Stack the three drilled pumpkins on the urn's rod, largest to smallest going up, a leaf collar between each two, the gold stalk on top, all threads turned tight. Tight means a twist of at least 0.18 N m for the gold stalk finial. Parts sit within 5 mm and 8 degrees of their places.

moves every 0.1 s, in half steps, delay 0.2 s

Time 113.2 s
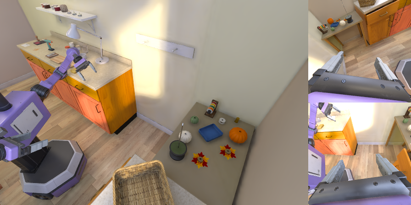C543 R370644346530555578593500464094e290663279 L379656491560556443420541457094e288681544

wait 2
L503498497500502502500
L506492490499504504500
L513486483498506509500
L517482476498508511500
L524476468497512513500
L528470459497514515500
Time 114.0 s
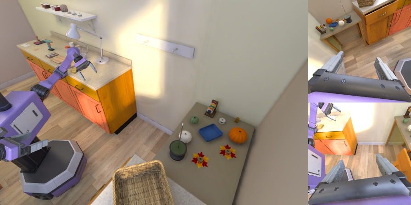C543 R370644346530555578593500464094e290663279 L380655490558558442418539458094e290678544

L534462450496514519500
L538458441496516521500
L540452430496516521500
L542448417496516521500e569404448
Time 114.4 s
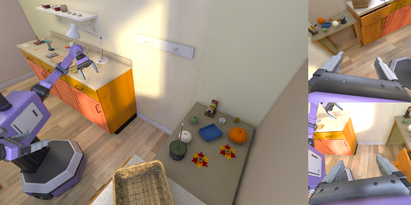C543 R370644346530555578593500464094e290663279 L385650483547562437412530464094e298667543

L541444405496516521500e568402436
L541440395496516519500e568404424
L539440385496514517500e569410411
L534440374496514517500e564418400
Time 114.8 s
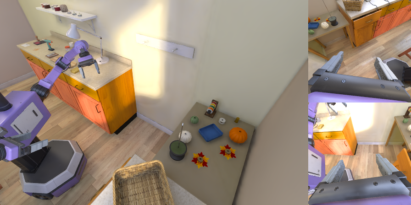C543 R370644346530555578593500464094e290663279 L392641469531566432405517473094e310650534

L528440365495514515500e560424389
L520440357494514511500e554432380
L513444352494514510500e545444376
L505448352495514507500e538456373
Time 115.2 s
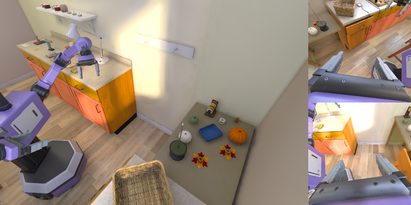C543 R370644346530555578593500464094e290663279 L399629445515567427402504483094e325632511

L497454351495514505500e530466375
L487460355494514501500e522474383
L481466363494512499500e515482390
L475470374494512499500e509490400
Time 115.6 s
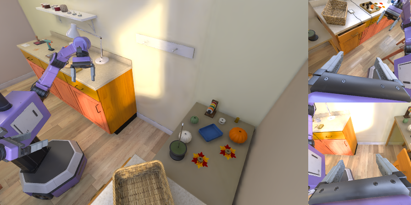C543 R370644346530555578593500464094e290663279 L400620418505566425400499492094e331625488

L472476387496512499500e505496411
L471480402496512499500e504498423
L473486420495510497500e501500440
L479490439496508499500e498502453
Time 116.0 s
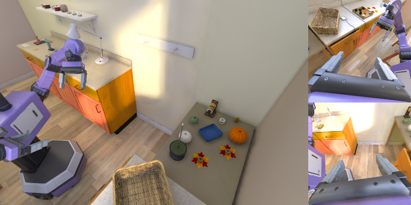C543 R370644346530555578593500464094e290663279 L395615396500564423400499500094e332623471

L485494460498506498500e500504469
L491496479e501502484
L496498493e499502496
Le498500500
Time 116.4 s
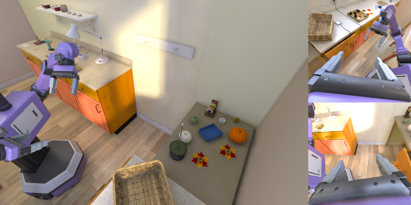C543 R370644346530555578593500464094e290663279 L392613386497563422400500504094e332624465

hold
hold
hold
R500496500 L500496500
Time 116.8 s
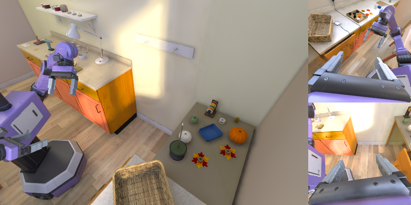C543 R370644346530555578593500464094e290663279 L391613385496563422400500505094e332624464

R500488500e500488500 L500488500e500488500
R500472500e500474500 L500474500e500474502
R498458500e500458500 L500458500e499456504
R498444502e500448500 L498444502e501450494
R498436500e502442502 L500436502e502452483
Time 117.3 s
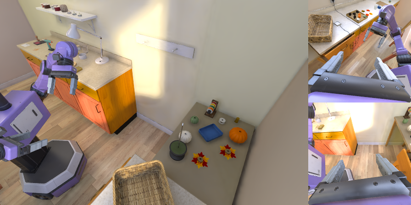C543 R370641346530555578593500464094e290659279 L391610385496562422400500505094e332620464

R500436500e502442502 L500436500e502452483
R500440500e502444502 L500440500e501452487
R500448500e500448500 L500448500e500448502
R500448500e500448500 L500448500e500448502
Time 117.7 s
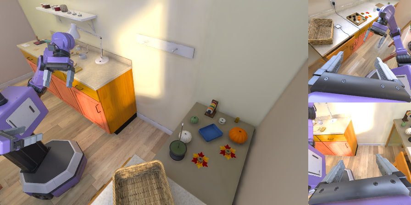C543 R370632346530555578593500464094e290651279 L391600385496562422400500505094e333614462

R500450500e498448500 L500450500e499446504
R500448500e500446500 L500446500e500448498
R500448500e500448500 L500448500e498448502
R500448500e500448500 L500448500e500448500
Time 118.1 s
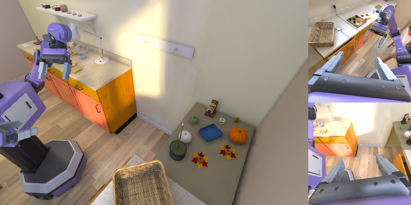C543 R370621346530555578593500464094e290639279 L391590385496563422400500505094e333602461

R500450502e500448500 L500450500e498448502
R500452502e498450500 L500452500e499446506
R500460500e496456499 L500462500e496442521
R500476500e496470499 L500476502e496458519
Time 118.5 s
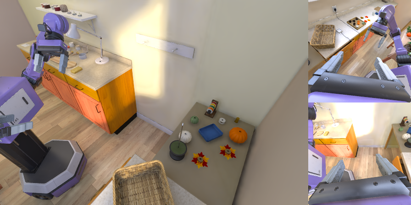C543 R370612346530555578593500464094e290630279 L391581385496562422400500505094e333593462

L500488502
hold
hold
hold
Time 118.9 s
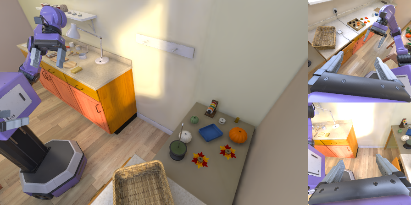C543 R370608346530555578593500464094e290626279 L391577385496562422400500505094e332587464

hold
B500500501
B500500511
B500500529
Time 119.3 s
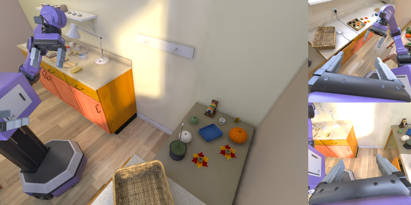C543 R370608346530555578593500464094e290626279 L391576385496563422400500505094e332587464

L501500504 B500500546
R501498506 B500500552
R501498506 B500500544
B500500525
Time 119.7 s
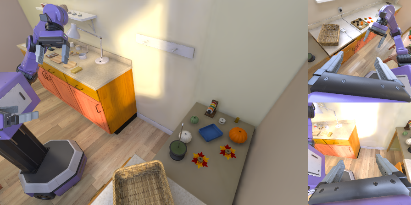C543 R376608358522555581597500474094e304626282 L393577399504563422400500495094e326587471

B502500507
R498500492 L498500492 B507500498
B513500498
B520500499
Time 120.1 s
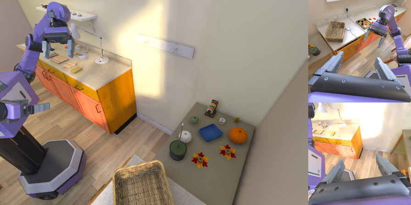C543 R379607363518555582598500479094e310626284 L394576405508563422400500490094e324587474

B527500500
L502500502 B533500500
B539500500
B544500500
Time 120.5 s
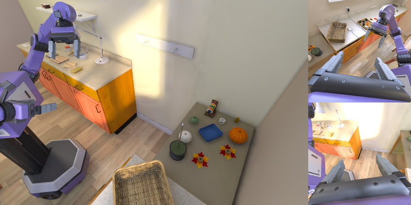C543 R389608364518555582598500479094e320626285 L404576406508562422400500490094e335587475

B550500500
B555500500
B560500500
B564500500
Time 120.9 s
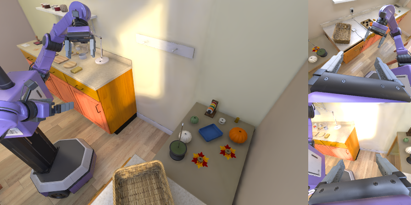C543 R408608366518555582598500479094e339626287 L424576407508563422400500490094e354587476

B568500500
B571500500
B574500500
B576500500
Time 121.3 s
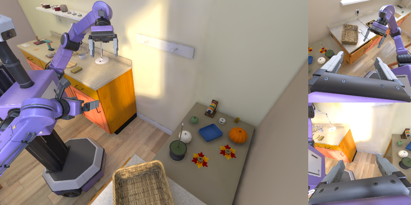C543 R435608368518555582598500479094e366626290 L451576410508563422400500490094e381587479

B578500500
B579500500
B579500499
B579500499
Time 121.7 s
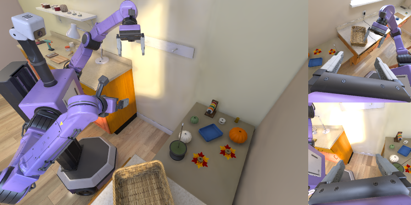C543 R467608371518555582598500479094e397626293 L482576413508563422400500490094e412587482

B579500500
B578500500
B576500500
B573500500
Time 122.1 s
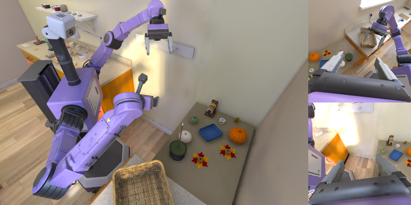C543 R498608374518555582598500479094e429626296 L514577416508563422400500490094e444587485

B571500500
B568500500
B564500500
B559500500
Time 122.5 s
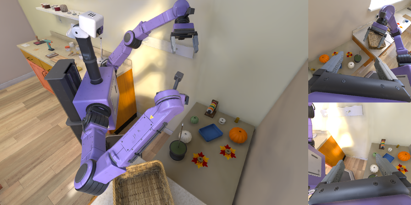C543 R527608377518555582598500478094e458626299 L542577419508563422400500490094e472587488

B555500499
B550500499
B545500500
B538500500
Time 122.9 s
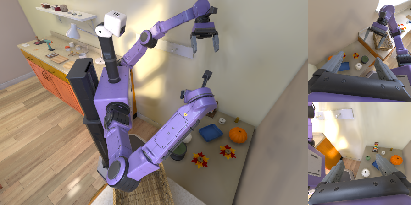C543 R550608379518555582598500478094e480626301 L565577421508563422400500491094e495587490

R496498501 B533500500
B526500500
B520500500
B513500500
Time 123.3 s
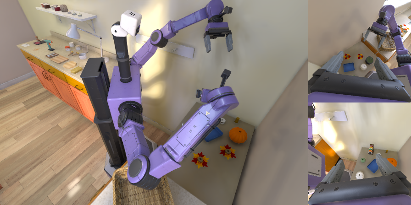C543 R564608381518555582598500478094e494626302 L579577422507563422400500491094e509587492

B507500500
B502500493
B500500478
L497498497 B500500458
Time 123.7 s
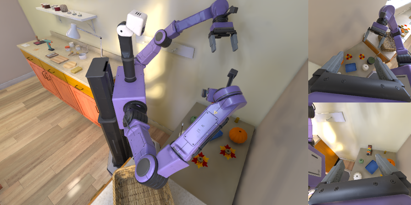C543 R567608381518555581598500478094e497626302 L583577422507562422400500491094e513587492

R499500494 B500500443
B500500437
L499500496 B500500440
B500500452
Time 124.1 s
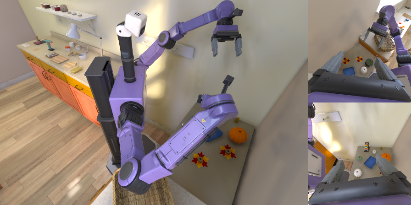C543 R559608365530555578594500465094e479626297 L580577404496563422400500505094e521587482

B500500470
L501500506
R503500505 L504500507
hold
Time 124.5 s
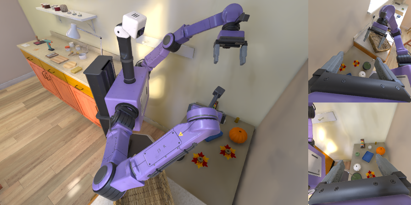C543 R551608355537555575590500456094e465626295 L577576391489563423401500515094e526587475

hold
hold
hold
R497502484500500500479 L498506502500498500479
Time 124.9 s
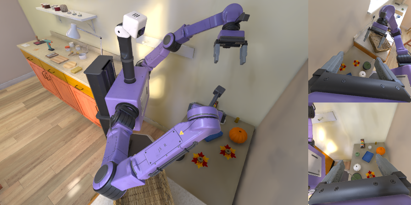C543 R552608356537555575590500456094e466626296 L577576392489563423401500514094e525587476

R495504466 L497512505502496500500
R492512436498502500500 L493526508504492501500e496488548
R492522416497502503500 L491544504509490502500e500494557
R500546404495504503500 L494572499511486502500e509502570
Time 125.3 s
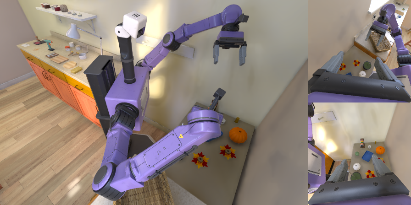C543 R551608351537555575590500456073e465628295 L577578393491563423401500512094e525586480

R512570412495504503500 L500594492511482502500e518514564
R527594435495504503500 L508612482511480502500e525522550
R539606461495504503500 L517618474511482502500
R549614491495504503500 L522622469513484501500
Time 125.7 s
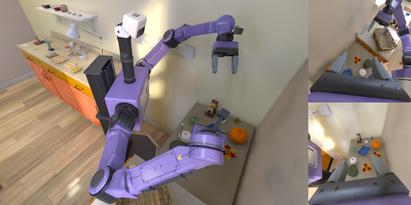C543 R553619335538558572589500454073e461633294 L576593392498568427400498502073e527588491

R554616511495504503500 L528620469511484502500
R557612527 L531616471511484502500
R559608536496502501500 L533612474509484502500
R563604544496504501500 L536608478508486500500e517520476
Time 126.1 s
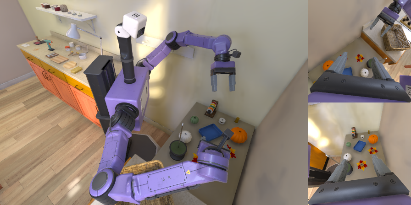C543 R562639335538560570588500452073e462635294 L581615386504573431400497492073e531591491

R564600550497504503500 L537606480508488500500e519522473
R565598554497504503500 L539602483508488500500e518524471
R566594557 L540602487506488501500e522526471
R566594559496502501500 L543602491506488501500
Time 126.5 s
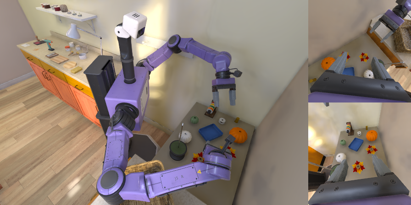C543 R573658343538562568587501451073e469633295 L587634382509576436401497484073e535596486

R568592561496504501500 L544600495506488501500
R571590562496504501500 L547598500508488500500
R573586564496504501500 L548600506509488502500
R576584566 L552600513508488500500
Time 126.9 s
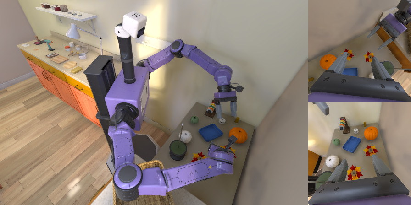C543 R585674354538564566586501450073e482631298 L595652381512579440403497476073e539602482

R577580565498504500500 L554602521506488501500
R580578567498504500500 L558602531506486501500
R581572564496504501500 L562602540508486500500
R582566560496504501500 L564600550508486500500e519548492
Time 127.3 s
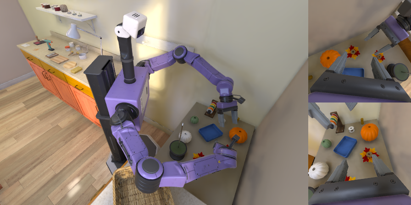C543 R598689365538566565586501449073e499633305 L605670384516582445405498469073e543610479

R581556554496504501500 L564596560508488500500
R578546547 L565588572508488500500
R572536542496504501500 L562580579508488500500
R566524533 L559570583506488501500
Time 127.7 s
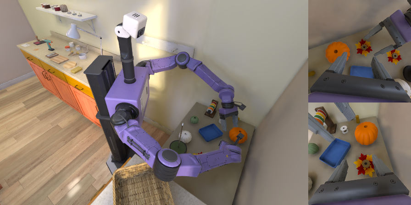C543 R612700374538568563585501447073e514638317 L616688394519585450408499462073e547620478

R556514525 L552560581506490501500
R544506513 L541544567504492501500
R530500508498502500500 L527530547504494501500
L514514526
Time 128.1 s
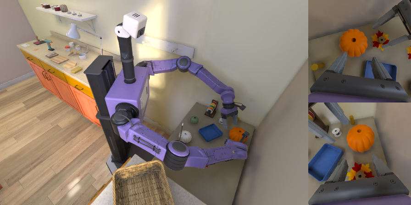C543 R622704379539569561584500446073e521642325 L625698407522586454410500456073e549626481

L504506511
hold
hold
hold
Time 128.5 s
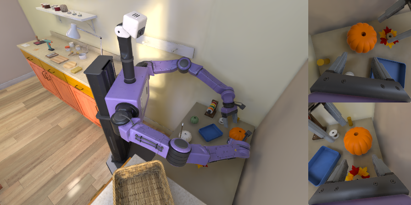C543 R624704379539570560584500446073e524643329 L627701411522587456411500455073e550629482

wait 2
R505508505 L503510495498502498500
R509518512500502500500 L507522492493504497500
R512528520500504500500 L510538490491506496500
R513534524 L512546491489506494500
R515534521500504498500 L514544489489508494500
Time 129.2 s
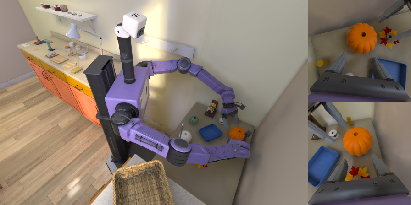C543 R625706380539570560584500445073e525645332 L628703410522586454410500456073e550632482

R515530521 L512540487489508494500
R514524519500504500500 L511530485489508494500
R512518520 L509522484490506494500
R512512518500504500500 L509514484493504495500
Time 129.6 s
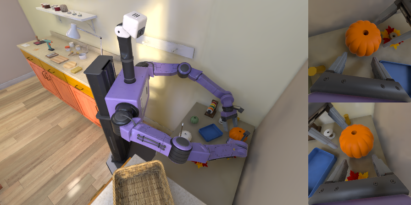C543 R628712384541569559583500444073e527649336 L630711408523582447408500460073e551641481

R510506516 L507508484493504497500
hold
R503498505 L503498493
R501486504500500500500 L499486494
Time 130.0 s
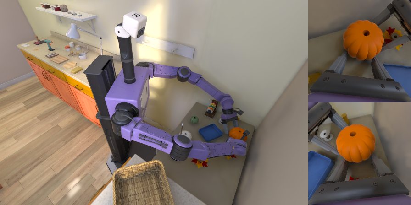C543 R630714387542569559582500442073e528650339 L632713406523579443407500463073e551645479

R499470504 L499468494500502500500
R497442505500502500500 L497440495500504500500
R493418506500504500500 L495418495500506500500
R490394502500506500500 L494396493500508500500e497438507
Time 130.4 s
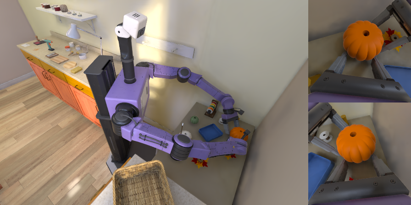C543 R630712387542570558581500441073e528649339 L633712406523578442407500463074e551645479

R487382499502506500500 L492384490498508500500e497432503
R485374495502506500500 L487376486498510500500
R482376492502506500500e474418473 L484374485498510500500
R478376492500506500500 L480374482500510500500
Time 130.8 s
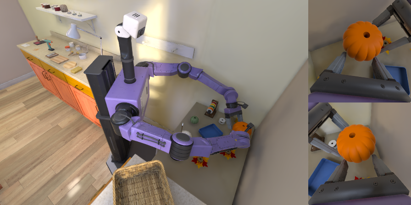C543 R629693386545570556578500437073e525635332 L632693405521578442406500466076e550632481

R473376487500506500500 L477376478500510500500
R468378482500506500500 L469378472500512500500
R462380477502508500500 L464382467498512500500
R455384473502508500500 L459386462498512500500
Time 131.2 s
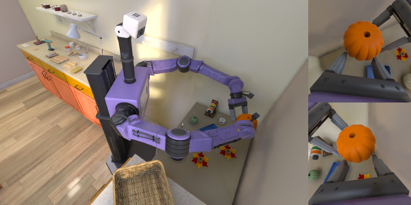C543 R625672384548570553575499434073e519621327 L629671402518578441404501471074e548622480

R450388468502508500500 L454390457498512500500
R441396462500510500500 L446398450500514500500
R435406457500510502500 L439406444500514500500
R431424454500510502500e424460461 L434424441500514502500
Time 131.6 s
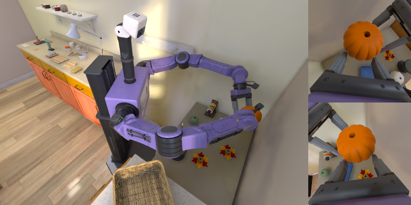C543 R618652378552569551571499429073e509610321 L623652396515578439403501477074e545614476

R433442453502508502500e426472463 L434442443500514500500
R443464461502506500500e438484466 L444464451498512500500
R457478472502504500500e456496475 L459478462498510500500
R477490487e476500485 L475490477
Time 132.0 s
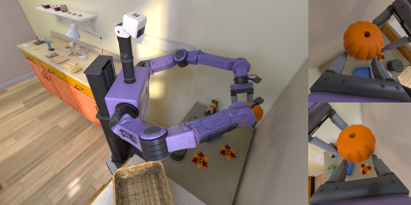C543 R607640370554570547566499425073e499605316 L614640388511579439401501484074e542610472

Re492502493
hold
hold
R499500506500498500500
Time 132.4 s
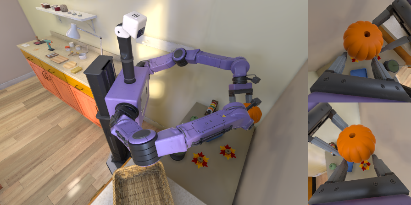C543 R602637366556569546564500423073e493605312 L609637384509578438401501487073e541608471

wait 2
B500500499
B496500491
B490500475
R495498503 L490498492 B483501457
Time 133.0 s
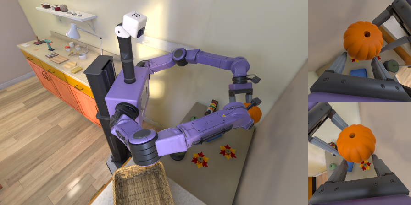C543 R602638366556570545563500423073e493604312 L609637384509578438401501487074e541608471

R490494500 B477501442
R491496498 B473502432
L490498494 B471502428
B472502429
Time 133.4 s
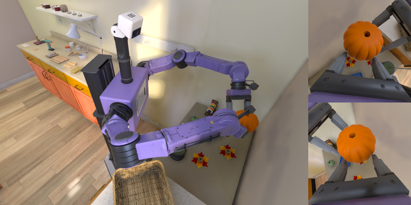C543 R586638349561570538553500415073e466604309 L595637366501578438400500500074e537608459

B474501438
B479501449
B485501465
R506500509 L498502500 B493500482
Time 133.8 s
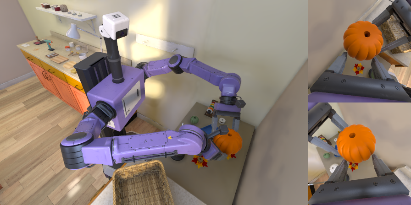C543 R556637327567569526536500407073e433605311 L568637342489578439402501519073e531608445

L500502500
R510502510 L502502502
hold
hold
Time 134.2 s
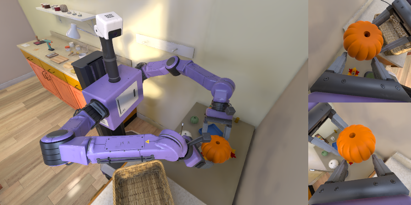C543 R548637323568569523532500405073e428605312 L561637337486578439403501523073e530608443

hold
hold
hold
R491500504500500500500 L485500495500504500500
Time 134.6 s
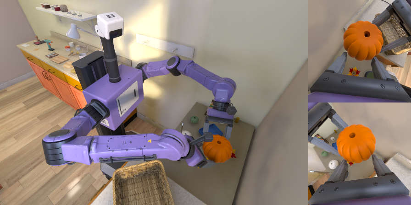C543 R549637323568569523532500405073e428604312 L562637338486578439403501523073e530608443

R474500502500504500500 L470500492500508500500
R451500502500510500500 L450500488500514500500
R435498504500516498500 L436500487500522500500
R425498514502524498500 L431498492500530502500
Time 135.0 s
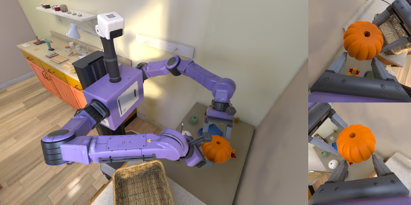C543 R547638323569570521529500404073e424604312 L560637337485578440403501525074e529608443

R426496526502530500500 L433498502500536502500
R442494545500534500500e444496508 L448494517498540502500
R462492561500536500500e473492508 L468492533498540500500
R484490577500536500500e506484509 L490490549498540502500
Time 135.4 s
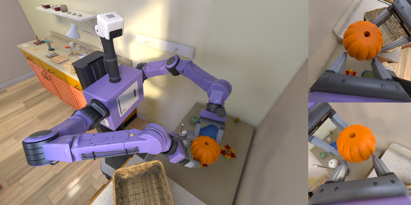C543 R536638324571569511516500401074e413604312 L551637336477579443408500539074e529607443

R499488588500536500500e530470516 L502490559500540502500
R509488598500534500500e551454528 L512490567500540502500
R515490605500534500500e568446539 L516490574500540500500
R515490609502534500500e574440549 L514492577498540500500
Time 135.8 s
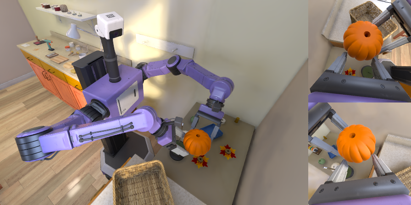C543 R531636337571569491489499401073e414599316 L548635345462579451421500561074e531608445

R512494612502534500500e575438564 L509494580500540502500
R501498610502534498500 L496500579500540502500
R488502607500534498500 L483502575500538502500
R476506595500530498500e551458567 L467506566500534500500
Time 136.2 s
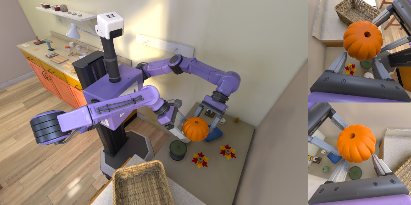C543 R533635353568570477469499405074e423590323 L552634357453578460436501577074e533608449

R466508581500526500500e542474550 L458508554500530500500
R467508556502518500500 L459508537500522500500
R473508536502512500500 L464508522500516502500
R486504519 L475504509
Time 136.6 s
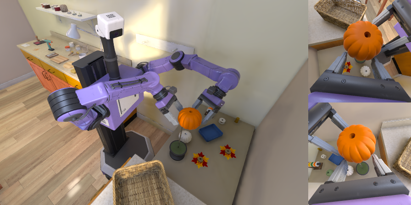C543 R528636371561569462448499415074e434581338 L547635371445579472456501590073e536606458

hold
R501500504500498498500
hold
hold
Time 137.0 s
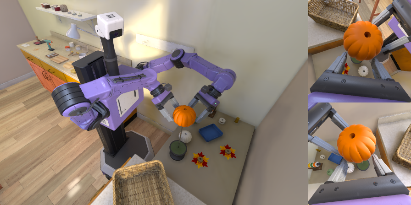C543 R525637375559570459444499417074e434580339 L544636373443578475460501592073e537605460

hold
hold
R505506505502496500500 L496508501502500502500
R506514509504496501500 L497518505506500501500
R506518507508496500500 L497522503509500502500
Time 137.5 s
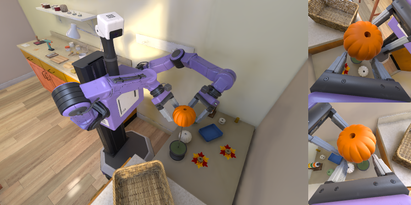C543 R525637374559569459444500417074e434580339 L544636373443578475460501592073e537605460

R503518505508498500500 L494522501509500502500
R502516502510498500500 L493518497509498502500
R502518502508498500500 L493520497509498502500
R502526502508496498500 L495528497
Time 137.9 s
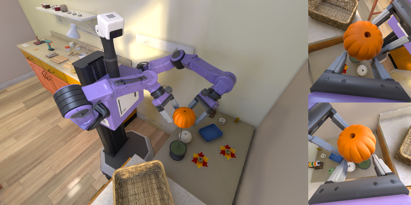C543 R525640375558572463443503418074e436581338 L545640373443579479461496592073e537606459

R504542501 L495542497506500501500
R504566501 L495568497
R502588502 L493588497e516524509
R503604503 L494606499e521532512
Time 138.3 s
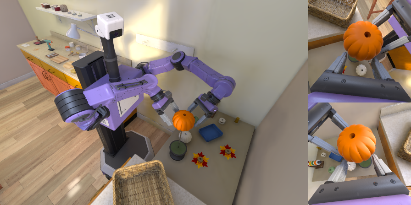C543 R525647375559573465444506418074e438583335 L545647373443580482460492592073e538609458

R503612503 L494614499e521536510
R503616503 L494618499
R503616503 L494618499
R503614503 L494618499
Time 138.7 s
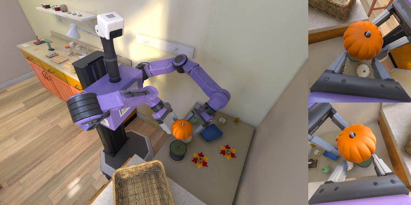C543 R525666375559573465444506418074e447587336 L545666373443580482460492591074e541615459

R503612503 L494616499
R503602503 L494602499
R503586503 L494586499
R503560503 L494560499
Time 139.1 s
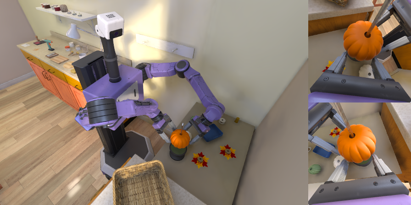C543 R525686375559573465444506418074e459593338 L545686373443580482460492591074e544624459

R503536503e523514509 L494540499
R503516503
hold
hold
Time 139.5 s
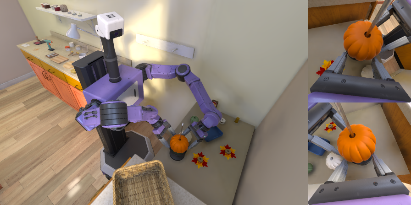C543 R525695375559573465444506418074e465597340 L545695373443580482460492591074e545628458

hold
R491490508500498500511 L507494503500498502511
R479482517 L522486508
R454474526 L548474514498496500500
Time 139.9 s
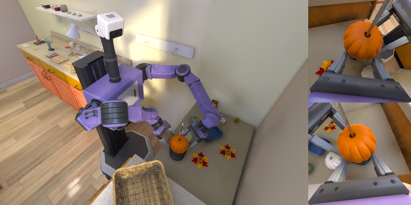C543 R525695375559573466444506417085e465597340 L544695373442580482461492592081e545629458

R444472533500500500500 L565468517498494500500
R453488527500504500500 L561482507495482503500e503500512
R472512514500508500500 L546504494491470506500
R488532503500510500500 L532522485487462507500
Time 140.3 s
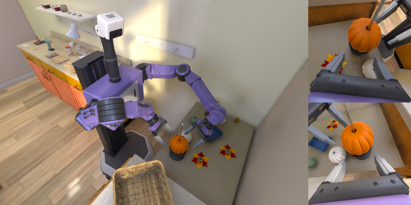C543 R517690380559573466444506417085e462593342 L554690375443579479457493590085e545628458

R496538499500510500500 L529528482485460507500
R498540498500510500500 L526528480485458507500
R498540498500510500500 L524528478487458507500
R498540498500510500500 L526528480487458507500
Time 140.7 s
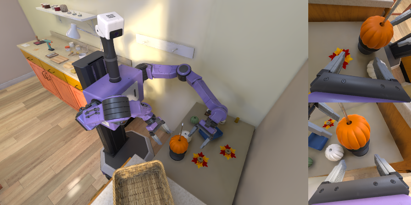C543 R516697381557573462439506421085e468596345 L560694372447574459437497577085e548632465

R498540500500510500500e529522522 L526528480487458507500
R496540499500510500500e527522523 L529528482485458507500
R496538499500510500500e527524521 L527528482485460507500
R496536499500510500500e526526517 L527524482487462505500
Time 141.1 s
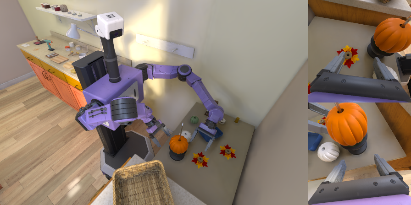C543 R515704380554573458434506425085e473601349 L564700369456568441419499559085e550637472

R498534498500508500500e524524515 L525524484489464504500
R498528498500506500500e516514509 L520518488491472504500e503526522
R498520500500504500500 L513514493493480504500e502528518
L507506496
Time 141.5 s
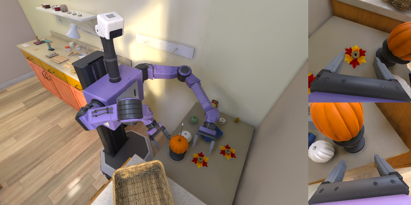C543 R515710380552573456430506429085e477605352 L569704366469562428408500540085e550642476

hold
L500500498500498500500
hold
hold
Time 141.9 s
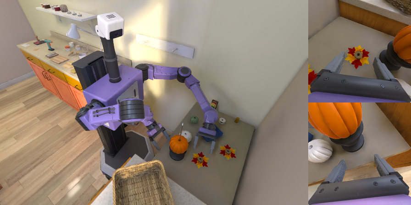C543 R515711380552573455430506429085e478606353 L570705365472560425406500535085e550644478

hold
hold
L496508491500500500475
L494516481
L490524472502502500500
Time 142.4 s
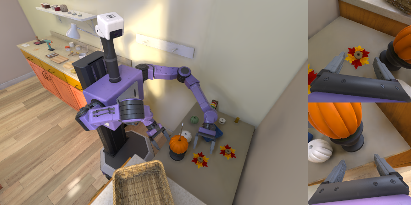C543 R515711380552573455430506429085e478606353 L570705365472560425406500535080e550644477

L491526467
L488526466502500498500
L491526469
L493520475
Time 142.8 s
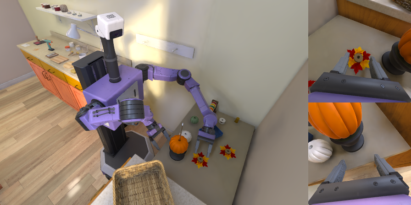C543 R515711380552573455430506429085e478606353 L568710360471561426407499536060e550647471

L491518479
hold
L496506493
hold
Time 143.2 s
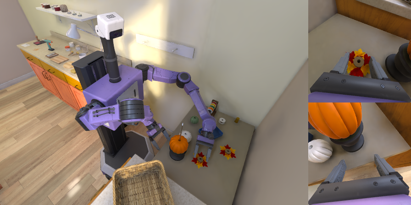C543 R515711380552573455430506429085e478606353 L566713356472561426406500535060e549649467

R500500500
hold
L500498502500500500493
hold
L500498500500500500493
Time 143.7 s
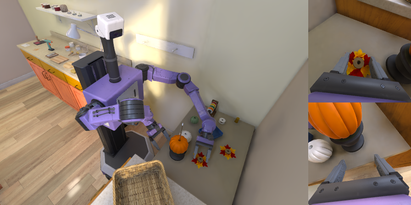C543 R515711380552573455430506429085e478606353 L566713355472561426406500535055e549649467

L500500500
L500500500500500500493
hold
L500500500500500500493
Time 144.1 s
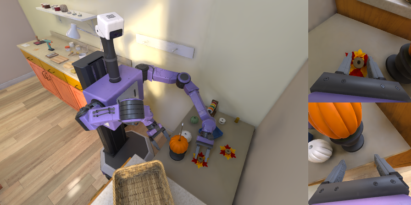C543 R515711380552573455430506429085e478606353 L566713355472561426406500535038e549649467

hold
L500500500500500500493
hold
L502498500
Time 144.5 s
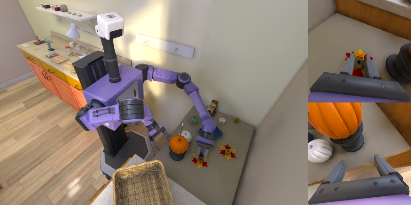C543 R515711380552573455430506429085e478606353 L566713355472561426406500535029e549649467

L508488498500498500500
L518472498500496500493
L532448497500490500504
L542426495500486500500
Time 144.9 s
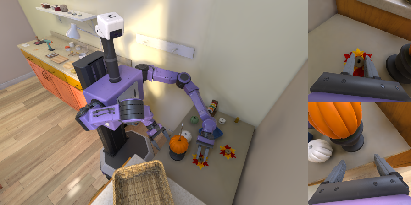C543 R515711380552573455430506429085e478606353 L568711355473561426406500534029e549649467

L545404490500482500500
L542388487500480500500e500430500
L534378485500478500500
L523374483500478500500
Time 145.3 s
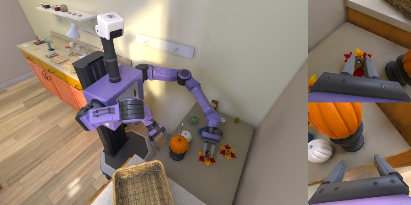C543 R515711380552573455430506429085e478606353 L575696354480561423403500525029e549640468

L508374482500478500500
L498374482500478500500
L484376483500478498500
L472378486500476500500e468400505
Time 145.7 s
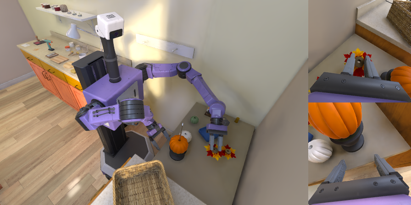C543 R515711380552573455430506429085e478606353 L578674351491561422401500511029e547625469

L461382488500476500500e458392505
L449386493500474500500
L436394499500474500500
L426404508500474500500
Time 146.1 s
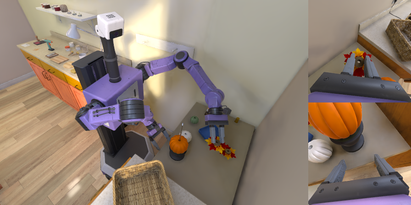C543 R515711380552573455430506429085e478606353 L572653349503561421400500497029e541607470

L414416519500474500500
L406432528502474500500
L399452542502472500500e390404530
L399472553502472502500e385418535
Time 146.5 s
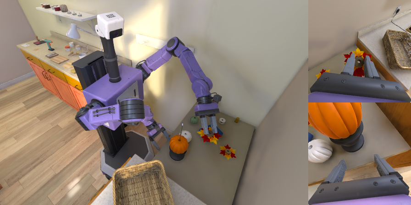C543 R515711380552573455430506429085e478606353 L558637351516561422402501480029e526587473

L405494561500476502500e392434538
L419508560500480502500e399450534
L437514550500486502500e424466529
L457514536500490500500e447480520
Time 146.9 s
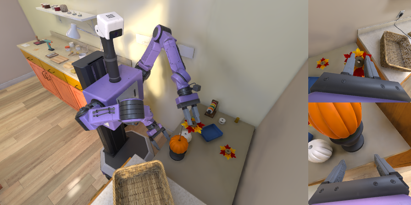C543 R515711380552573455430506429085e478606353 L543634360526561425406501467029e510577478

L478510519e473490510
L491506508e491498504
hold
hold
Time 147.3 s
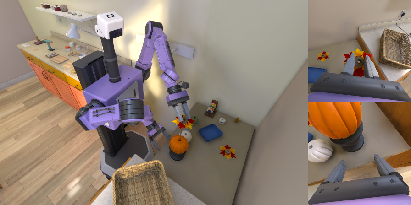C543 R515711380552573455430506429085e478606353 L535636366531561427408501461029e499572482

hold
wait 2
L498510502
L497522505
L497530505e496498491
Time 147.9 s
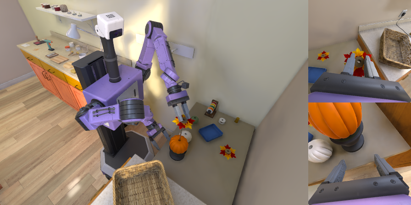C543 R515711380552573455430506429085e478606353 L535636366531561427408500461029e499572482

L497528503500498500500e499500488
L500526500502496500500e499500486
L500526500502492502500e492500481
L502528500500484502500e491498477
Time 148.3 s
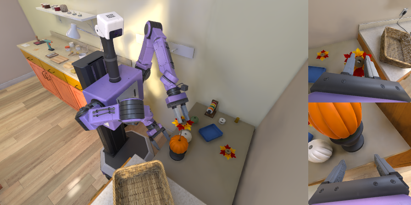C543 R515711380552573455430506429085e478606353 L535641367531561427408500461029e498572480

L500530500500478500500e486498472
L500534500500472498500e480498463
L502538502500470498500e477500458
L502552502500474500500e499506457
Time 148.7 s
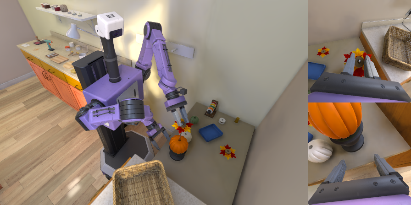C543 R515711380552573455430506429085e478606353 L535646367538562431412500452029e496571475

L500568502498480500500e532514460
L500582500e568526465
L500588500e587538467
L500590500e582542464
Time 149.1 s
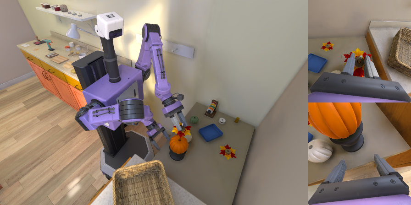C543 R514711380552573455430506429085e478606353 L535654367547562437420501440029e496572469

L500586500500500500500
L500568500
L498548500
L498526500
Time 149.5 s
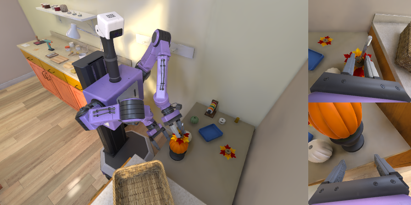C543 R515711380552573455430506429085e478606353 L535671367549561438421500439029e512580461

hold
hold
hold
L500500500500500500540
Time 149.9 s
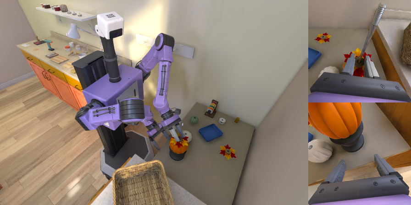C543 R515711380552573455430506429085e478606353 L535676367549561438421500439029e513582459

L500500500500500500540
L500500500500500500540
L500500500500500502532
hold
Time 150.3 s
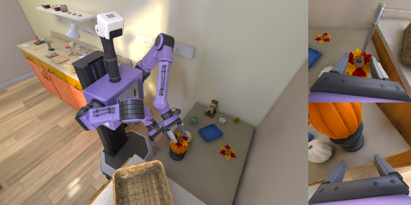C543 R515711380552573455430506429085e478606353 L535676367549561438421500439070e513582459

hold
L495496507
L487492517
L475482536
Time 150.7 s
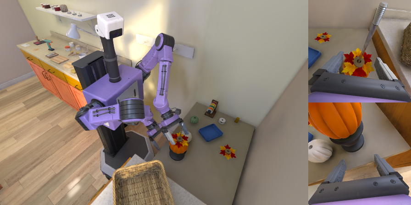C543 R515711380552573455430506429085e478606353 L535676367548562438421500439094e514582460

L462474553
R498500498 L474474571500498498500
R495498497 L510482584500494498500e512492585
R492498493500498500500 L558496588500490500500e534506589
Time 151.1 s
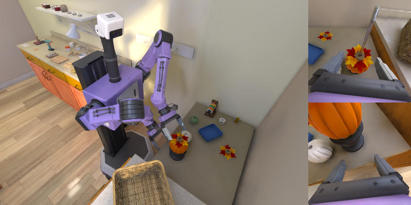C543 R515711380552573455430506429085e478606353 L530672375548561438421500439094e511578468

R492498493 L593512582500488500500e544520581
R492498490500496500500 L606530573500484500500
R487498488500494500500 L601548568500480498500
R483498485500494500500 L572572560500476498500
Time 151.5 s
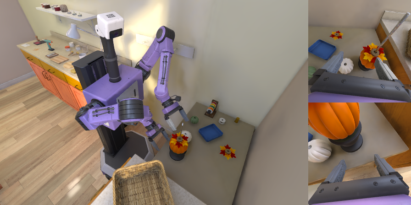C543 R513711379552573456430506429085e477605352 L541672388552561440424500435094e515579479

R483498485500494500500 L531596549500476498500e556546455
R484498485500494500500 L488608531500478498500e548548412
R487498486 L456606514500482498500
R490498490500496500500 L447588503500486498500
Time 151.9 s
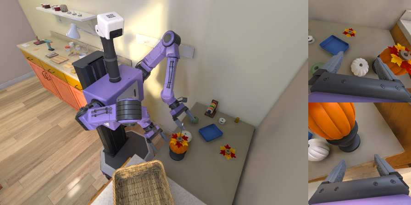C543 R510711377554573458433506426085e475604349 L551688399561560448435500424094e527588477

R492498493 L453564500500490500500
L469540500500494500500
hold
hold
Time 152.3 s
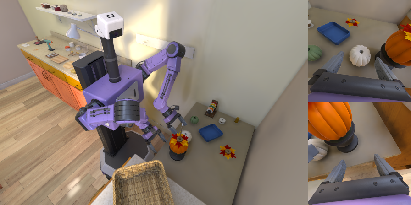C543 R509710375555573459435506424085e474603348 L543701400565560453441500419094e531596461

hold
hold
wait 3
L509508494
L518516488
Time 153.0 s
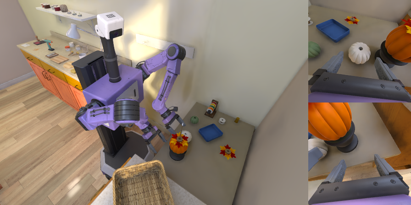C543 R509710375555573459435506425085e474603348 L542702400565560453441500419094e531596460

L527524482
L530528479
L528526478498500500500e508524482
L526524480e506522482
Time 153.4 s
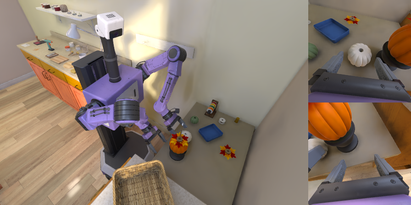C543 R509710375555573459435506425085e474603348 L546705397565560453441500419094e533600459

L523520483e508520488
L517518486
L512510491
hold
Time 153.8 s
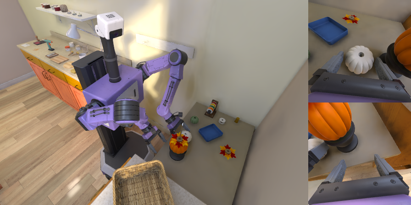C543 R509710375555573459435506425085e474603348 L551710394565559453441500419094e534604456

hold
hold
L500500500500500500493
hold
L500500500500500500493
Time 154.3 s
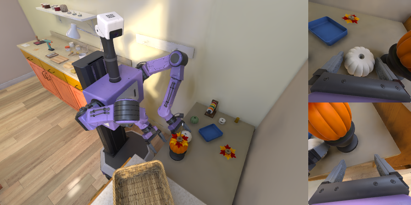C543 R509710375555573459435506425085e474603348 L551710393565559452441500419094e535604456

hold
L498500500500500500493
hold
L500496500
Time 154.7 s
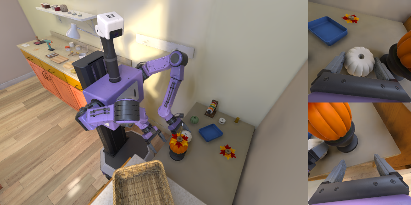C543 R509710375555573459435506425085e474603348 L551710393565560452441500419083e535604456

L504484499500500500504
L510464500
L516432499500502500500
L522404497500504500500e471434566
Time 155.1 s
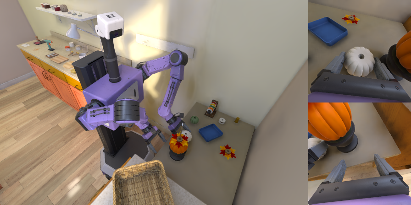C543 R509710375555573459435506425085e474603348 L552708393565560452441500419083e534603458

L523382493500506500500
L524372487500506500500
L520368479500506500500
L517366474500506500500e439440560
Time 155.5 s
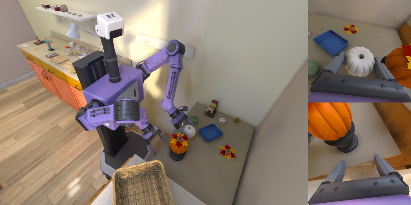C543 R509710375555573459435506425085e474603348 L556689392563560451439500421083e529591471

L511368467500506498500e434446545
L508366459500508498500e436454534
L500370451500508500500e462476533
L494372444500510500500e492494530
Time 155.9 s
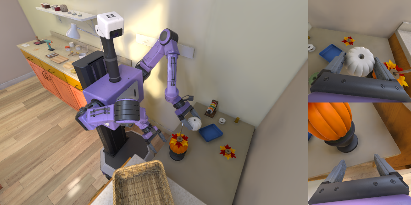C543 R509710375555573459435506425085e474603348 L558668388562559449436500423083e520583479

L484380436500510500500e501502514
L475388432500510500500
L455398426500512500500
L436410424500514500500
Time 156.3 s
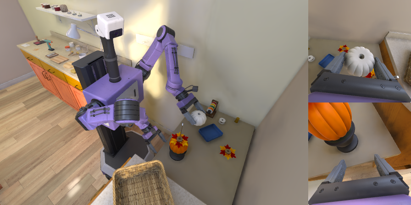C543 R509710375555573459435506425085e474603348 L557646377559560445432500427083e516580484

L416440442500518500500e498498482
L405472469498518500500e503500497
L418498497498516500500e513506514
L444510514e516510519
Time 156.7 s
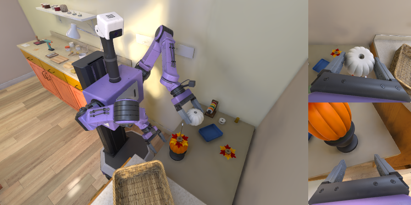C543 R509710375555573459435507425085e474603348 L543632365553560440425500434083e514578480

L470512515e517512515
L490508508500502500500e510508508
hold
hold
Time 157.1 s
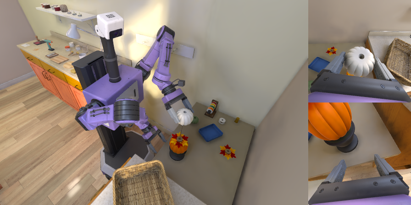C543 R509710375555573459435506425085e474603348 L535633367550559437422500437083e516580482

hold
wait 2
L500510498
L500520498
L502530498500500502500
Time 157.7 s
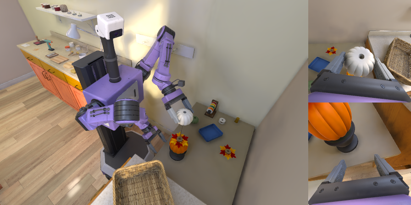C543 R509710375555573459435506425085e474603348 L535633367550559437422500438083e516580483

L502530500
L500532500
L498534500
L498552500
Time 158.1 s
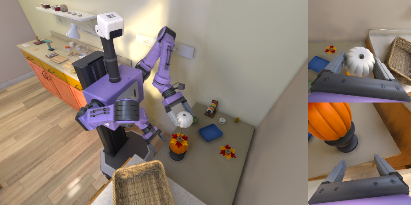C543 R509710375555573459435506425085e474603348 L536639367550560437422499438083e518581481

L500574500
L500598500
L500608500
L500606500
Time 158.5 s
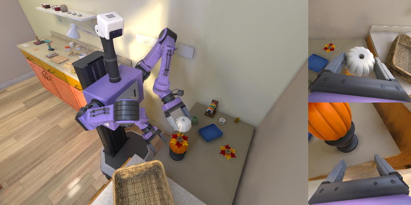C543 R509710375555573459435506425085e474603348 L536650367550560437422499438083e520582477

L498592500e521524455
L500566502e515518466
L498542502e509512477
Le506508490
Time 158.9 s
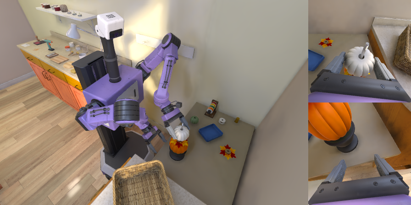C543 R509710375555573459435506425085e474603348 L536667367550560437422499438083e524587469

L498508500
hold
hold
hold
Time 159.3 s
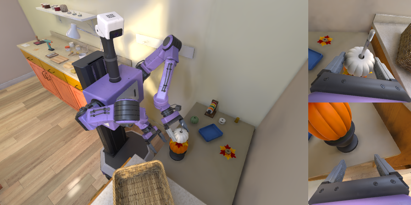C543 R509710375555573459435506425085e474603348 L535670367550560437422499438083e525588467

L500500500500500500511
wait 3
L498498502
L490494512
L481486527
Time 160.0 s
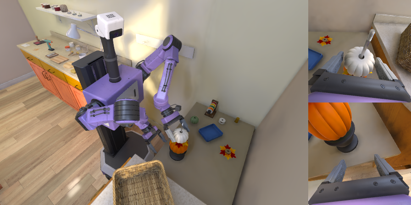C543 R509710375555573459435506425085e474603348 L535670367550560437422499438094e525588467

L467476546
L464466561
L494452567500494500500e476472577
L538446563500486500500e479480584
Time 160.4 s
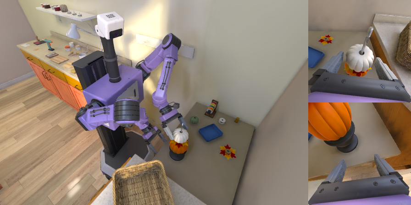C543 R509710375555573459435506425085e474603348 L533668371550560437422499438094e524586471

L587458545500480500500e494494565
L618482526500476500500
L630512505500476498500
L629538493500476498500
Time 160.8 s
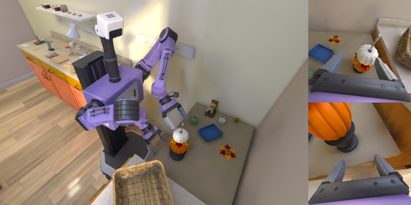C543 R509710375555573459435506425085e474603348 L536660382553559440426499433094e520583485

L619562484500476498500
L613576482500478498500
L604586480500480498500
L600588478500482498500e540558430
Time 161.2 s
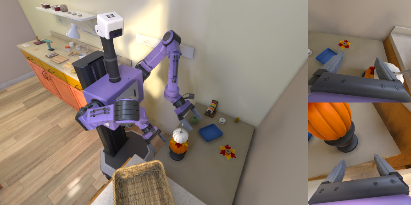C543 R509710375555573459435506425085e474603348 L559664381562559448436499423094e527587481

L598592479500482498500
L598594479500482498500
L597594483500482498500
L597594485500484500500
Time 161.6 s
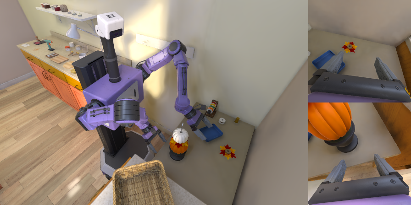C543 R509710375555573459435506425085e474603348 L579681377569559457447500415094e536601467

L594586490500486500500
L588578491500488500500
L571562497500490498500
L551544497500492498500
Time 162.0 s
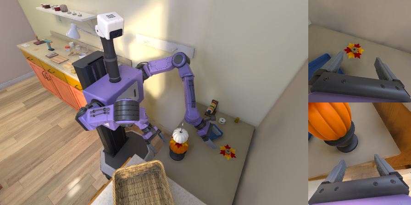C543 R509710375555573459435506425085e474603348 L596697375572559464456500410094e541615458

L526524498
hold
hold
hold
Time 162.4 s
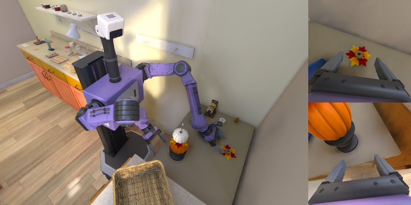C543 R509710375555573459435506425085e474603348 L605705375574558467460500409094e543622456

L500500500
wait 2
L509506496500500500466
L519514492
L530524487
L534528485
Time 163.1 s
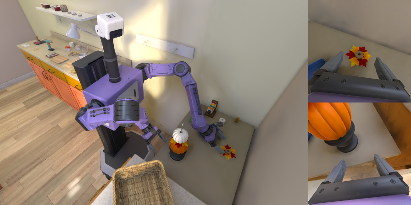C543 R509710375555573459435506425085e474603348 L605705374574558467460500409089e543622456

L534526485
L530524485
L526520488
L521516491
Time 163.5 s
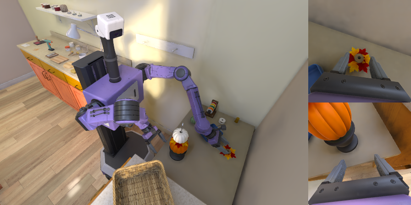C543 R509710375555573459435506425085e474603348 L612710372574558467460500409060e543630452

L513510493
hold
hold
hold
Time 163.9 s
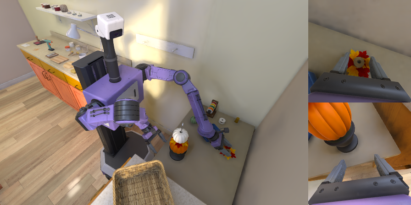C543 R509710375555573459435506425085e474603348 L615713370574558467460500409060e543634450

L500500502500500500493
hold
L500500500500500500493
L500498500
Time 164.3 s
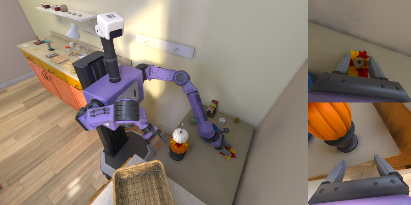C543 R509710375555573459435506425085e474603348 L615713370574558467460500409053e543634450

L500498500500500500493
hold
L500500500500500500493
hold
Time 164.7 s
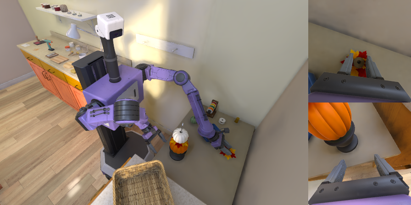C543 R509710375555573459435506425085e474603348 L615713370574558467460500409039e543634450

L500500500500500500493
hold
L500498500
L498484500500502500500
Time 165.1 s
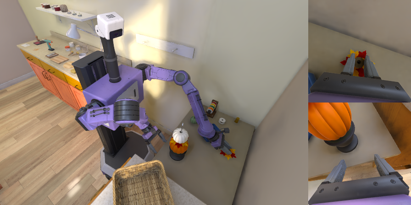C543 R509710375555573459435506425085e474603348 L615713370574558467460500409029e543634450

L492466502500504500493e498464511
L484436503500508500504
L474414504500510500500
L466392503500512500500
L457382501500512500500
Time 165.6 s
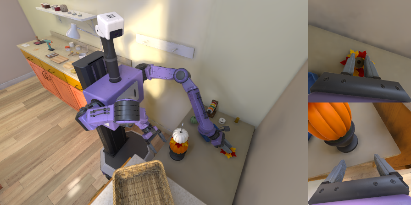C543 R509710375555573459435506425085e474603348 L614706370573558465457500410029e543625453

L451378498500514500500
L444380496500514502500
L440382495500514502500e468416542
L433384494500514502500
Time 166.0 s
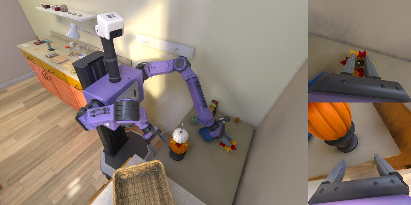C543 R509710375555573459435506425085e474603348 L606685371571558459450500413029e540610462

L427388493500514500500
L421392493500514500500
L416396490500514500500
L410400491500514500500
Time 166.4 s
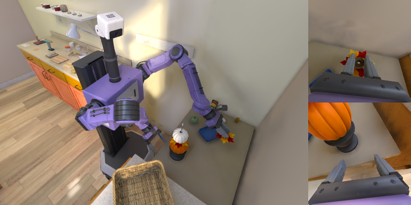C543 R509710375555573459435506425085e474603348 L594665370567558453443500418029e534597469

L403406488500516500500
L397414489500516500500
L391424489502516500500e457458528
L383432490502516502500e456462526
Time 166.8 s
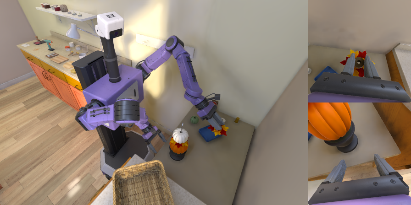C543 R509710375555573459435506425085e474603348 L578648368562558447436500423029e527588475

L377446492500518502500e456466524
L372460495500518502500e462472523
L377478498500516500500
L385492500500516500500
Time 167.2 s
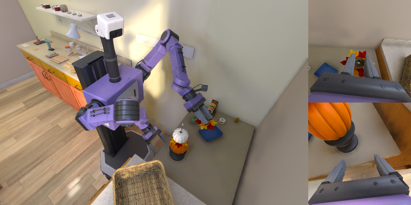C543 R509710375555573459435506425085e474603348 L558637366557558442428500430029e519582480

L410504499500512500500
L434510500500510502500e497498505
L465508501e504502501
L486504501e507504503
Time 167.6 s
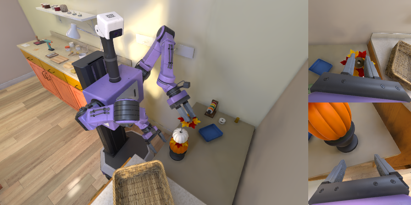C543 R509710375555573459435506425085e474603348 L540635366552558437423500436029e515579482

L498502500500500500500e502502500
hold
hold
hold
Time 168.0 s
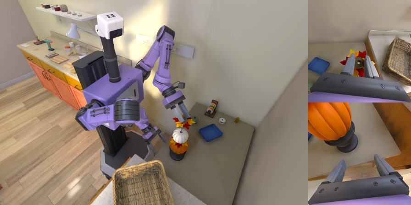C543 R509710375555573459435506425085e474603348 L536636367550558436422500438029e516580482

hold
L500508500
L498518500
L498526500
L500528500
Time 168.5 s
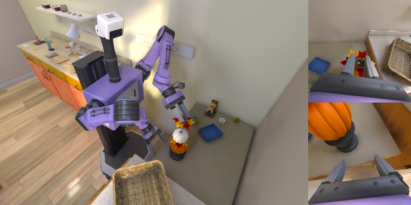C543 R509710375555573459435506425085e474603348 L536636367550558436422500438029e516580482

L500526500
L500528500
L498540500
L500554500
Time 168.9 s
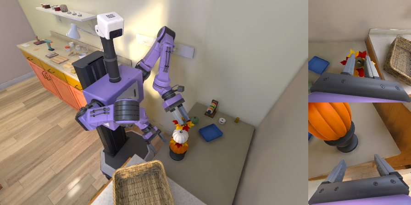C543 R509710375555573459435506425085e474603348 L536641367550558436422500438029e517580480

L500566500
L500568500
L500554500
L498538500
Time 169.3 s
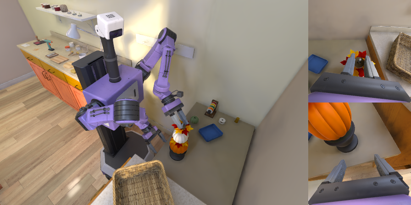C543 R509710375555573459435506425085e474603348 L536649367550558436422500438029e518581477

L500518500
hold
L500502500
hold
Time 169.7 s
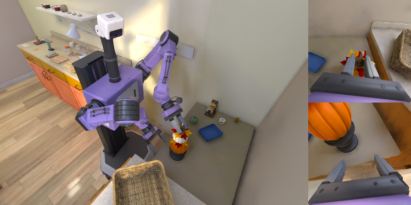C543 R509710375555573459435506425085e474603348 L536657366550558436422500438029e521583473

hold
L500502500500500500540
L500502500500500500540
L500500500500500500540
hold
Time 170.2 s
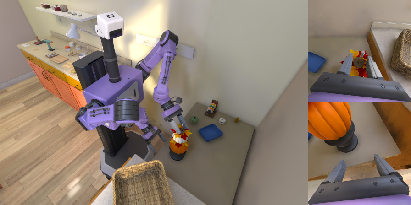C543 R509710375555573459435506425085e474603348 L536658367551558436422500438069e521583473

hold
hold
L498498502
L492494510
L481488525
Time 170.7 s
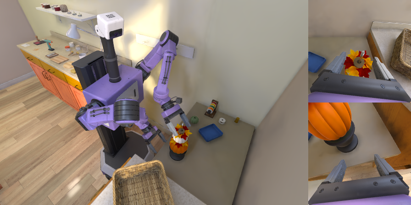C543 R509710375555573459435506425085e474603348 L536658367551558436422500438081e521583473

L468480544e478482542
L462474561500498500500e476480558
L480476576500490500500e490492570
L510486584500480500500e515512570
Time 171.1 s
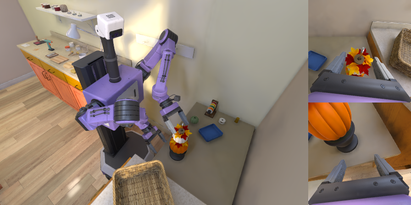C543 R509710375555573459435506425085e474603348 L532655371550558436422500438081e518581480

L549504586500468500500e529524557
L575522580500460500500
L584538576502456500500
L579550573502454500500
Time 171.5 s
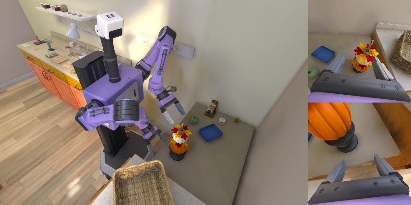C543 R509710375555573459435506425085e474603348 L535653386558558443430500428081e521583491

L573562572502454500500
L567572574500454500500
L561580573500454500500
L552586573500454498500
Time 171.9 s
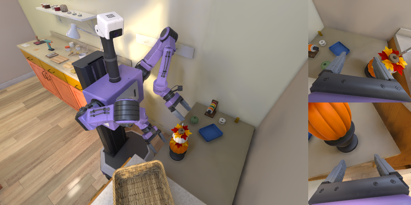C543 R509710375555573459435506425085e474603348 L548662399571558461452500412081e523585489

L546594572500454498500
L540600571502454500500e528528429
L536604574502456500500e531538428
L530606573500456500500e534546431
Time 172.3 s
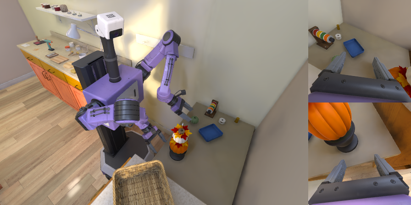C543 R509710375555573459435506425085e474603348 L558678412580558481478499403081e527588479

L525602570500460500500
L520592565500464500500
L513572552500472500500
L508552539500480500500
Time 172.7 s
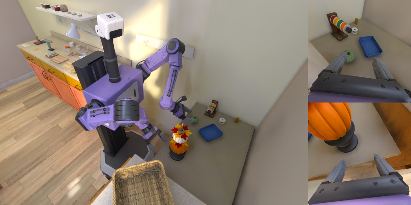C543 R509710375555573459435506425085e474603348 L563696424582558503504500400081e534597468

L504528520
hold
hold
hold
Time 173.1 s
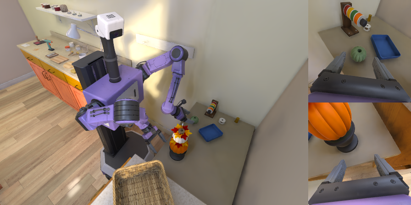C543 R509710375555573459435506425085e474603348 L565705431581558512515500401081e537602466

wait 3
L509506502
L519514504
L532524507
L537528508
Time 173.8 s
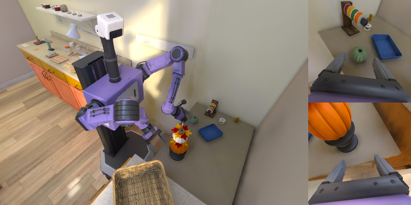C543 R509710375555573459435506425085e474603348 L565705431581558512515500401081e537602466

L536528507502500500500
L532524505
L528520504
L523516503
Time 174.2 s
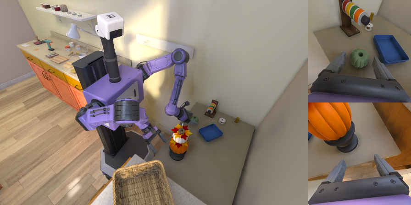C543 R509710375555573459435506425085e474603348 L572711432581557513515500401081e540607466

L515510503
hold
hold
L500498500
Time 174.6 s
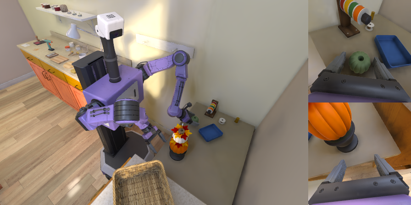C543 R509710375555573459435506425085e474603348 L576713433581557513515501401081e541609466

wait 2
L500500500
L500500500500500500496
hold
L500500500500500500496
hold
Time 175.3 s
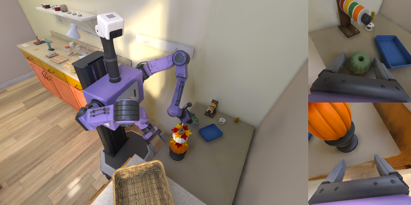C543 R509710375555573459435506425085e474603348 L576713433581557513515501401076e541609467

L500500500500500500496
hold
L500500500500500500496
hold
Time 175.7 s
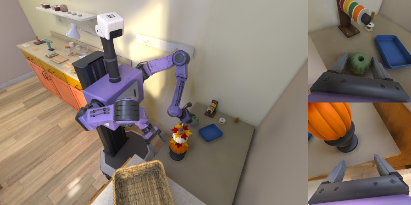C543 R509710375555573459435506425085e474603348 L576713433581557513515501401068e541609467

L500500500500500500496
hold
L500500500500500500496
hold
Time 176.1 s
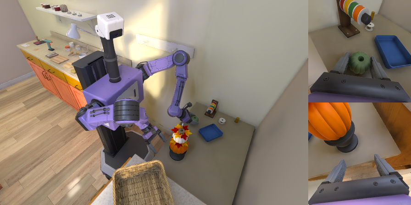C543 R509710375555573459435506425085e474603348 L576713433581557513515501401060e541609467

L500500500500500500496
hold
L497490497
L494476493500504500500
L490450484500510500500e481458516
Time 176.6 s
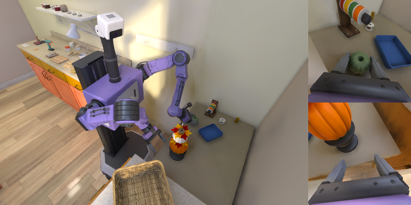C543 R509710375555573459435506425085e474603348 L576713433581557513515501401058e541608467

L486422474500518500500e468438531
L482396463500524498500e458424544
L476382454500528500500e451424558
L472378445500528500500e448430560
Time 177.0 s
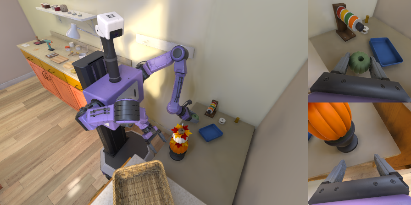C543 R509710375555573459435506425085e474603348 L573701428582557505506500400058e536599472

L470378439500528500500e447440558
L469382433500528498500e450452554
L466384430500530500500e455460549
L465388424500530500500e460468541
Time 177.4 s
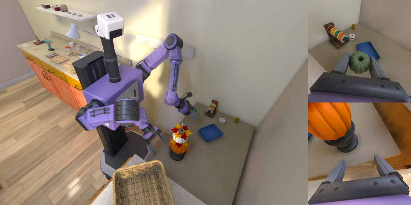C543 R509710375555573459435506425085e474603348 L568679418581557491488501401058e527588482

L462390420500530500500e464474532
L460394417498530500500e470480523
L455398414498532500500
L452402408498534500500
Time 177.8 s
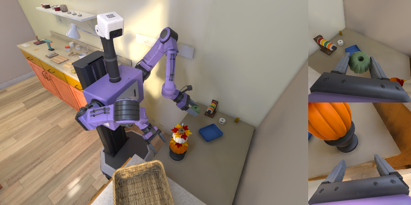C543 R509710375555573459435506425085e474603348 L562660404578557476470501404058e520583488

L449408405500534500500
L443416398500536500500
L436426393500540500500
L431444396498542500500
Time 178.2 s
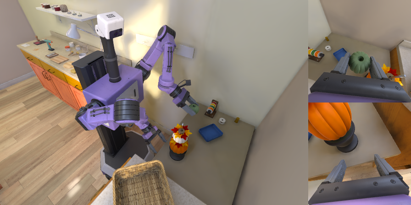C543 R509710375555573459435506425085e474603348 L553643388572558461452501413058e517580487

L430464405498544500500
L438486421498538500500
L451500443500530500500
L468506466500518500500
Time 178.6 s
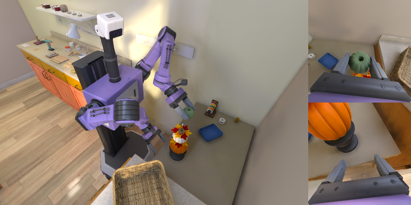C543 R509710375555573459435506425085e474603348 L540635370560557444431500427058e519581482

hold
hold
L500502500
hold
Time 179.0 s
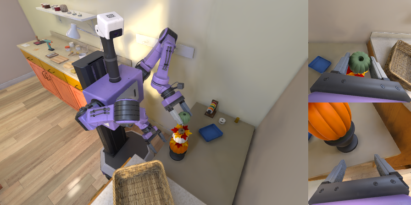C543 R509710375555573459435506425085e474603348 L536635366555557439426500433058e520582479

hold
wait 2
L502510502
L502518500e499500496
L502526500e499500494
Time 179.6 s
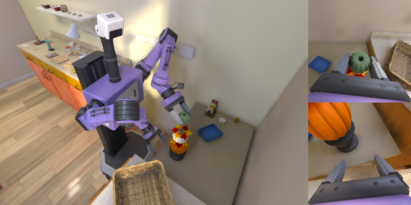C543 R509710375555573459435506425085e474603348 L536636366555557439426500433058e520582479

L500524500
L500524500
L500526500
L500532500
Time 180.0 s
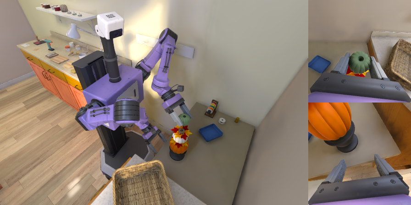C543 R509710375555573459435506425085e474603348 L537640366555557439426500433058e520582478

L500542500
L498550500
L500556500
L500548500
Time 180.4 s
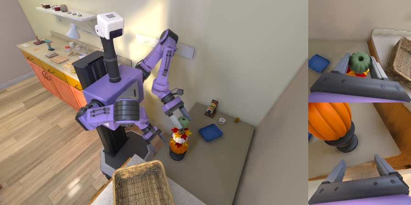C543 R509710375555573459435506425085e474603348 L537646366555557439426500433058e521583475

L500534500
hold
L500506500
hold
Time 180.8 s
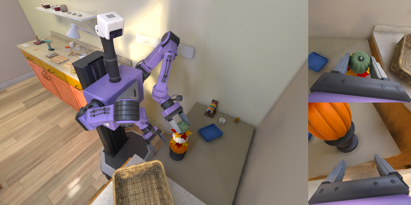C543 R509710375555573459435506425085e474603348 L537654366555557439426500433058e523585473

L500502500
hold
R500500500500500500509 L500502500500500500523
hold
hold
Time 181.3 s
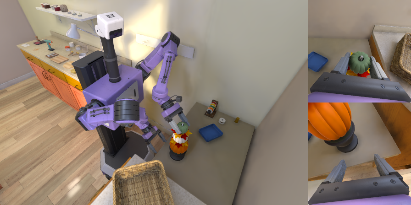C543 R509710375555573459435506425089e474603348 L537654366555557439426500433058e523585473

hold
L498498502
L490492512
L479486525
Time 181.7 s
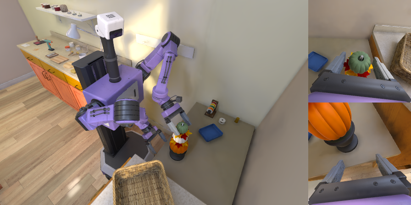C543 R509710375555573459435506425094e474603348 L537654366555557439426501433081e523585472

L464476543
R500500500 L457468558
R502500500500496498500 L472454571500492500500
R505500497497492495500 L500444578500480502500e488492576
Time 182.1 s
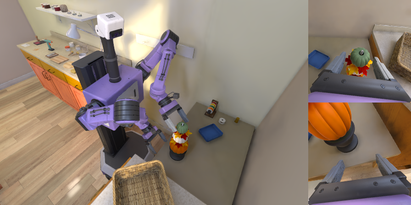C543 R509710375555573459435506425094e474603348 L532651372555557439426500433081e521583479

R509500496494486489500 L542444573501468504500e497502564
R513500495491484488500 L577456561501460504500e515516542
R515500495489482486500 L604486545503456503500e521518512
R513498495489482486500 L618512534503454503500
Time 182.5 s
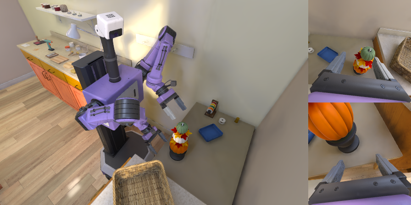C543 R510710375561569461440507420094e475602350 L536641385563558448437499423081e520583491

R511498494491482486500 L622540523503456503500
R511498496491484488500 L620554517500458502500
R511500496492486490500 L616566516500462502500
R512500497492486490500 L614572514500464502500
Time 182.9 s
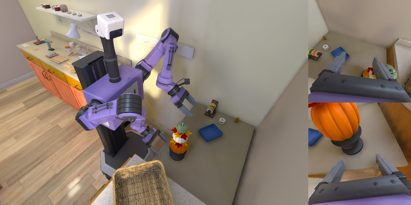C543 R513710373571561464450507414094e476602355 L556646390573560467459499409081e524586487

R510500498494486489500 L610578517500466502500
R507498496494488491500e506508511 L608580518500468502500
R507500496494490491500e508510500 L607582522500472500500
R507500496494490491500e509514494 L606580526500474500500
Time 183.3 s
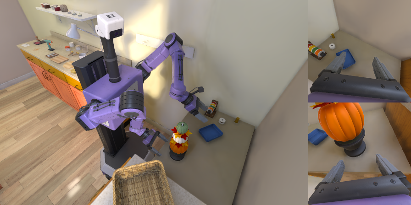C543 R514710373577555467457506410094e478602358 L573657392577561481477499403081e528589481

R508500498494490491500e508514498 L605580531502474500500
R506498499494490491500e508512498 L604580535500474502500
R506498499494490493500 L603578539500476502500
R506500499494490493500e507512494 L602576546500476502500
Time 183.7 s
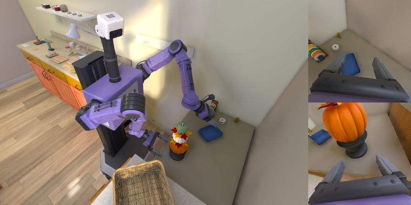C543 R516710373582549470464504407094e479605358 L594673398578562496495499400081e537600473

R508500498494490493500 L601574552500478500500
R505500497494492493500e506514490 L602570556502478500500
R505498497496492493500 L601568560500480500500
R503500497496492493500e506512489 L600564564500480502500
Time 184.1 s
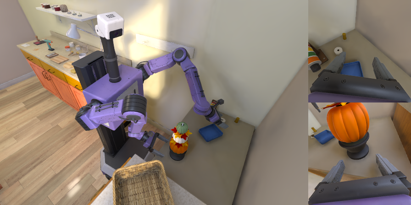C543 R517710372586545474470503405094e480607358 L612686406577563507509499400081e542610470

R506500499496492493500 L597562571500480502500
R506500499495492495500 L596558575500480500500
R504500499495492495500e505506503 L590552575502482500500
R504498499497494495500 L583544570500484500500
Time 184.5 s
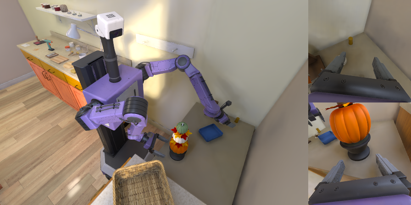C543 R518710372588541477474502403094e481609357 L629697418575564517522500402081e547621470

R502500500497496497500e501510487 L564534558500488500500
R502500500497496497500e500510482 L546522543500492500500
Re500508482 L526512525
hold
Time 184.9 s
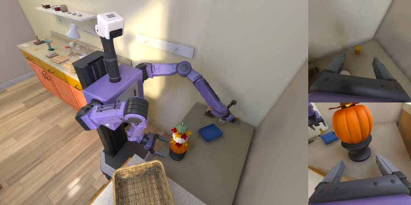C543 R519710372590538479478500403094e481610356 L641704429573564523530500405081e549630470

hold
R500500500
hold
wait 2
R506500499 L511510504500500500466
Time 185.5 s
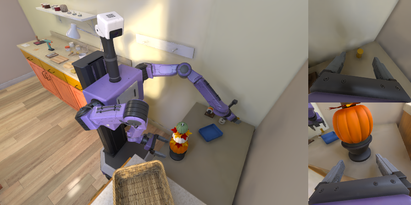C543 R519710372590538480478500402094e482611355 L643704430573564523530500405081e549631470

R514500497502502500500 L522520506
R527502494 L531530510
R537504492 L533530509
R539504490e495500487 L530526508
R539504490 L524520507
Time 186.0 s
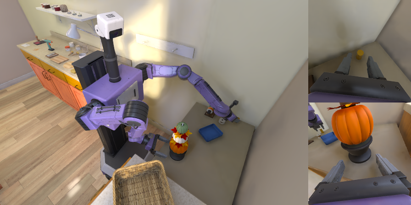C543 R521710371590537479478500403094e481611353 L646707431573564523530500405047e549635468

R535504490 L520516506
R531504493 L515512505
R525502495 L513512503
R522502495 L511508504
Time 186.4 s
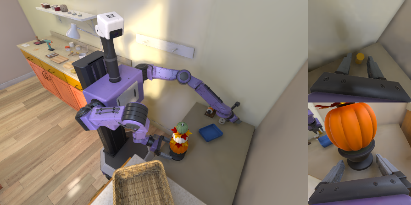C543 R528711369590537479477501403094e481612351 L651712432573564523530500405047e548644465

R514500497 L507506503
hold
hold
R500500500
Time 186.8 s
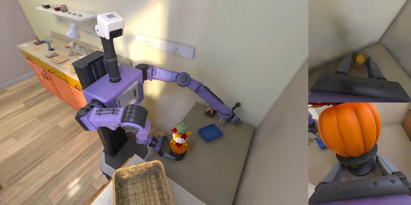C543 R532711369590538479477501403094e480613349 L653713433573564523530500405047e548646463

hold
R500500500500500500495 L500500500500498500495
hold
R500500500500500500495 L500500500500500500495
hold
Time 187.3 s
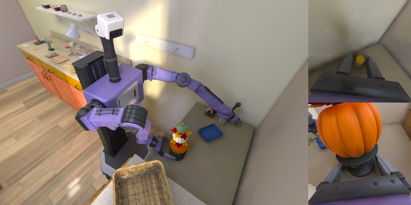C543 R532711369590538479477501403089e480613349 L653713433573564524531500405042e548646463

R500500500500500500495 L500500500500500500495
hold
R500500500500500500495 L498500500500500500495
hold
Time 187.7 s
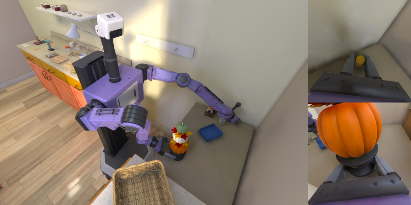C543 R532711369590538479477501403080e480613349 L653713433573564524531500405032e548647463

R500500500500500500495 L500498502500500500495
hold
R500500500500500500495 L500500498500500500495
hold
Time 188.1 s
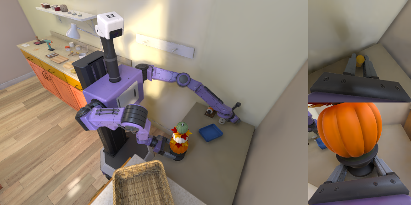C543 R532711369590538479478500403076e480613349 L653713433573564524531500405024e548646463

L500496498500500500495
L499484494500502500500
L496466489500504500504
L487436478500506500500
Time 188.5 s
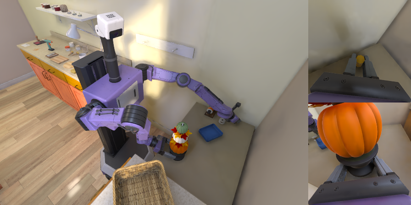C543 R532711369590538479478500403076e480613349 L653713433573564523531500405023e548646463

L477412468500508500500
L461394459500510500500
L447390454500512500500
L437390452500512500500
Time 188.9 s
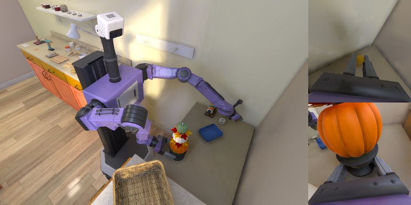C543 R532711369590538479477500403076e480613349 L650701429574564521527500404023e549638466

L430394450500510500500
L421402447500510500500
L415406447500510502500e470418511
L409412446500510502500
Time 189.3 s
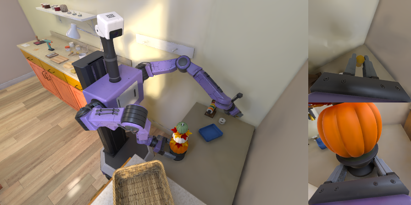C543 R532711369590538479477500403076e480613349 L637680419576564515519500402023e546617473

L405416447500510502500
L400422446500510500500
L398424446500510500500
L394430447500510500500
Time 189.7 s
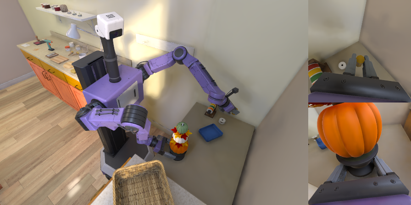C543 R532711369590538479477500403076e480613349 L621665410576564509512500401023e540604474

L392434446502510502500
L388438444500510502500
L388442444500508502500
L386446445500508502500
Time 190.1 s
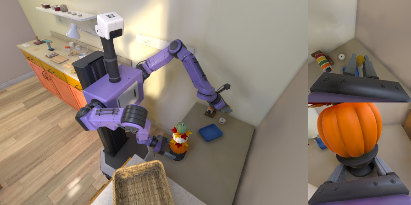C543 R532711369590538479477500403076e480613349 L604654402577564506507500400023e535597474

L385450443500510500500
L381454442500510500500
L381458442500510500500
L381464442500510502500
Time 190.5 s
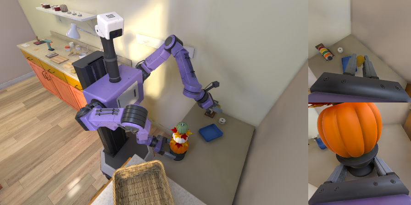C543 R532711369590538479477500403076e480613349 L581644391577564500500500400023e526588471

L381468440500510502500
L379474440500510502500
L379480440500512500500
L385488441500512500500
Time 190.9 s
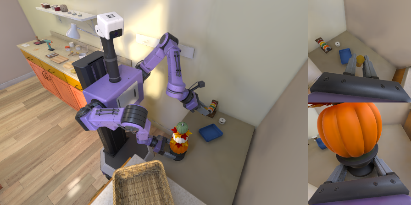C543 R532711369590538479477500403076e480613349 L560637380577564496494500400023e518583464

L394494445500510500500e453490455
L417496455500508500500e461492461
L440500468500506500500e471496471
L470502482
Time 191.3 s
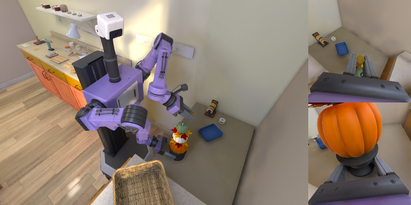C543 R532711369590538479477500403076e480613349 L543636371577564491489500401023e512582458

hold
hold
hold
hold
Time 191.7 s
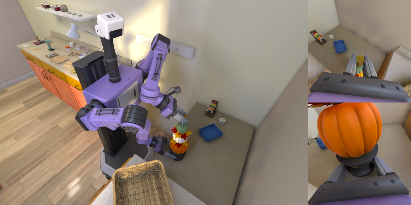C543 R532711369590538479478500403076e480613349 L537636368576564490487500401023e508581454

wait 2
L500508502
L498516502
L498522502
L500522502
L500522500
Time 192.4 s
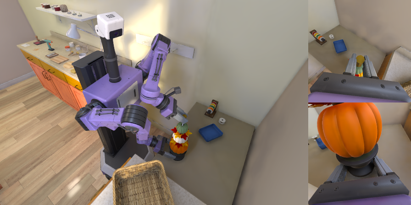C543 R532711369590538479478500403076e480613349 L537637368576564490487500401023e508582454

L500520500
hold
L500506502
hold
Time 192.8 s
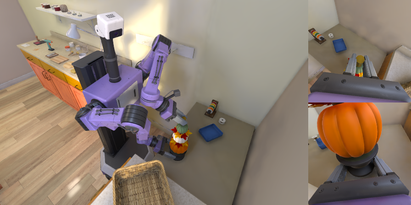C543 R532711369590538479478500403076e480612349 L537642368576564490486500401023e509583453

hold
hold
L502502502500500502519
hold
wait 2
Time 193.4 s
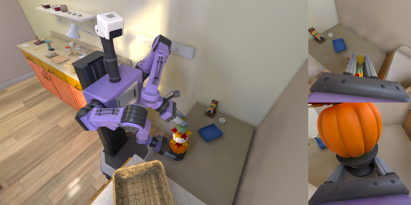C543 R532711369590538479478500403076e480613349 L537642368576564489486500401023e510583453

hold
hold
hold
hold
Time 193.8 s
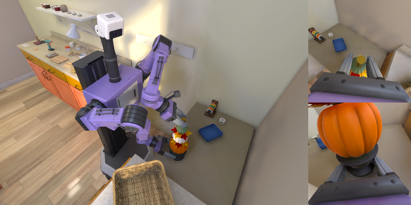C543 R532711369590538479478500403076e480613349 L537642368576564490486500401042e510583453

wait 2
L498500500500500502500
L498502500502500508500
L498502500503500516500
L500504500504500526500
L498504500505500534500
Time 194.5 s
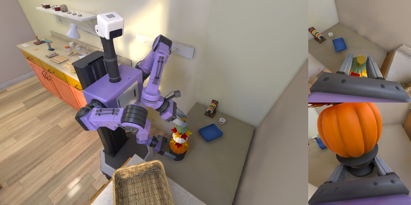C543 R532711369590538479478500403076e480613349 L537642368574566490486500401042e511583454

L498504500505500540500
L496504501505500542500
L496504499505500544500
L496504501505500544500
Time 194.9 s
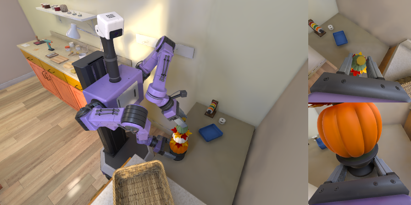C543 R532711369590538479478500403076e480613349 L536643368559580492486500401042e517586455

L494502499505500544500
L494500501507500543500
L494500501507500543500
L494500499507500543500
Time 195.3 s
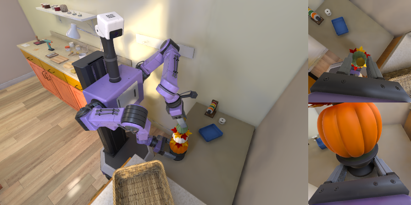C543 R532711369590538479478500403076e480613349 L536643368539592495486500401042e521589455

L494500499505500542500
L496500499503500534500
L496500501504500526500
L498500500501500516500
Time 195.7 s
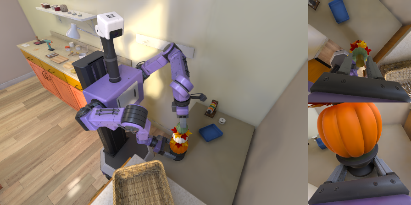C543 R532711369590538479478500403076e480613349 L535643368510600499486501401042e525595452

L498498500502500508500
hold
hold
hold
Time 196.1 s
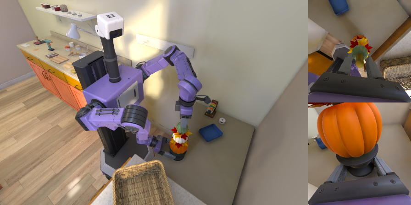C543 R532711369590538479478500403076e480613349 L534643368500600500486500401042e526596451

L500500500500500500495
hold
L500500500500500500495
L500500500500500500495
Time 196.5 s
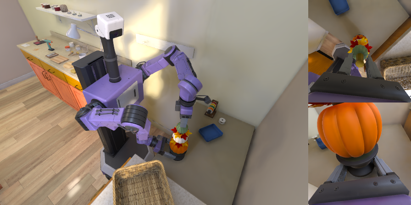C543 R532711369590538479478500403076e480613349 L534643368500600500486500401037e526596451

L500500500500500500495
L500500500500500500495
L500500500500500500495
L500500500500500500495
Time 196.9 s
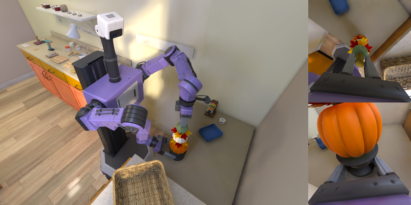C543 R532711369590538479478500403076e480613349 L534643368500600500486500401027e526596451

L500500500500500500495
L500500500500500500495
hold
L500500500500500500495
L500500500500524500500
L500500500500568500504
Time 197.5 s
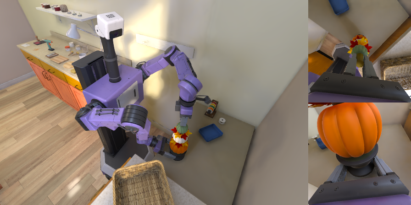C543 R532711369590538479478500403076e480613349 L534643368500600500486500401022e526597451

L500500500500608500500
L500500500500628500500
L500500500500632500500
L500500500500634500500
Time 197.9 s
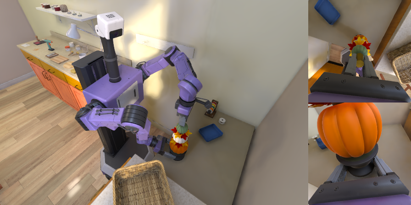C543 R532711369590538479478500403076e480613349 L534643368500600500446500416022e526597451

L500500500500634500500
L500500500500634500500
L500500500500632500500
L500500500500632500500
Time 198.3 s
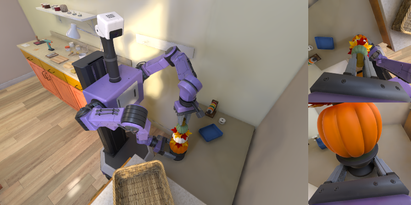C543 R532711369590538479478500403076e480613349 L534643368500600500402500482022e527597451

L500500500500634500500
L500500500500634500500
L500500500500634500500
L498500500500634500500
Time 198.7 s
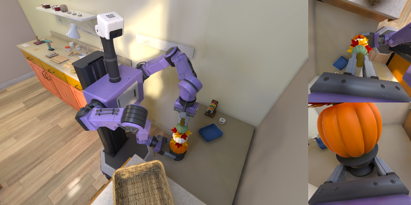C543 R532711369590538479478500403076e480613349 L534643368500600500426500567022e528598452

L498500500500634500500
L498502500500634500500
L500502500500634500500
L500502500500634500500
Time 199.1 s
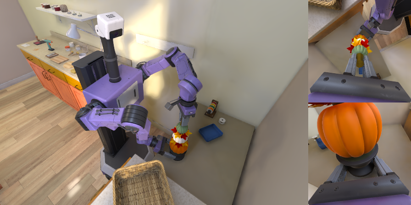C543 R532711369590538479478500403076e480613349 L534643368500600500498500600022e528598452

L500502500500608500500
L498502500500564500500
hold
hold
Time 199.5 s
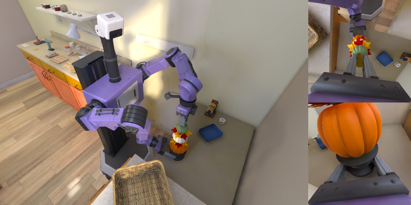C543 R532711369590538479478500403076e480613349 L534643368500600500558500581022e528599452

hold
L500502500500500502515
hold
hold
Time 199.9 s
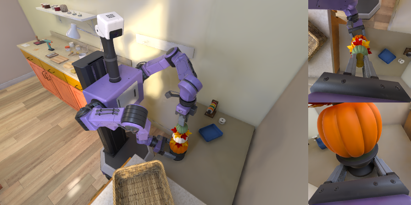C543 R532711369590538479477500403076e480613349 L534643368500600500563500578030e528599452

hold
L500498500500492500500
L500498500500454500500
L500498500500410500500
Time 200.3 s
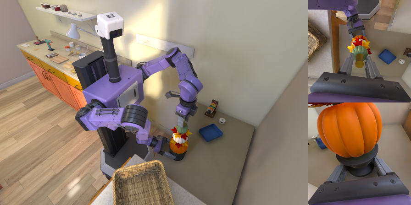C543 R532711369590538479478500403076e480613349 L534644368499600500562501578037e528599451

L500500500500376500500e494492501
L500500500500366500500
L500500500500364500500
L500500500500366500500
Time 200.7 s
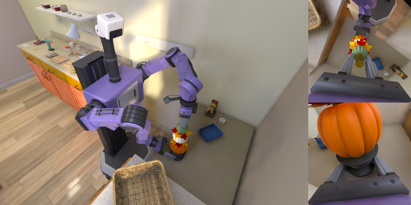C543 R532711369590538479478500403076e480613349 L534643368499600500514501599037e528599452

L500500500500366500500
L500500500500364500500
L500500500500364500500
L500500500500364500500
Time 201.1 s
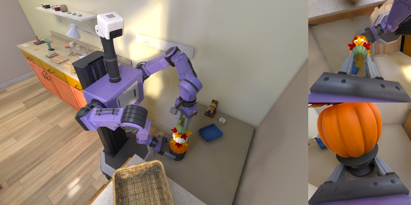C543 R532711369590538479478500403076e480613349 L534643368500600499429500570037e527598452

L500500500500366500500
L500500500500364500500
L500500500500364500500
L500500500500364500500
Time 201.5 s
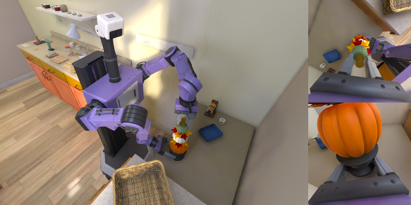C543 R532711369590538479478500403076e480613349 L534643368500600500400500505037e527597452

L500500500500366500500
L500500502500366500500
L500500502500364500500
R500500500500500500504 L500500502500364500500
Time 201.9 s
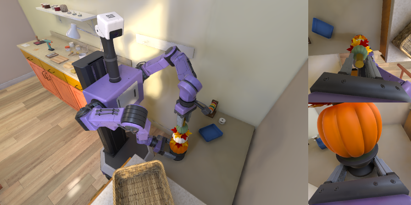C543 R532711369590538479478500403076e480613349 L534644368501600500436500423037e527597451

L500500500500364500500
L500500500500366500500e491492498
L500500500500364500500
L500498500500364500500
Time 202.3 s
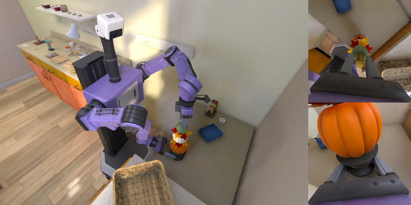C543 R532711369590538479478500403076e480613349 L534644368500600500514500401037e526597451

L500498500500364500500
L500500500500366500500
L500500500500366500500
L500500500500366500500
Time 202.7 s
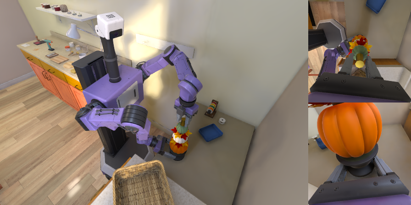C543 R532711369590538479478500403076e480613349 L534643368500600500583500444037e525596451

L498500500500364500500
L498500500500372500500
L500500500500410500500
hold
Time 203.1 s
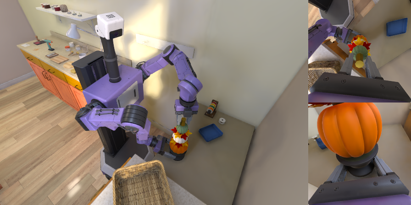C543 R532711369590538479478500403076e480613349 L534643368500600500598500522037e524595451

L500500500498488500500
hold
hold
L500500500
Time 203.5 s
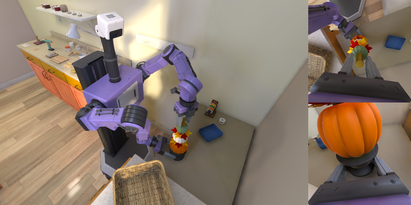C543 R532711369590538479478500403076e480613349 L534643368500600500591500541037e525595452

L500500500500500500495
hold
L500500500500500500495
hold
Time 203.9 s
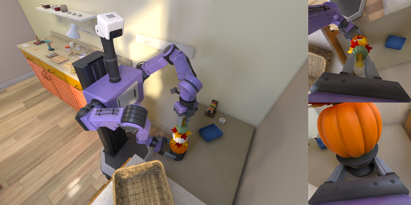C543 R532711369590538479478500403076e480613349 L534643368500600500591500541032e525595452

L500500500500500500495
hold
L500500500502500500495
hold
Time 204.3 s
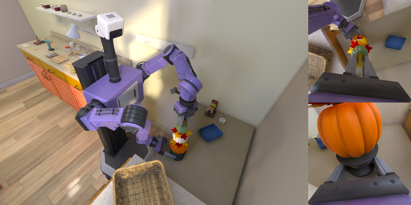C543 R532711369590538479477500403076e480613349 L534643368500600500591500541022e525595452

L500500500500508500495
L500500500500546500504
L500500500500592500500
L500500500500624500500
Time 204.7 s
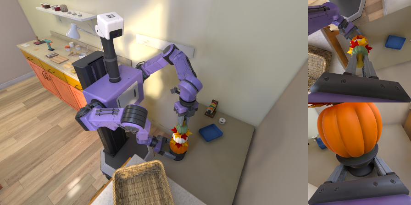C543 R532711369590538479477500403076e480613349 L534643368500600500594500534022e525595452

L500500500500634500500
L500500500500634500500
L500500500500636500500
L500500500500636500500
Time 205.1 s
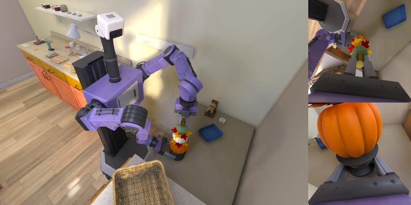C543 R532711369590538479478500403076e480613349 L534643368500600500591500458022e525596451

L500500500500636500500
L498500500500636500500
L498500500500636500500
L498500500500636500500
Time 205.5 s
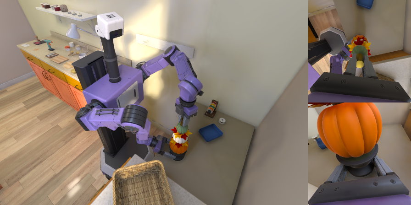C543 R532711369590538479478500403076e480613349 L534643368500600500530500405022e526597451

L500500500500636500500
L500500500500636500500
L500500500500636500500
L500500500500636500500
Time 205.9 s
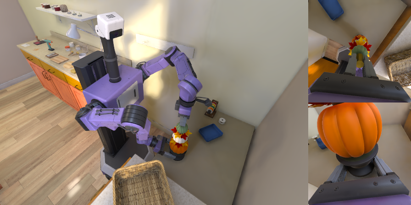C543 R532711369590538479478500403076e480613349 L534644368500600500450500414022e527597451

L498500500500636500500
L498500500500636500500
L500500500500636500500
L500500500500636500500
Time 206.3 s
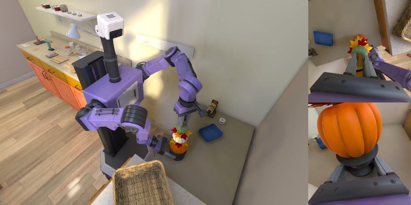C543 R532711369590538479478500403076e480613349 L534644368500600500402500479022e527598451

L500500500500636500500
L500500502500636500500
L500500502500636500500
L500500500500636500500
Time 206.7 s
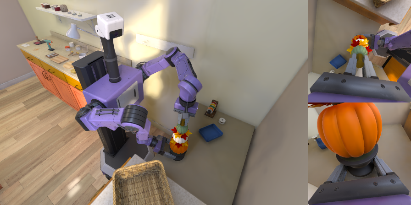C543 R532711369590538479478500403076e480613349 L534644368500600500419500558022e528598452

L500502500500636500500
L500502500500636500500
L500502500500636500500
L500502500500636500500
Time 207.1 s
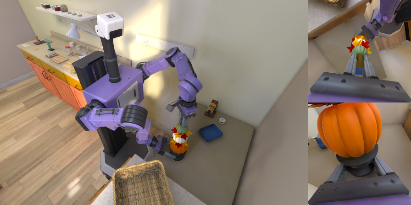C543 R532711369590538479478500403076e480613349 L534644368500600500489500599022e528599452

L500502500500628500500
L500500500500590500500
L500500500500546500500
hold
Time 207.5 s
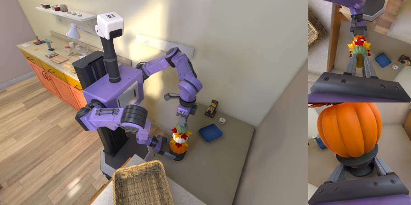C543 R532711369590538479478500403076e480613349 L534644368500600500556500583022e528599451

hold
hold
L500500500500500500515
hold
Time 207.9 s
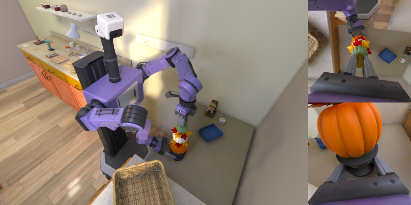C543 R532711369590538479478500403076e480613349 L534644368500600500565500576022e528599451

hold
hold
L500500500500474500500
L500500500500430500500e496494501
L500500500500390500500
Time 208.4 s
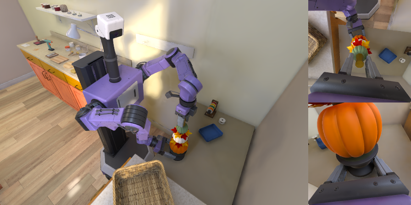C543 R532711369590538479478500403076e480613349 L534644368500600500563500578037e528599451

L500500500500370500500
L500500500500366500500
L500500500500364500500
L500500500500364500500
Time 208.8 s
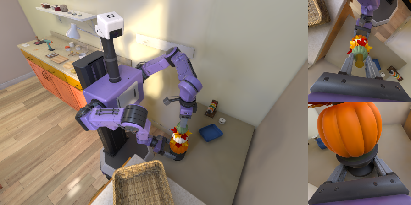C543 R532711369590538479478500403076e480613349 L534644368500600500496500600037e528598452

L500500500498364500500
L500500500498364500500
L500500500500364500500
L500500500500364500500
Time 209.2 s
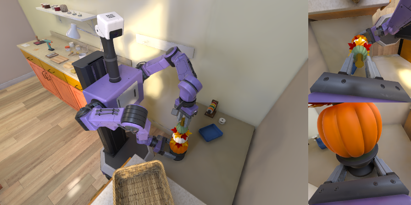C543 R532711369590538479478500403076e480613349 L534644368500600499423501564037e528598452

L500500500500364500500
L500500500500364500500e494492499
L500500500500364500500
L500500500500364500500
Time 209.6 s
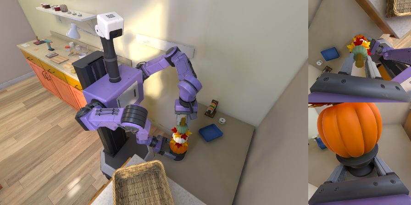C543 R532711369590538479478500403076e480613349 L534644368500600500401500486037e528598452

L500500500500364500500
L500500502500364500500
L500500500500364500500
L500500500500364500500
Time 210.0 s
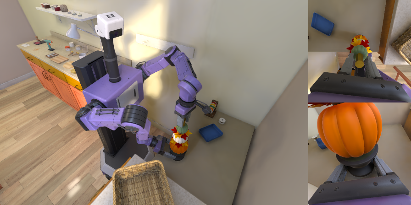C543 R532711369590538479478500403076e480613349 L534644368500600500444500417037e527597452

L500500500500364500500
L500500500500364500500
L500500500500364500500
L500500500500364500500
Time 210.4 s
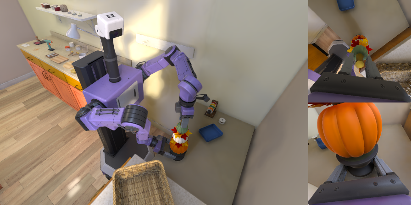C543 R532711369590538479478500403076e480613349 L534644368500600500524500403037e526597452

L500500500500364502500
L498500500500364502500e492492500
L500500500500364500500
L500498500500364500500
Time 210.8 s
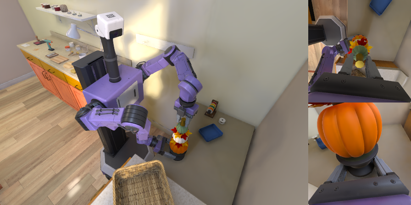C543 R532711369590538479478500403076e480613349 L534644368499600500588501452037e526596451

L500498500500364500500
L500500500500390500500
L500500500500434500500
hold
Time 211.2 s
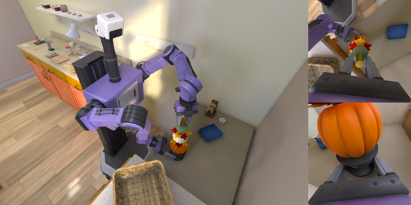C543 R532711369590538479478500403076e480613349 L534644368500600500595500530037e525595451

hold
hold
L500500500500500500495
hold
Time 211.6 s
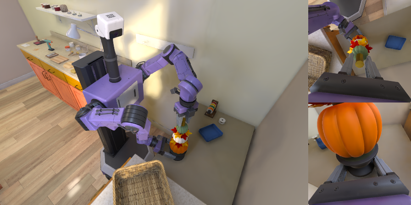C543 R532711369590538479478500403076e480613349 L534644368500600500591500541037e524595451

L500500500500500500495
hold
L500500500500500500495
hold
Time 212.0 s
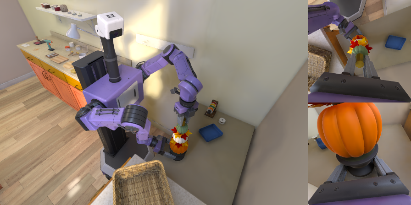C543 R532711369590538479478500403076e480613349 L534644368500600500591500541027e524595451

L500500500500500500495
hold
L500500500500508500495
L500500500500546500500
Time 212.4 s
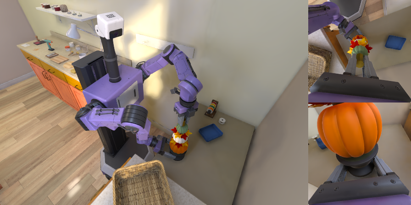C543 R532711369590538479478500403076e480613349 L534644368500600500591500541022e524595451

L500500500500590500504
L500500500500624500500
L500500500500634500500
L500500500500636500500
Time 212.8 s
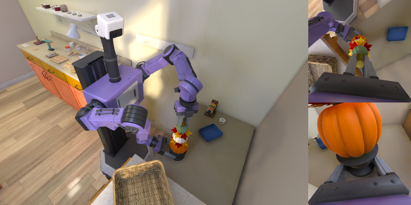C543 R532711369590538479478500403076e480613349 L534644368500600500600500499022e525595451

L500500500500636500500
L500500500500636500500
L500500500500636500500
L500500500500636500500
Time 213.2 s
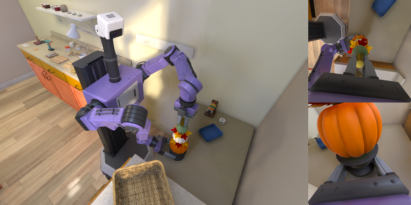C543 R532711369590538479478500403076e480613349 L534644368500600500566500425022e526596451

L500500500500636500500
L500500500500636500500
L500500500500636500500
L500500500500636500500
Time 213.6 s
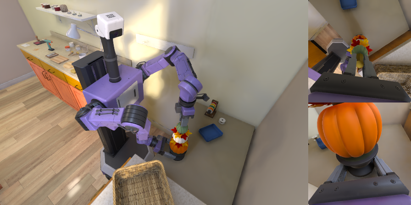C543 R532711369590538479478500403076e480613349 L534644368500600500489500401022e527597451

L500500500500636500500
L500500500500636500500
L500500500500636500500
L500500500500636500500
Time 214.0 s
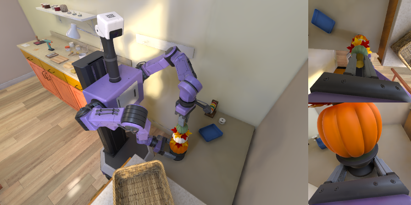C543 R532711369590538479478500403076e480613349 L534644368500600500419500441022e527598451

L500500500500636500500
L500500500500636500500
L500500500500636500500
L500500500500636500500
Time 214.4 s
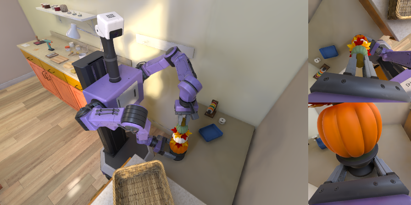C543 R532711369590538479478500403076e480613349 L534644368500600500401500510022e528598451

L500500500500636500500
L500500500500636500500
L500500500500636500500
L500500500500636500500
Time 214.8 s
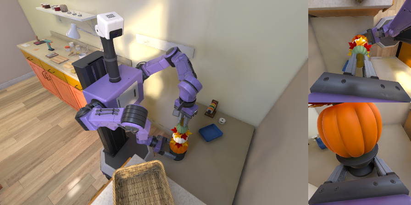C543 R532711369590538479478500403076e480613349 L534644368500600500449500586022e528598452

L500502500500636500500
L500502500500636500500
L500502500500628500500
L500500500500590500500
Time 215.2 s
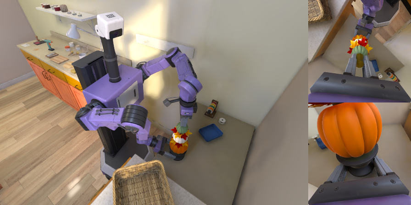C543 R532711369590538479478500403076e480613349 L534644368500600500530500595022e528599452

hold
hold
hold
hold
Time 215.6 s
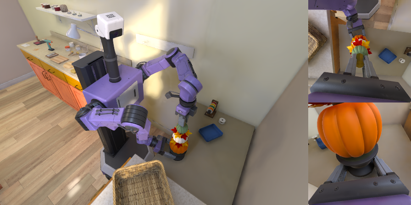C543 R532711369590538479478500403076e480613349 L534644368500600500564500577022e528599452

L500500500500500500515
hold
hold
hold
L498500500500476500500
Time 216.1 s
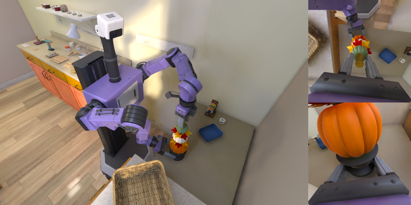C543 R532711369590538479478500403076e480613349 L534644368500600500564500576037e528599452

L498500500500432500500
L500500500500390500500e496494501
L500500500500370500500
L500500500500364500500
L500500500498364500500
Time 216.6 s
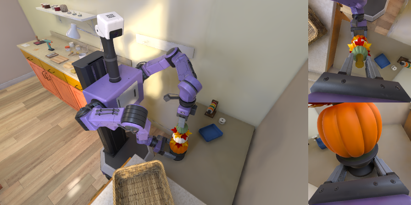C543 R532711369590538479478500403076e480613349 L534644368500600500536500593037e528599452

L500500500498364500500
L500500500498364500500
L500500500500364500500
L500500500500364500500
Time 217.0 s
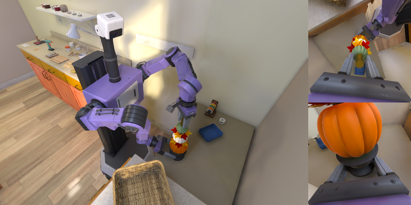C543 R532711369590538479478500403076e480613349 L534644368500600499446501584037e528598452

L500500500500364500500
L500500500500364500500
L500500502500364500500
L500500500500364500500e494494499
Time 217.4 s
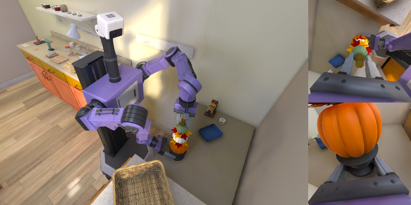C543 R532711369590538479478500403076e480613349 L534644368501600500401501517037e528598452

L500500500500364500500
L500500500500364500500
L500500500500366500500
L500500502500366500500
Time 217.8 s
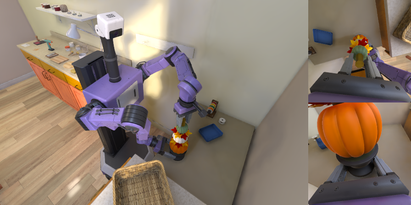C543 R532711369590538479478500403076e480613349 L534644368501600500421501438037e527597451

L500500500500364500500
L500498500500364500500
L500500500500364500500
L500500500500364500500e492494500
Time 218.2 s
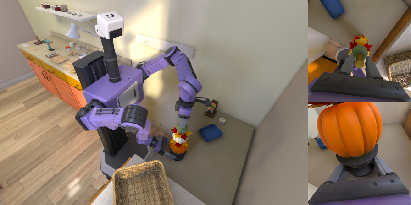C543 R532711369590538479478500403076e480613349 L534644368500600501492501400037e527597451

L500500500500364500500
L500498500500364500500
L500500500500364500500
L500500500500364500500
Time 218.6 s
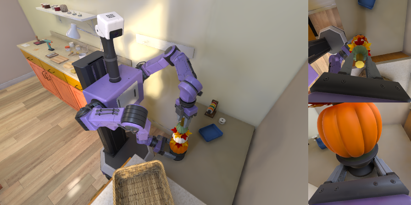C543 R532711369590538479478500403076e480613349 L534644368500600500561500421037e526596451

L500500500500364500500
L500500500500366500500
L500500500500390500500
L498500500500434500500
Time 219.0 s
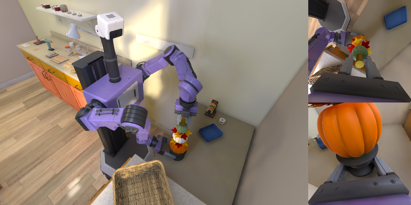C543 R532711369590538479478500403076e480613349 L534644368500600500600500502037e525595451

hold
hold
hold
L500500500500500500493
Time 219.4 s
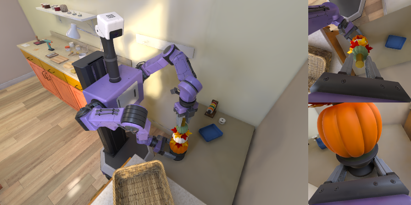C543 R532711369590538479478500403076e480613349 L534644368500600500591500540037e525595451

hold
hold
L500500500500500500493
hold
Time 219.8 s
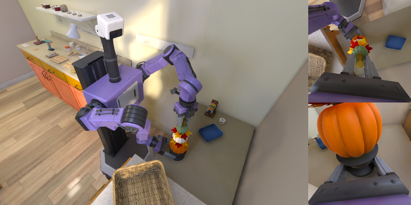C543 R532711369590538479478500403076e480613349 L534644368500600500591500541030e525595451

L500500500500500500493
hold
hold
L500500500500508500500
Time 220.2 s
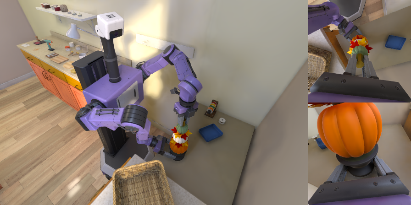C543 R532711369590538479478500403076e480613349 L534644368500600500591500541022e525595451

L500500500500544500493
L500500500500588500504
L500500500500618500500
L500500500500628500500
L500500500500630500500
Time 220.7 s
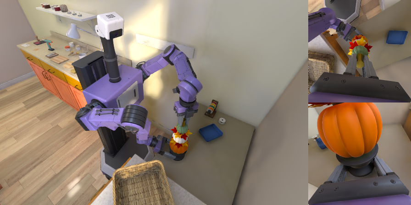C543 R532711369590538479478500403076e480613349 L534644368500600500600500509022e525596451

L500500500500630500500
L500500500500630500500
L500500500500630500500
L500500500500630500500
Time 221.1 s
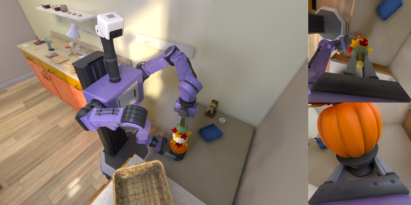C543 R532711369590538479478500403076e480613349 L534644368500600500577500436022e526597451

L500500500500630500500
L498500500500630500500
L498500500500630500500
L500500500500630500500
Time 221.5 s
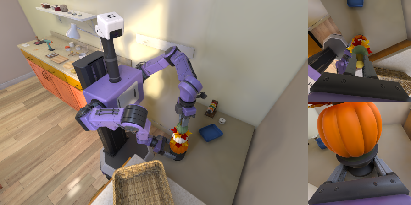C543 R532711369590538479478500403076e480613349 L534644368500600500507500400022e527597451

L500500500500630500500
L500500500500630500500
L500500500500630500500
L500500500500630500500
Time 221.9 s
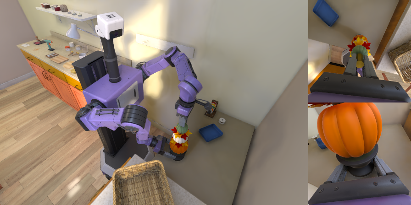C543 R532711369590538479478500403076e480613349 L534644368500600500434500425022e527598451

L500500500500630500500
L500502500500630500500
L500502500500630500500
L500502500500630500500
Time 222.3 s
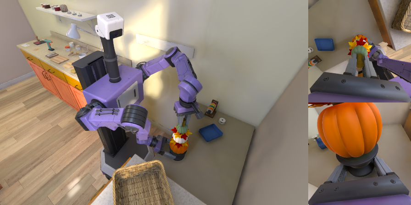C543 R532711369590538479478500403076e480613349 L534644368500600500400500495022e528598451

L500502500500630500500
L500502500498632500500
L500502500498632500500
L500502500500630500500
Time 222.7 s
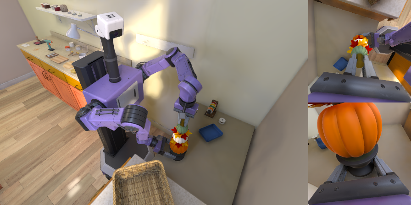C543 R532711369590538479478500403076e480613349 L534644368500600500427500568022e528599452

L500502500500630500500
L500502500500630500500
L500502500500624500500
L500502500500586500500
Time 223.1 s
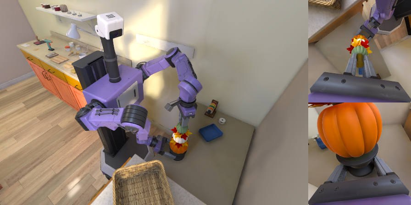C543 R532711369590538479478500403076e480613349 L534644368500600500498500600022e528599452

hold
L500502500500512500500
hold
hold
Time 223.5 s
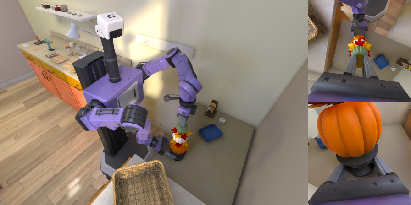C543 R532711369590538479478500403076e480613349 L534644368500600500544500590022e528599451

L500502500500498500515
hold
L500500500
hold
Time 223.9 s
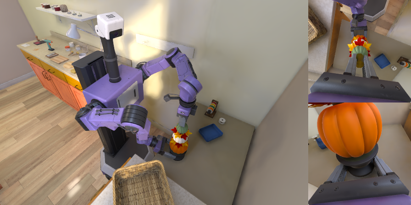C543 R532711369590538479478500403076e480613349 L534645368500600500545500590037e529599451

L500498500500494500500
L500500500500458500500
L500500500500418500500e497494503
L500500500498386500500
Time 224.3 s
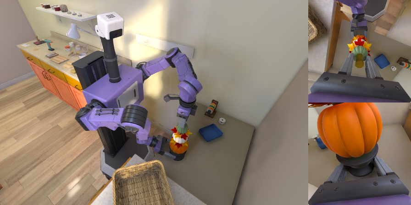C543 R532711369590538479478500403076e480613349 L534644368500600500542500591037e528599451

L500500500498378500500
L500500500500376500500
L500500500500376500500
L500500500500376500500
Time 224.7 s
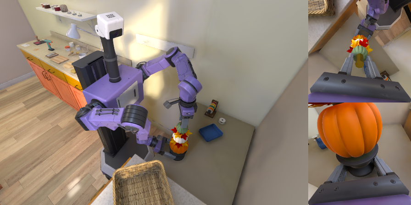C543 R532711369590538479478500403076e480613349 L534645368500600499478501598037e528598452

L500500500500376500500
L500500500500376500500
L500500500500376500500
L500500500500376500500
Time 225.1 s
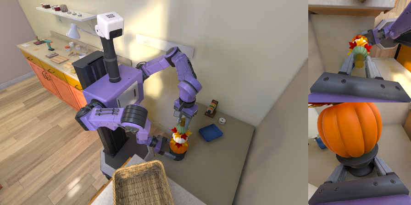C543 R532711369590538479478500403076e480613349 L534645368500600500422501563037e528598452

L500500500500376500500
L500500500500376500500e494494501
L500500500500376500500
L500500500500376500500
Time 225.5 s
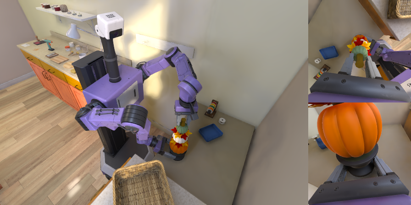C543 R532711369590538479478500403076e480613349 L534645368500600500402500482037e528598451

L500498500500376500500
L500500500500376500500
L500500500500382500500
L500500500500418500500
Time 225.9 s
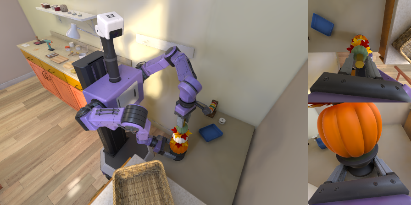C543 R532711369590538479478500403076e480613349 L534644368500600500441500419037e527597451

hold
hold
hold
L500500500500500500493
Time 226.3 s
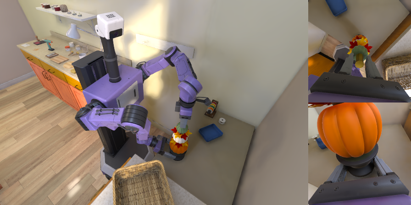C543 R532711369590538479478500403076e480613349 L534645368500600500483500402037e527597451

hold
L500500500500500500493
hold
L500500500500500500493
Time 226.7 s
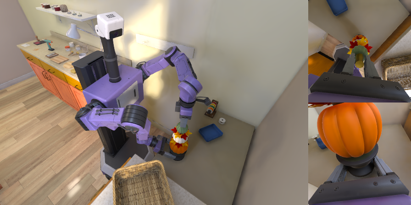C543 R532711369590538479478500403076e480613349 L534645368500600500483500401023e527597451

hold
L500500500500508500493
L500500500500546500504
L500500500500590498500
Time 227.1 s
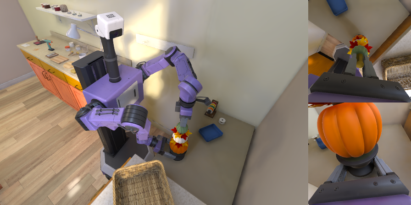C543 R532711369590538479478500403076e480613349 L534645368500600500483500402022e527597451

L500500500500622498500
L500500500500632500500
L500500500500634500500
L500500500500628500500
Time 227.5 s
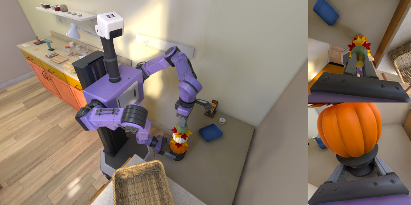C543 R532711369590538479478500403076e480613349 L534645368500600500435500424022e527598451

L500500500500590500500
hold
hold
hold
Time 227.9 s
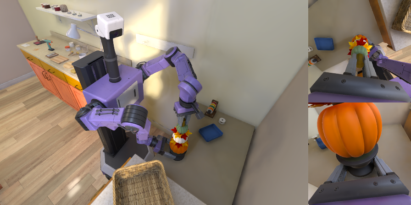C543 R532711369590538479478500403076e480613349 L534645368500600500402500482022e528598451

hold
L500500500500546500500
L500500500500592500500
L500500500500628500500
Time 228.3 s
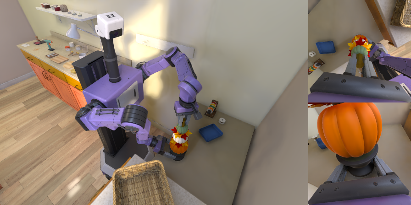C543 R532711369590538479478500403076e480613349 L534645368500600500401500489022e528598451

L500500500498634500500
L500500500498636500500
L500500500500628500500
L498500500500590500500
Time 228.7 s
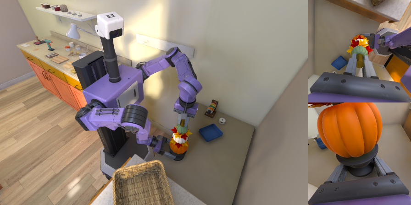C543 R532711369590538479477500403076e480613349 L534645368500600499422500563022e528599452

L498500500500546498500
L498500498500516498500
hold
hold
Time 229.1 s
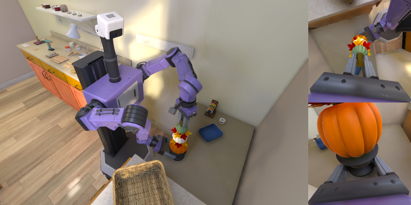C543 R532711369590537478476500403076e480613350 L534644368500600499451500587022e528599452

hold
L500502500500548500500
L500502500500592500500
L500502500500628500500
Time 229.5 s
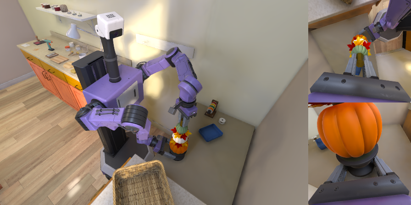C543 R532711369590538478476500403076e480613350 L534645368500600500457500590023e528599452

L498502500500626500500
L500502500500590500500
hold
R500500500
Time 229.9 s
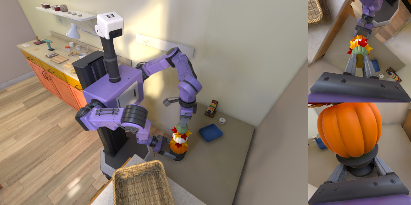C543 R532711369590538478477500403076e480613349 L534645368500600500526500596023e529599452

hold
hold
R500500500500498500518 L500502500500502500525
hold
hold
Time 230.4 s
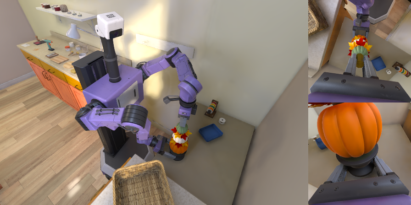C543 R532711369590538478477500403076e480613350 L534645368500600500531500595022e528599451

hold
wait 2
R496498501 L500492500
R488498503 L500480500
R475496505 L498464502
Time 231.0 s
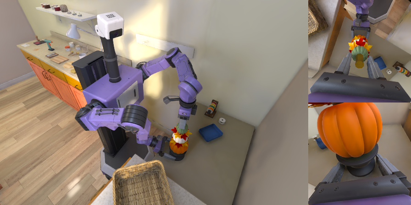C543 R532711369590538479477500403094e480613349 L534645368500600500532500595047e529599451

R461496510 L497452507
R450494513e505492523 L492448518
R440492515 L483452534
R440492515 L473464553
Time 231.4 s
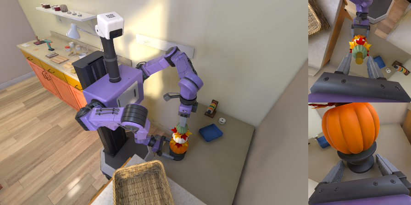C543 R527711370590538479477500403094e481612351 L534639369500600500532500595047e526596452

R448494513 L466478569
R461496510 L467490566
R475498505 L475496555e508486556
R484498503 L483498534
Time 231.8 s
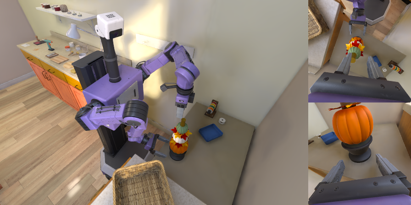C543 R517709372590538479478500403094e482611356 L529633378500600500532500595047e528592462

hold
hold
hold
hold
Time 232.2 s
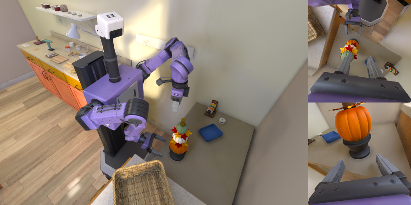C543 R514709373590538479477500403094e482611357 L526632384500600500532500595047e528591467

hold
hold
hold
hold
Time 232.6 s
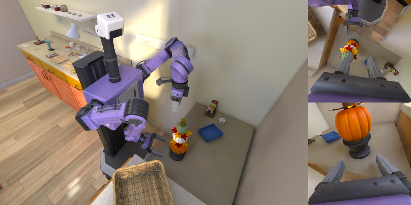C543 R514709373590538479477500403094e482611357 L526632384500600500532500595047e528591467

hold
hold
hold
hold
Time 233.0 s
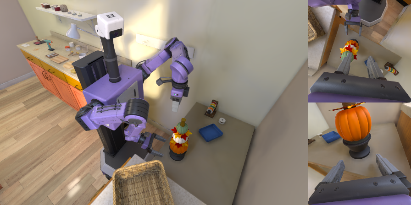C543 R514709373590538479477500403094e482611357 L526632384500600500532500595047e528591467

hold
hold
hold
hold
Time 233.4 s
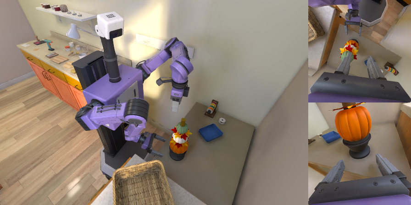C543 R514709373590538479477500403094e482611357 L526632384500600500532500595047e528591467

done
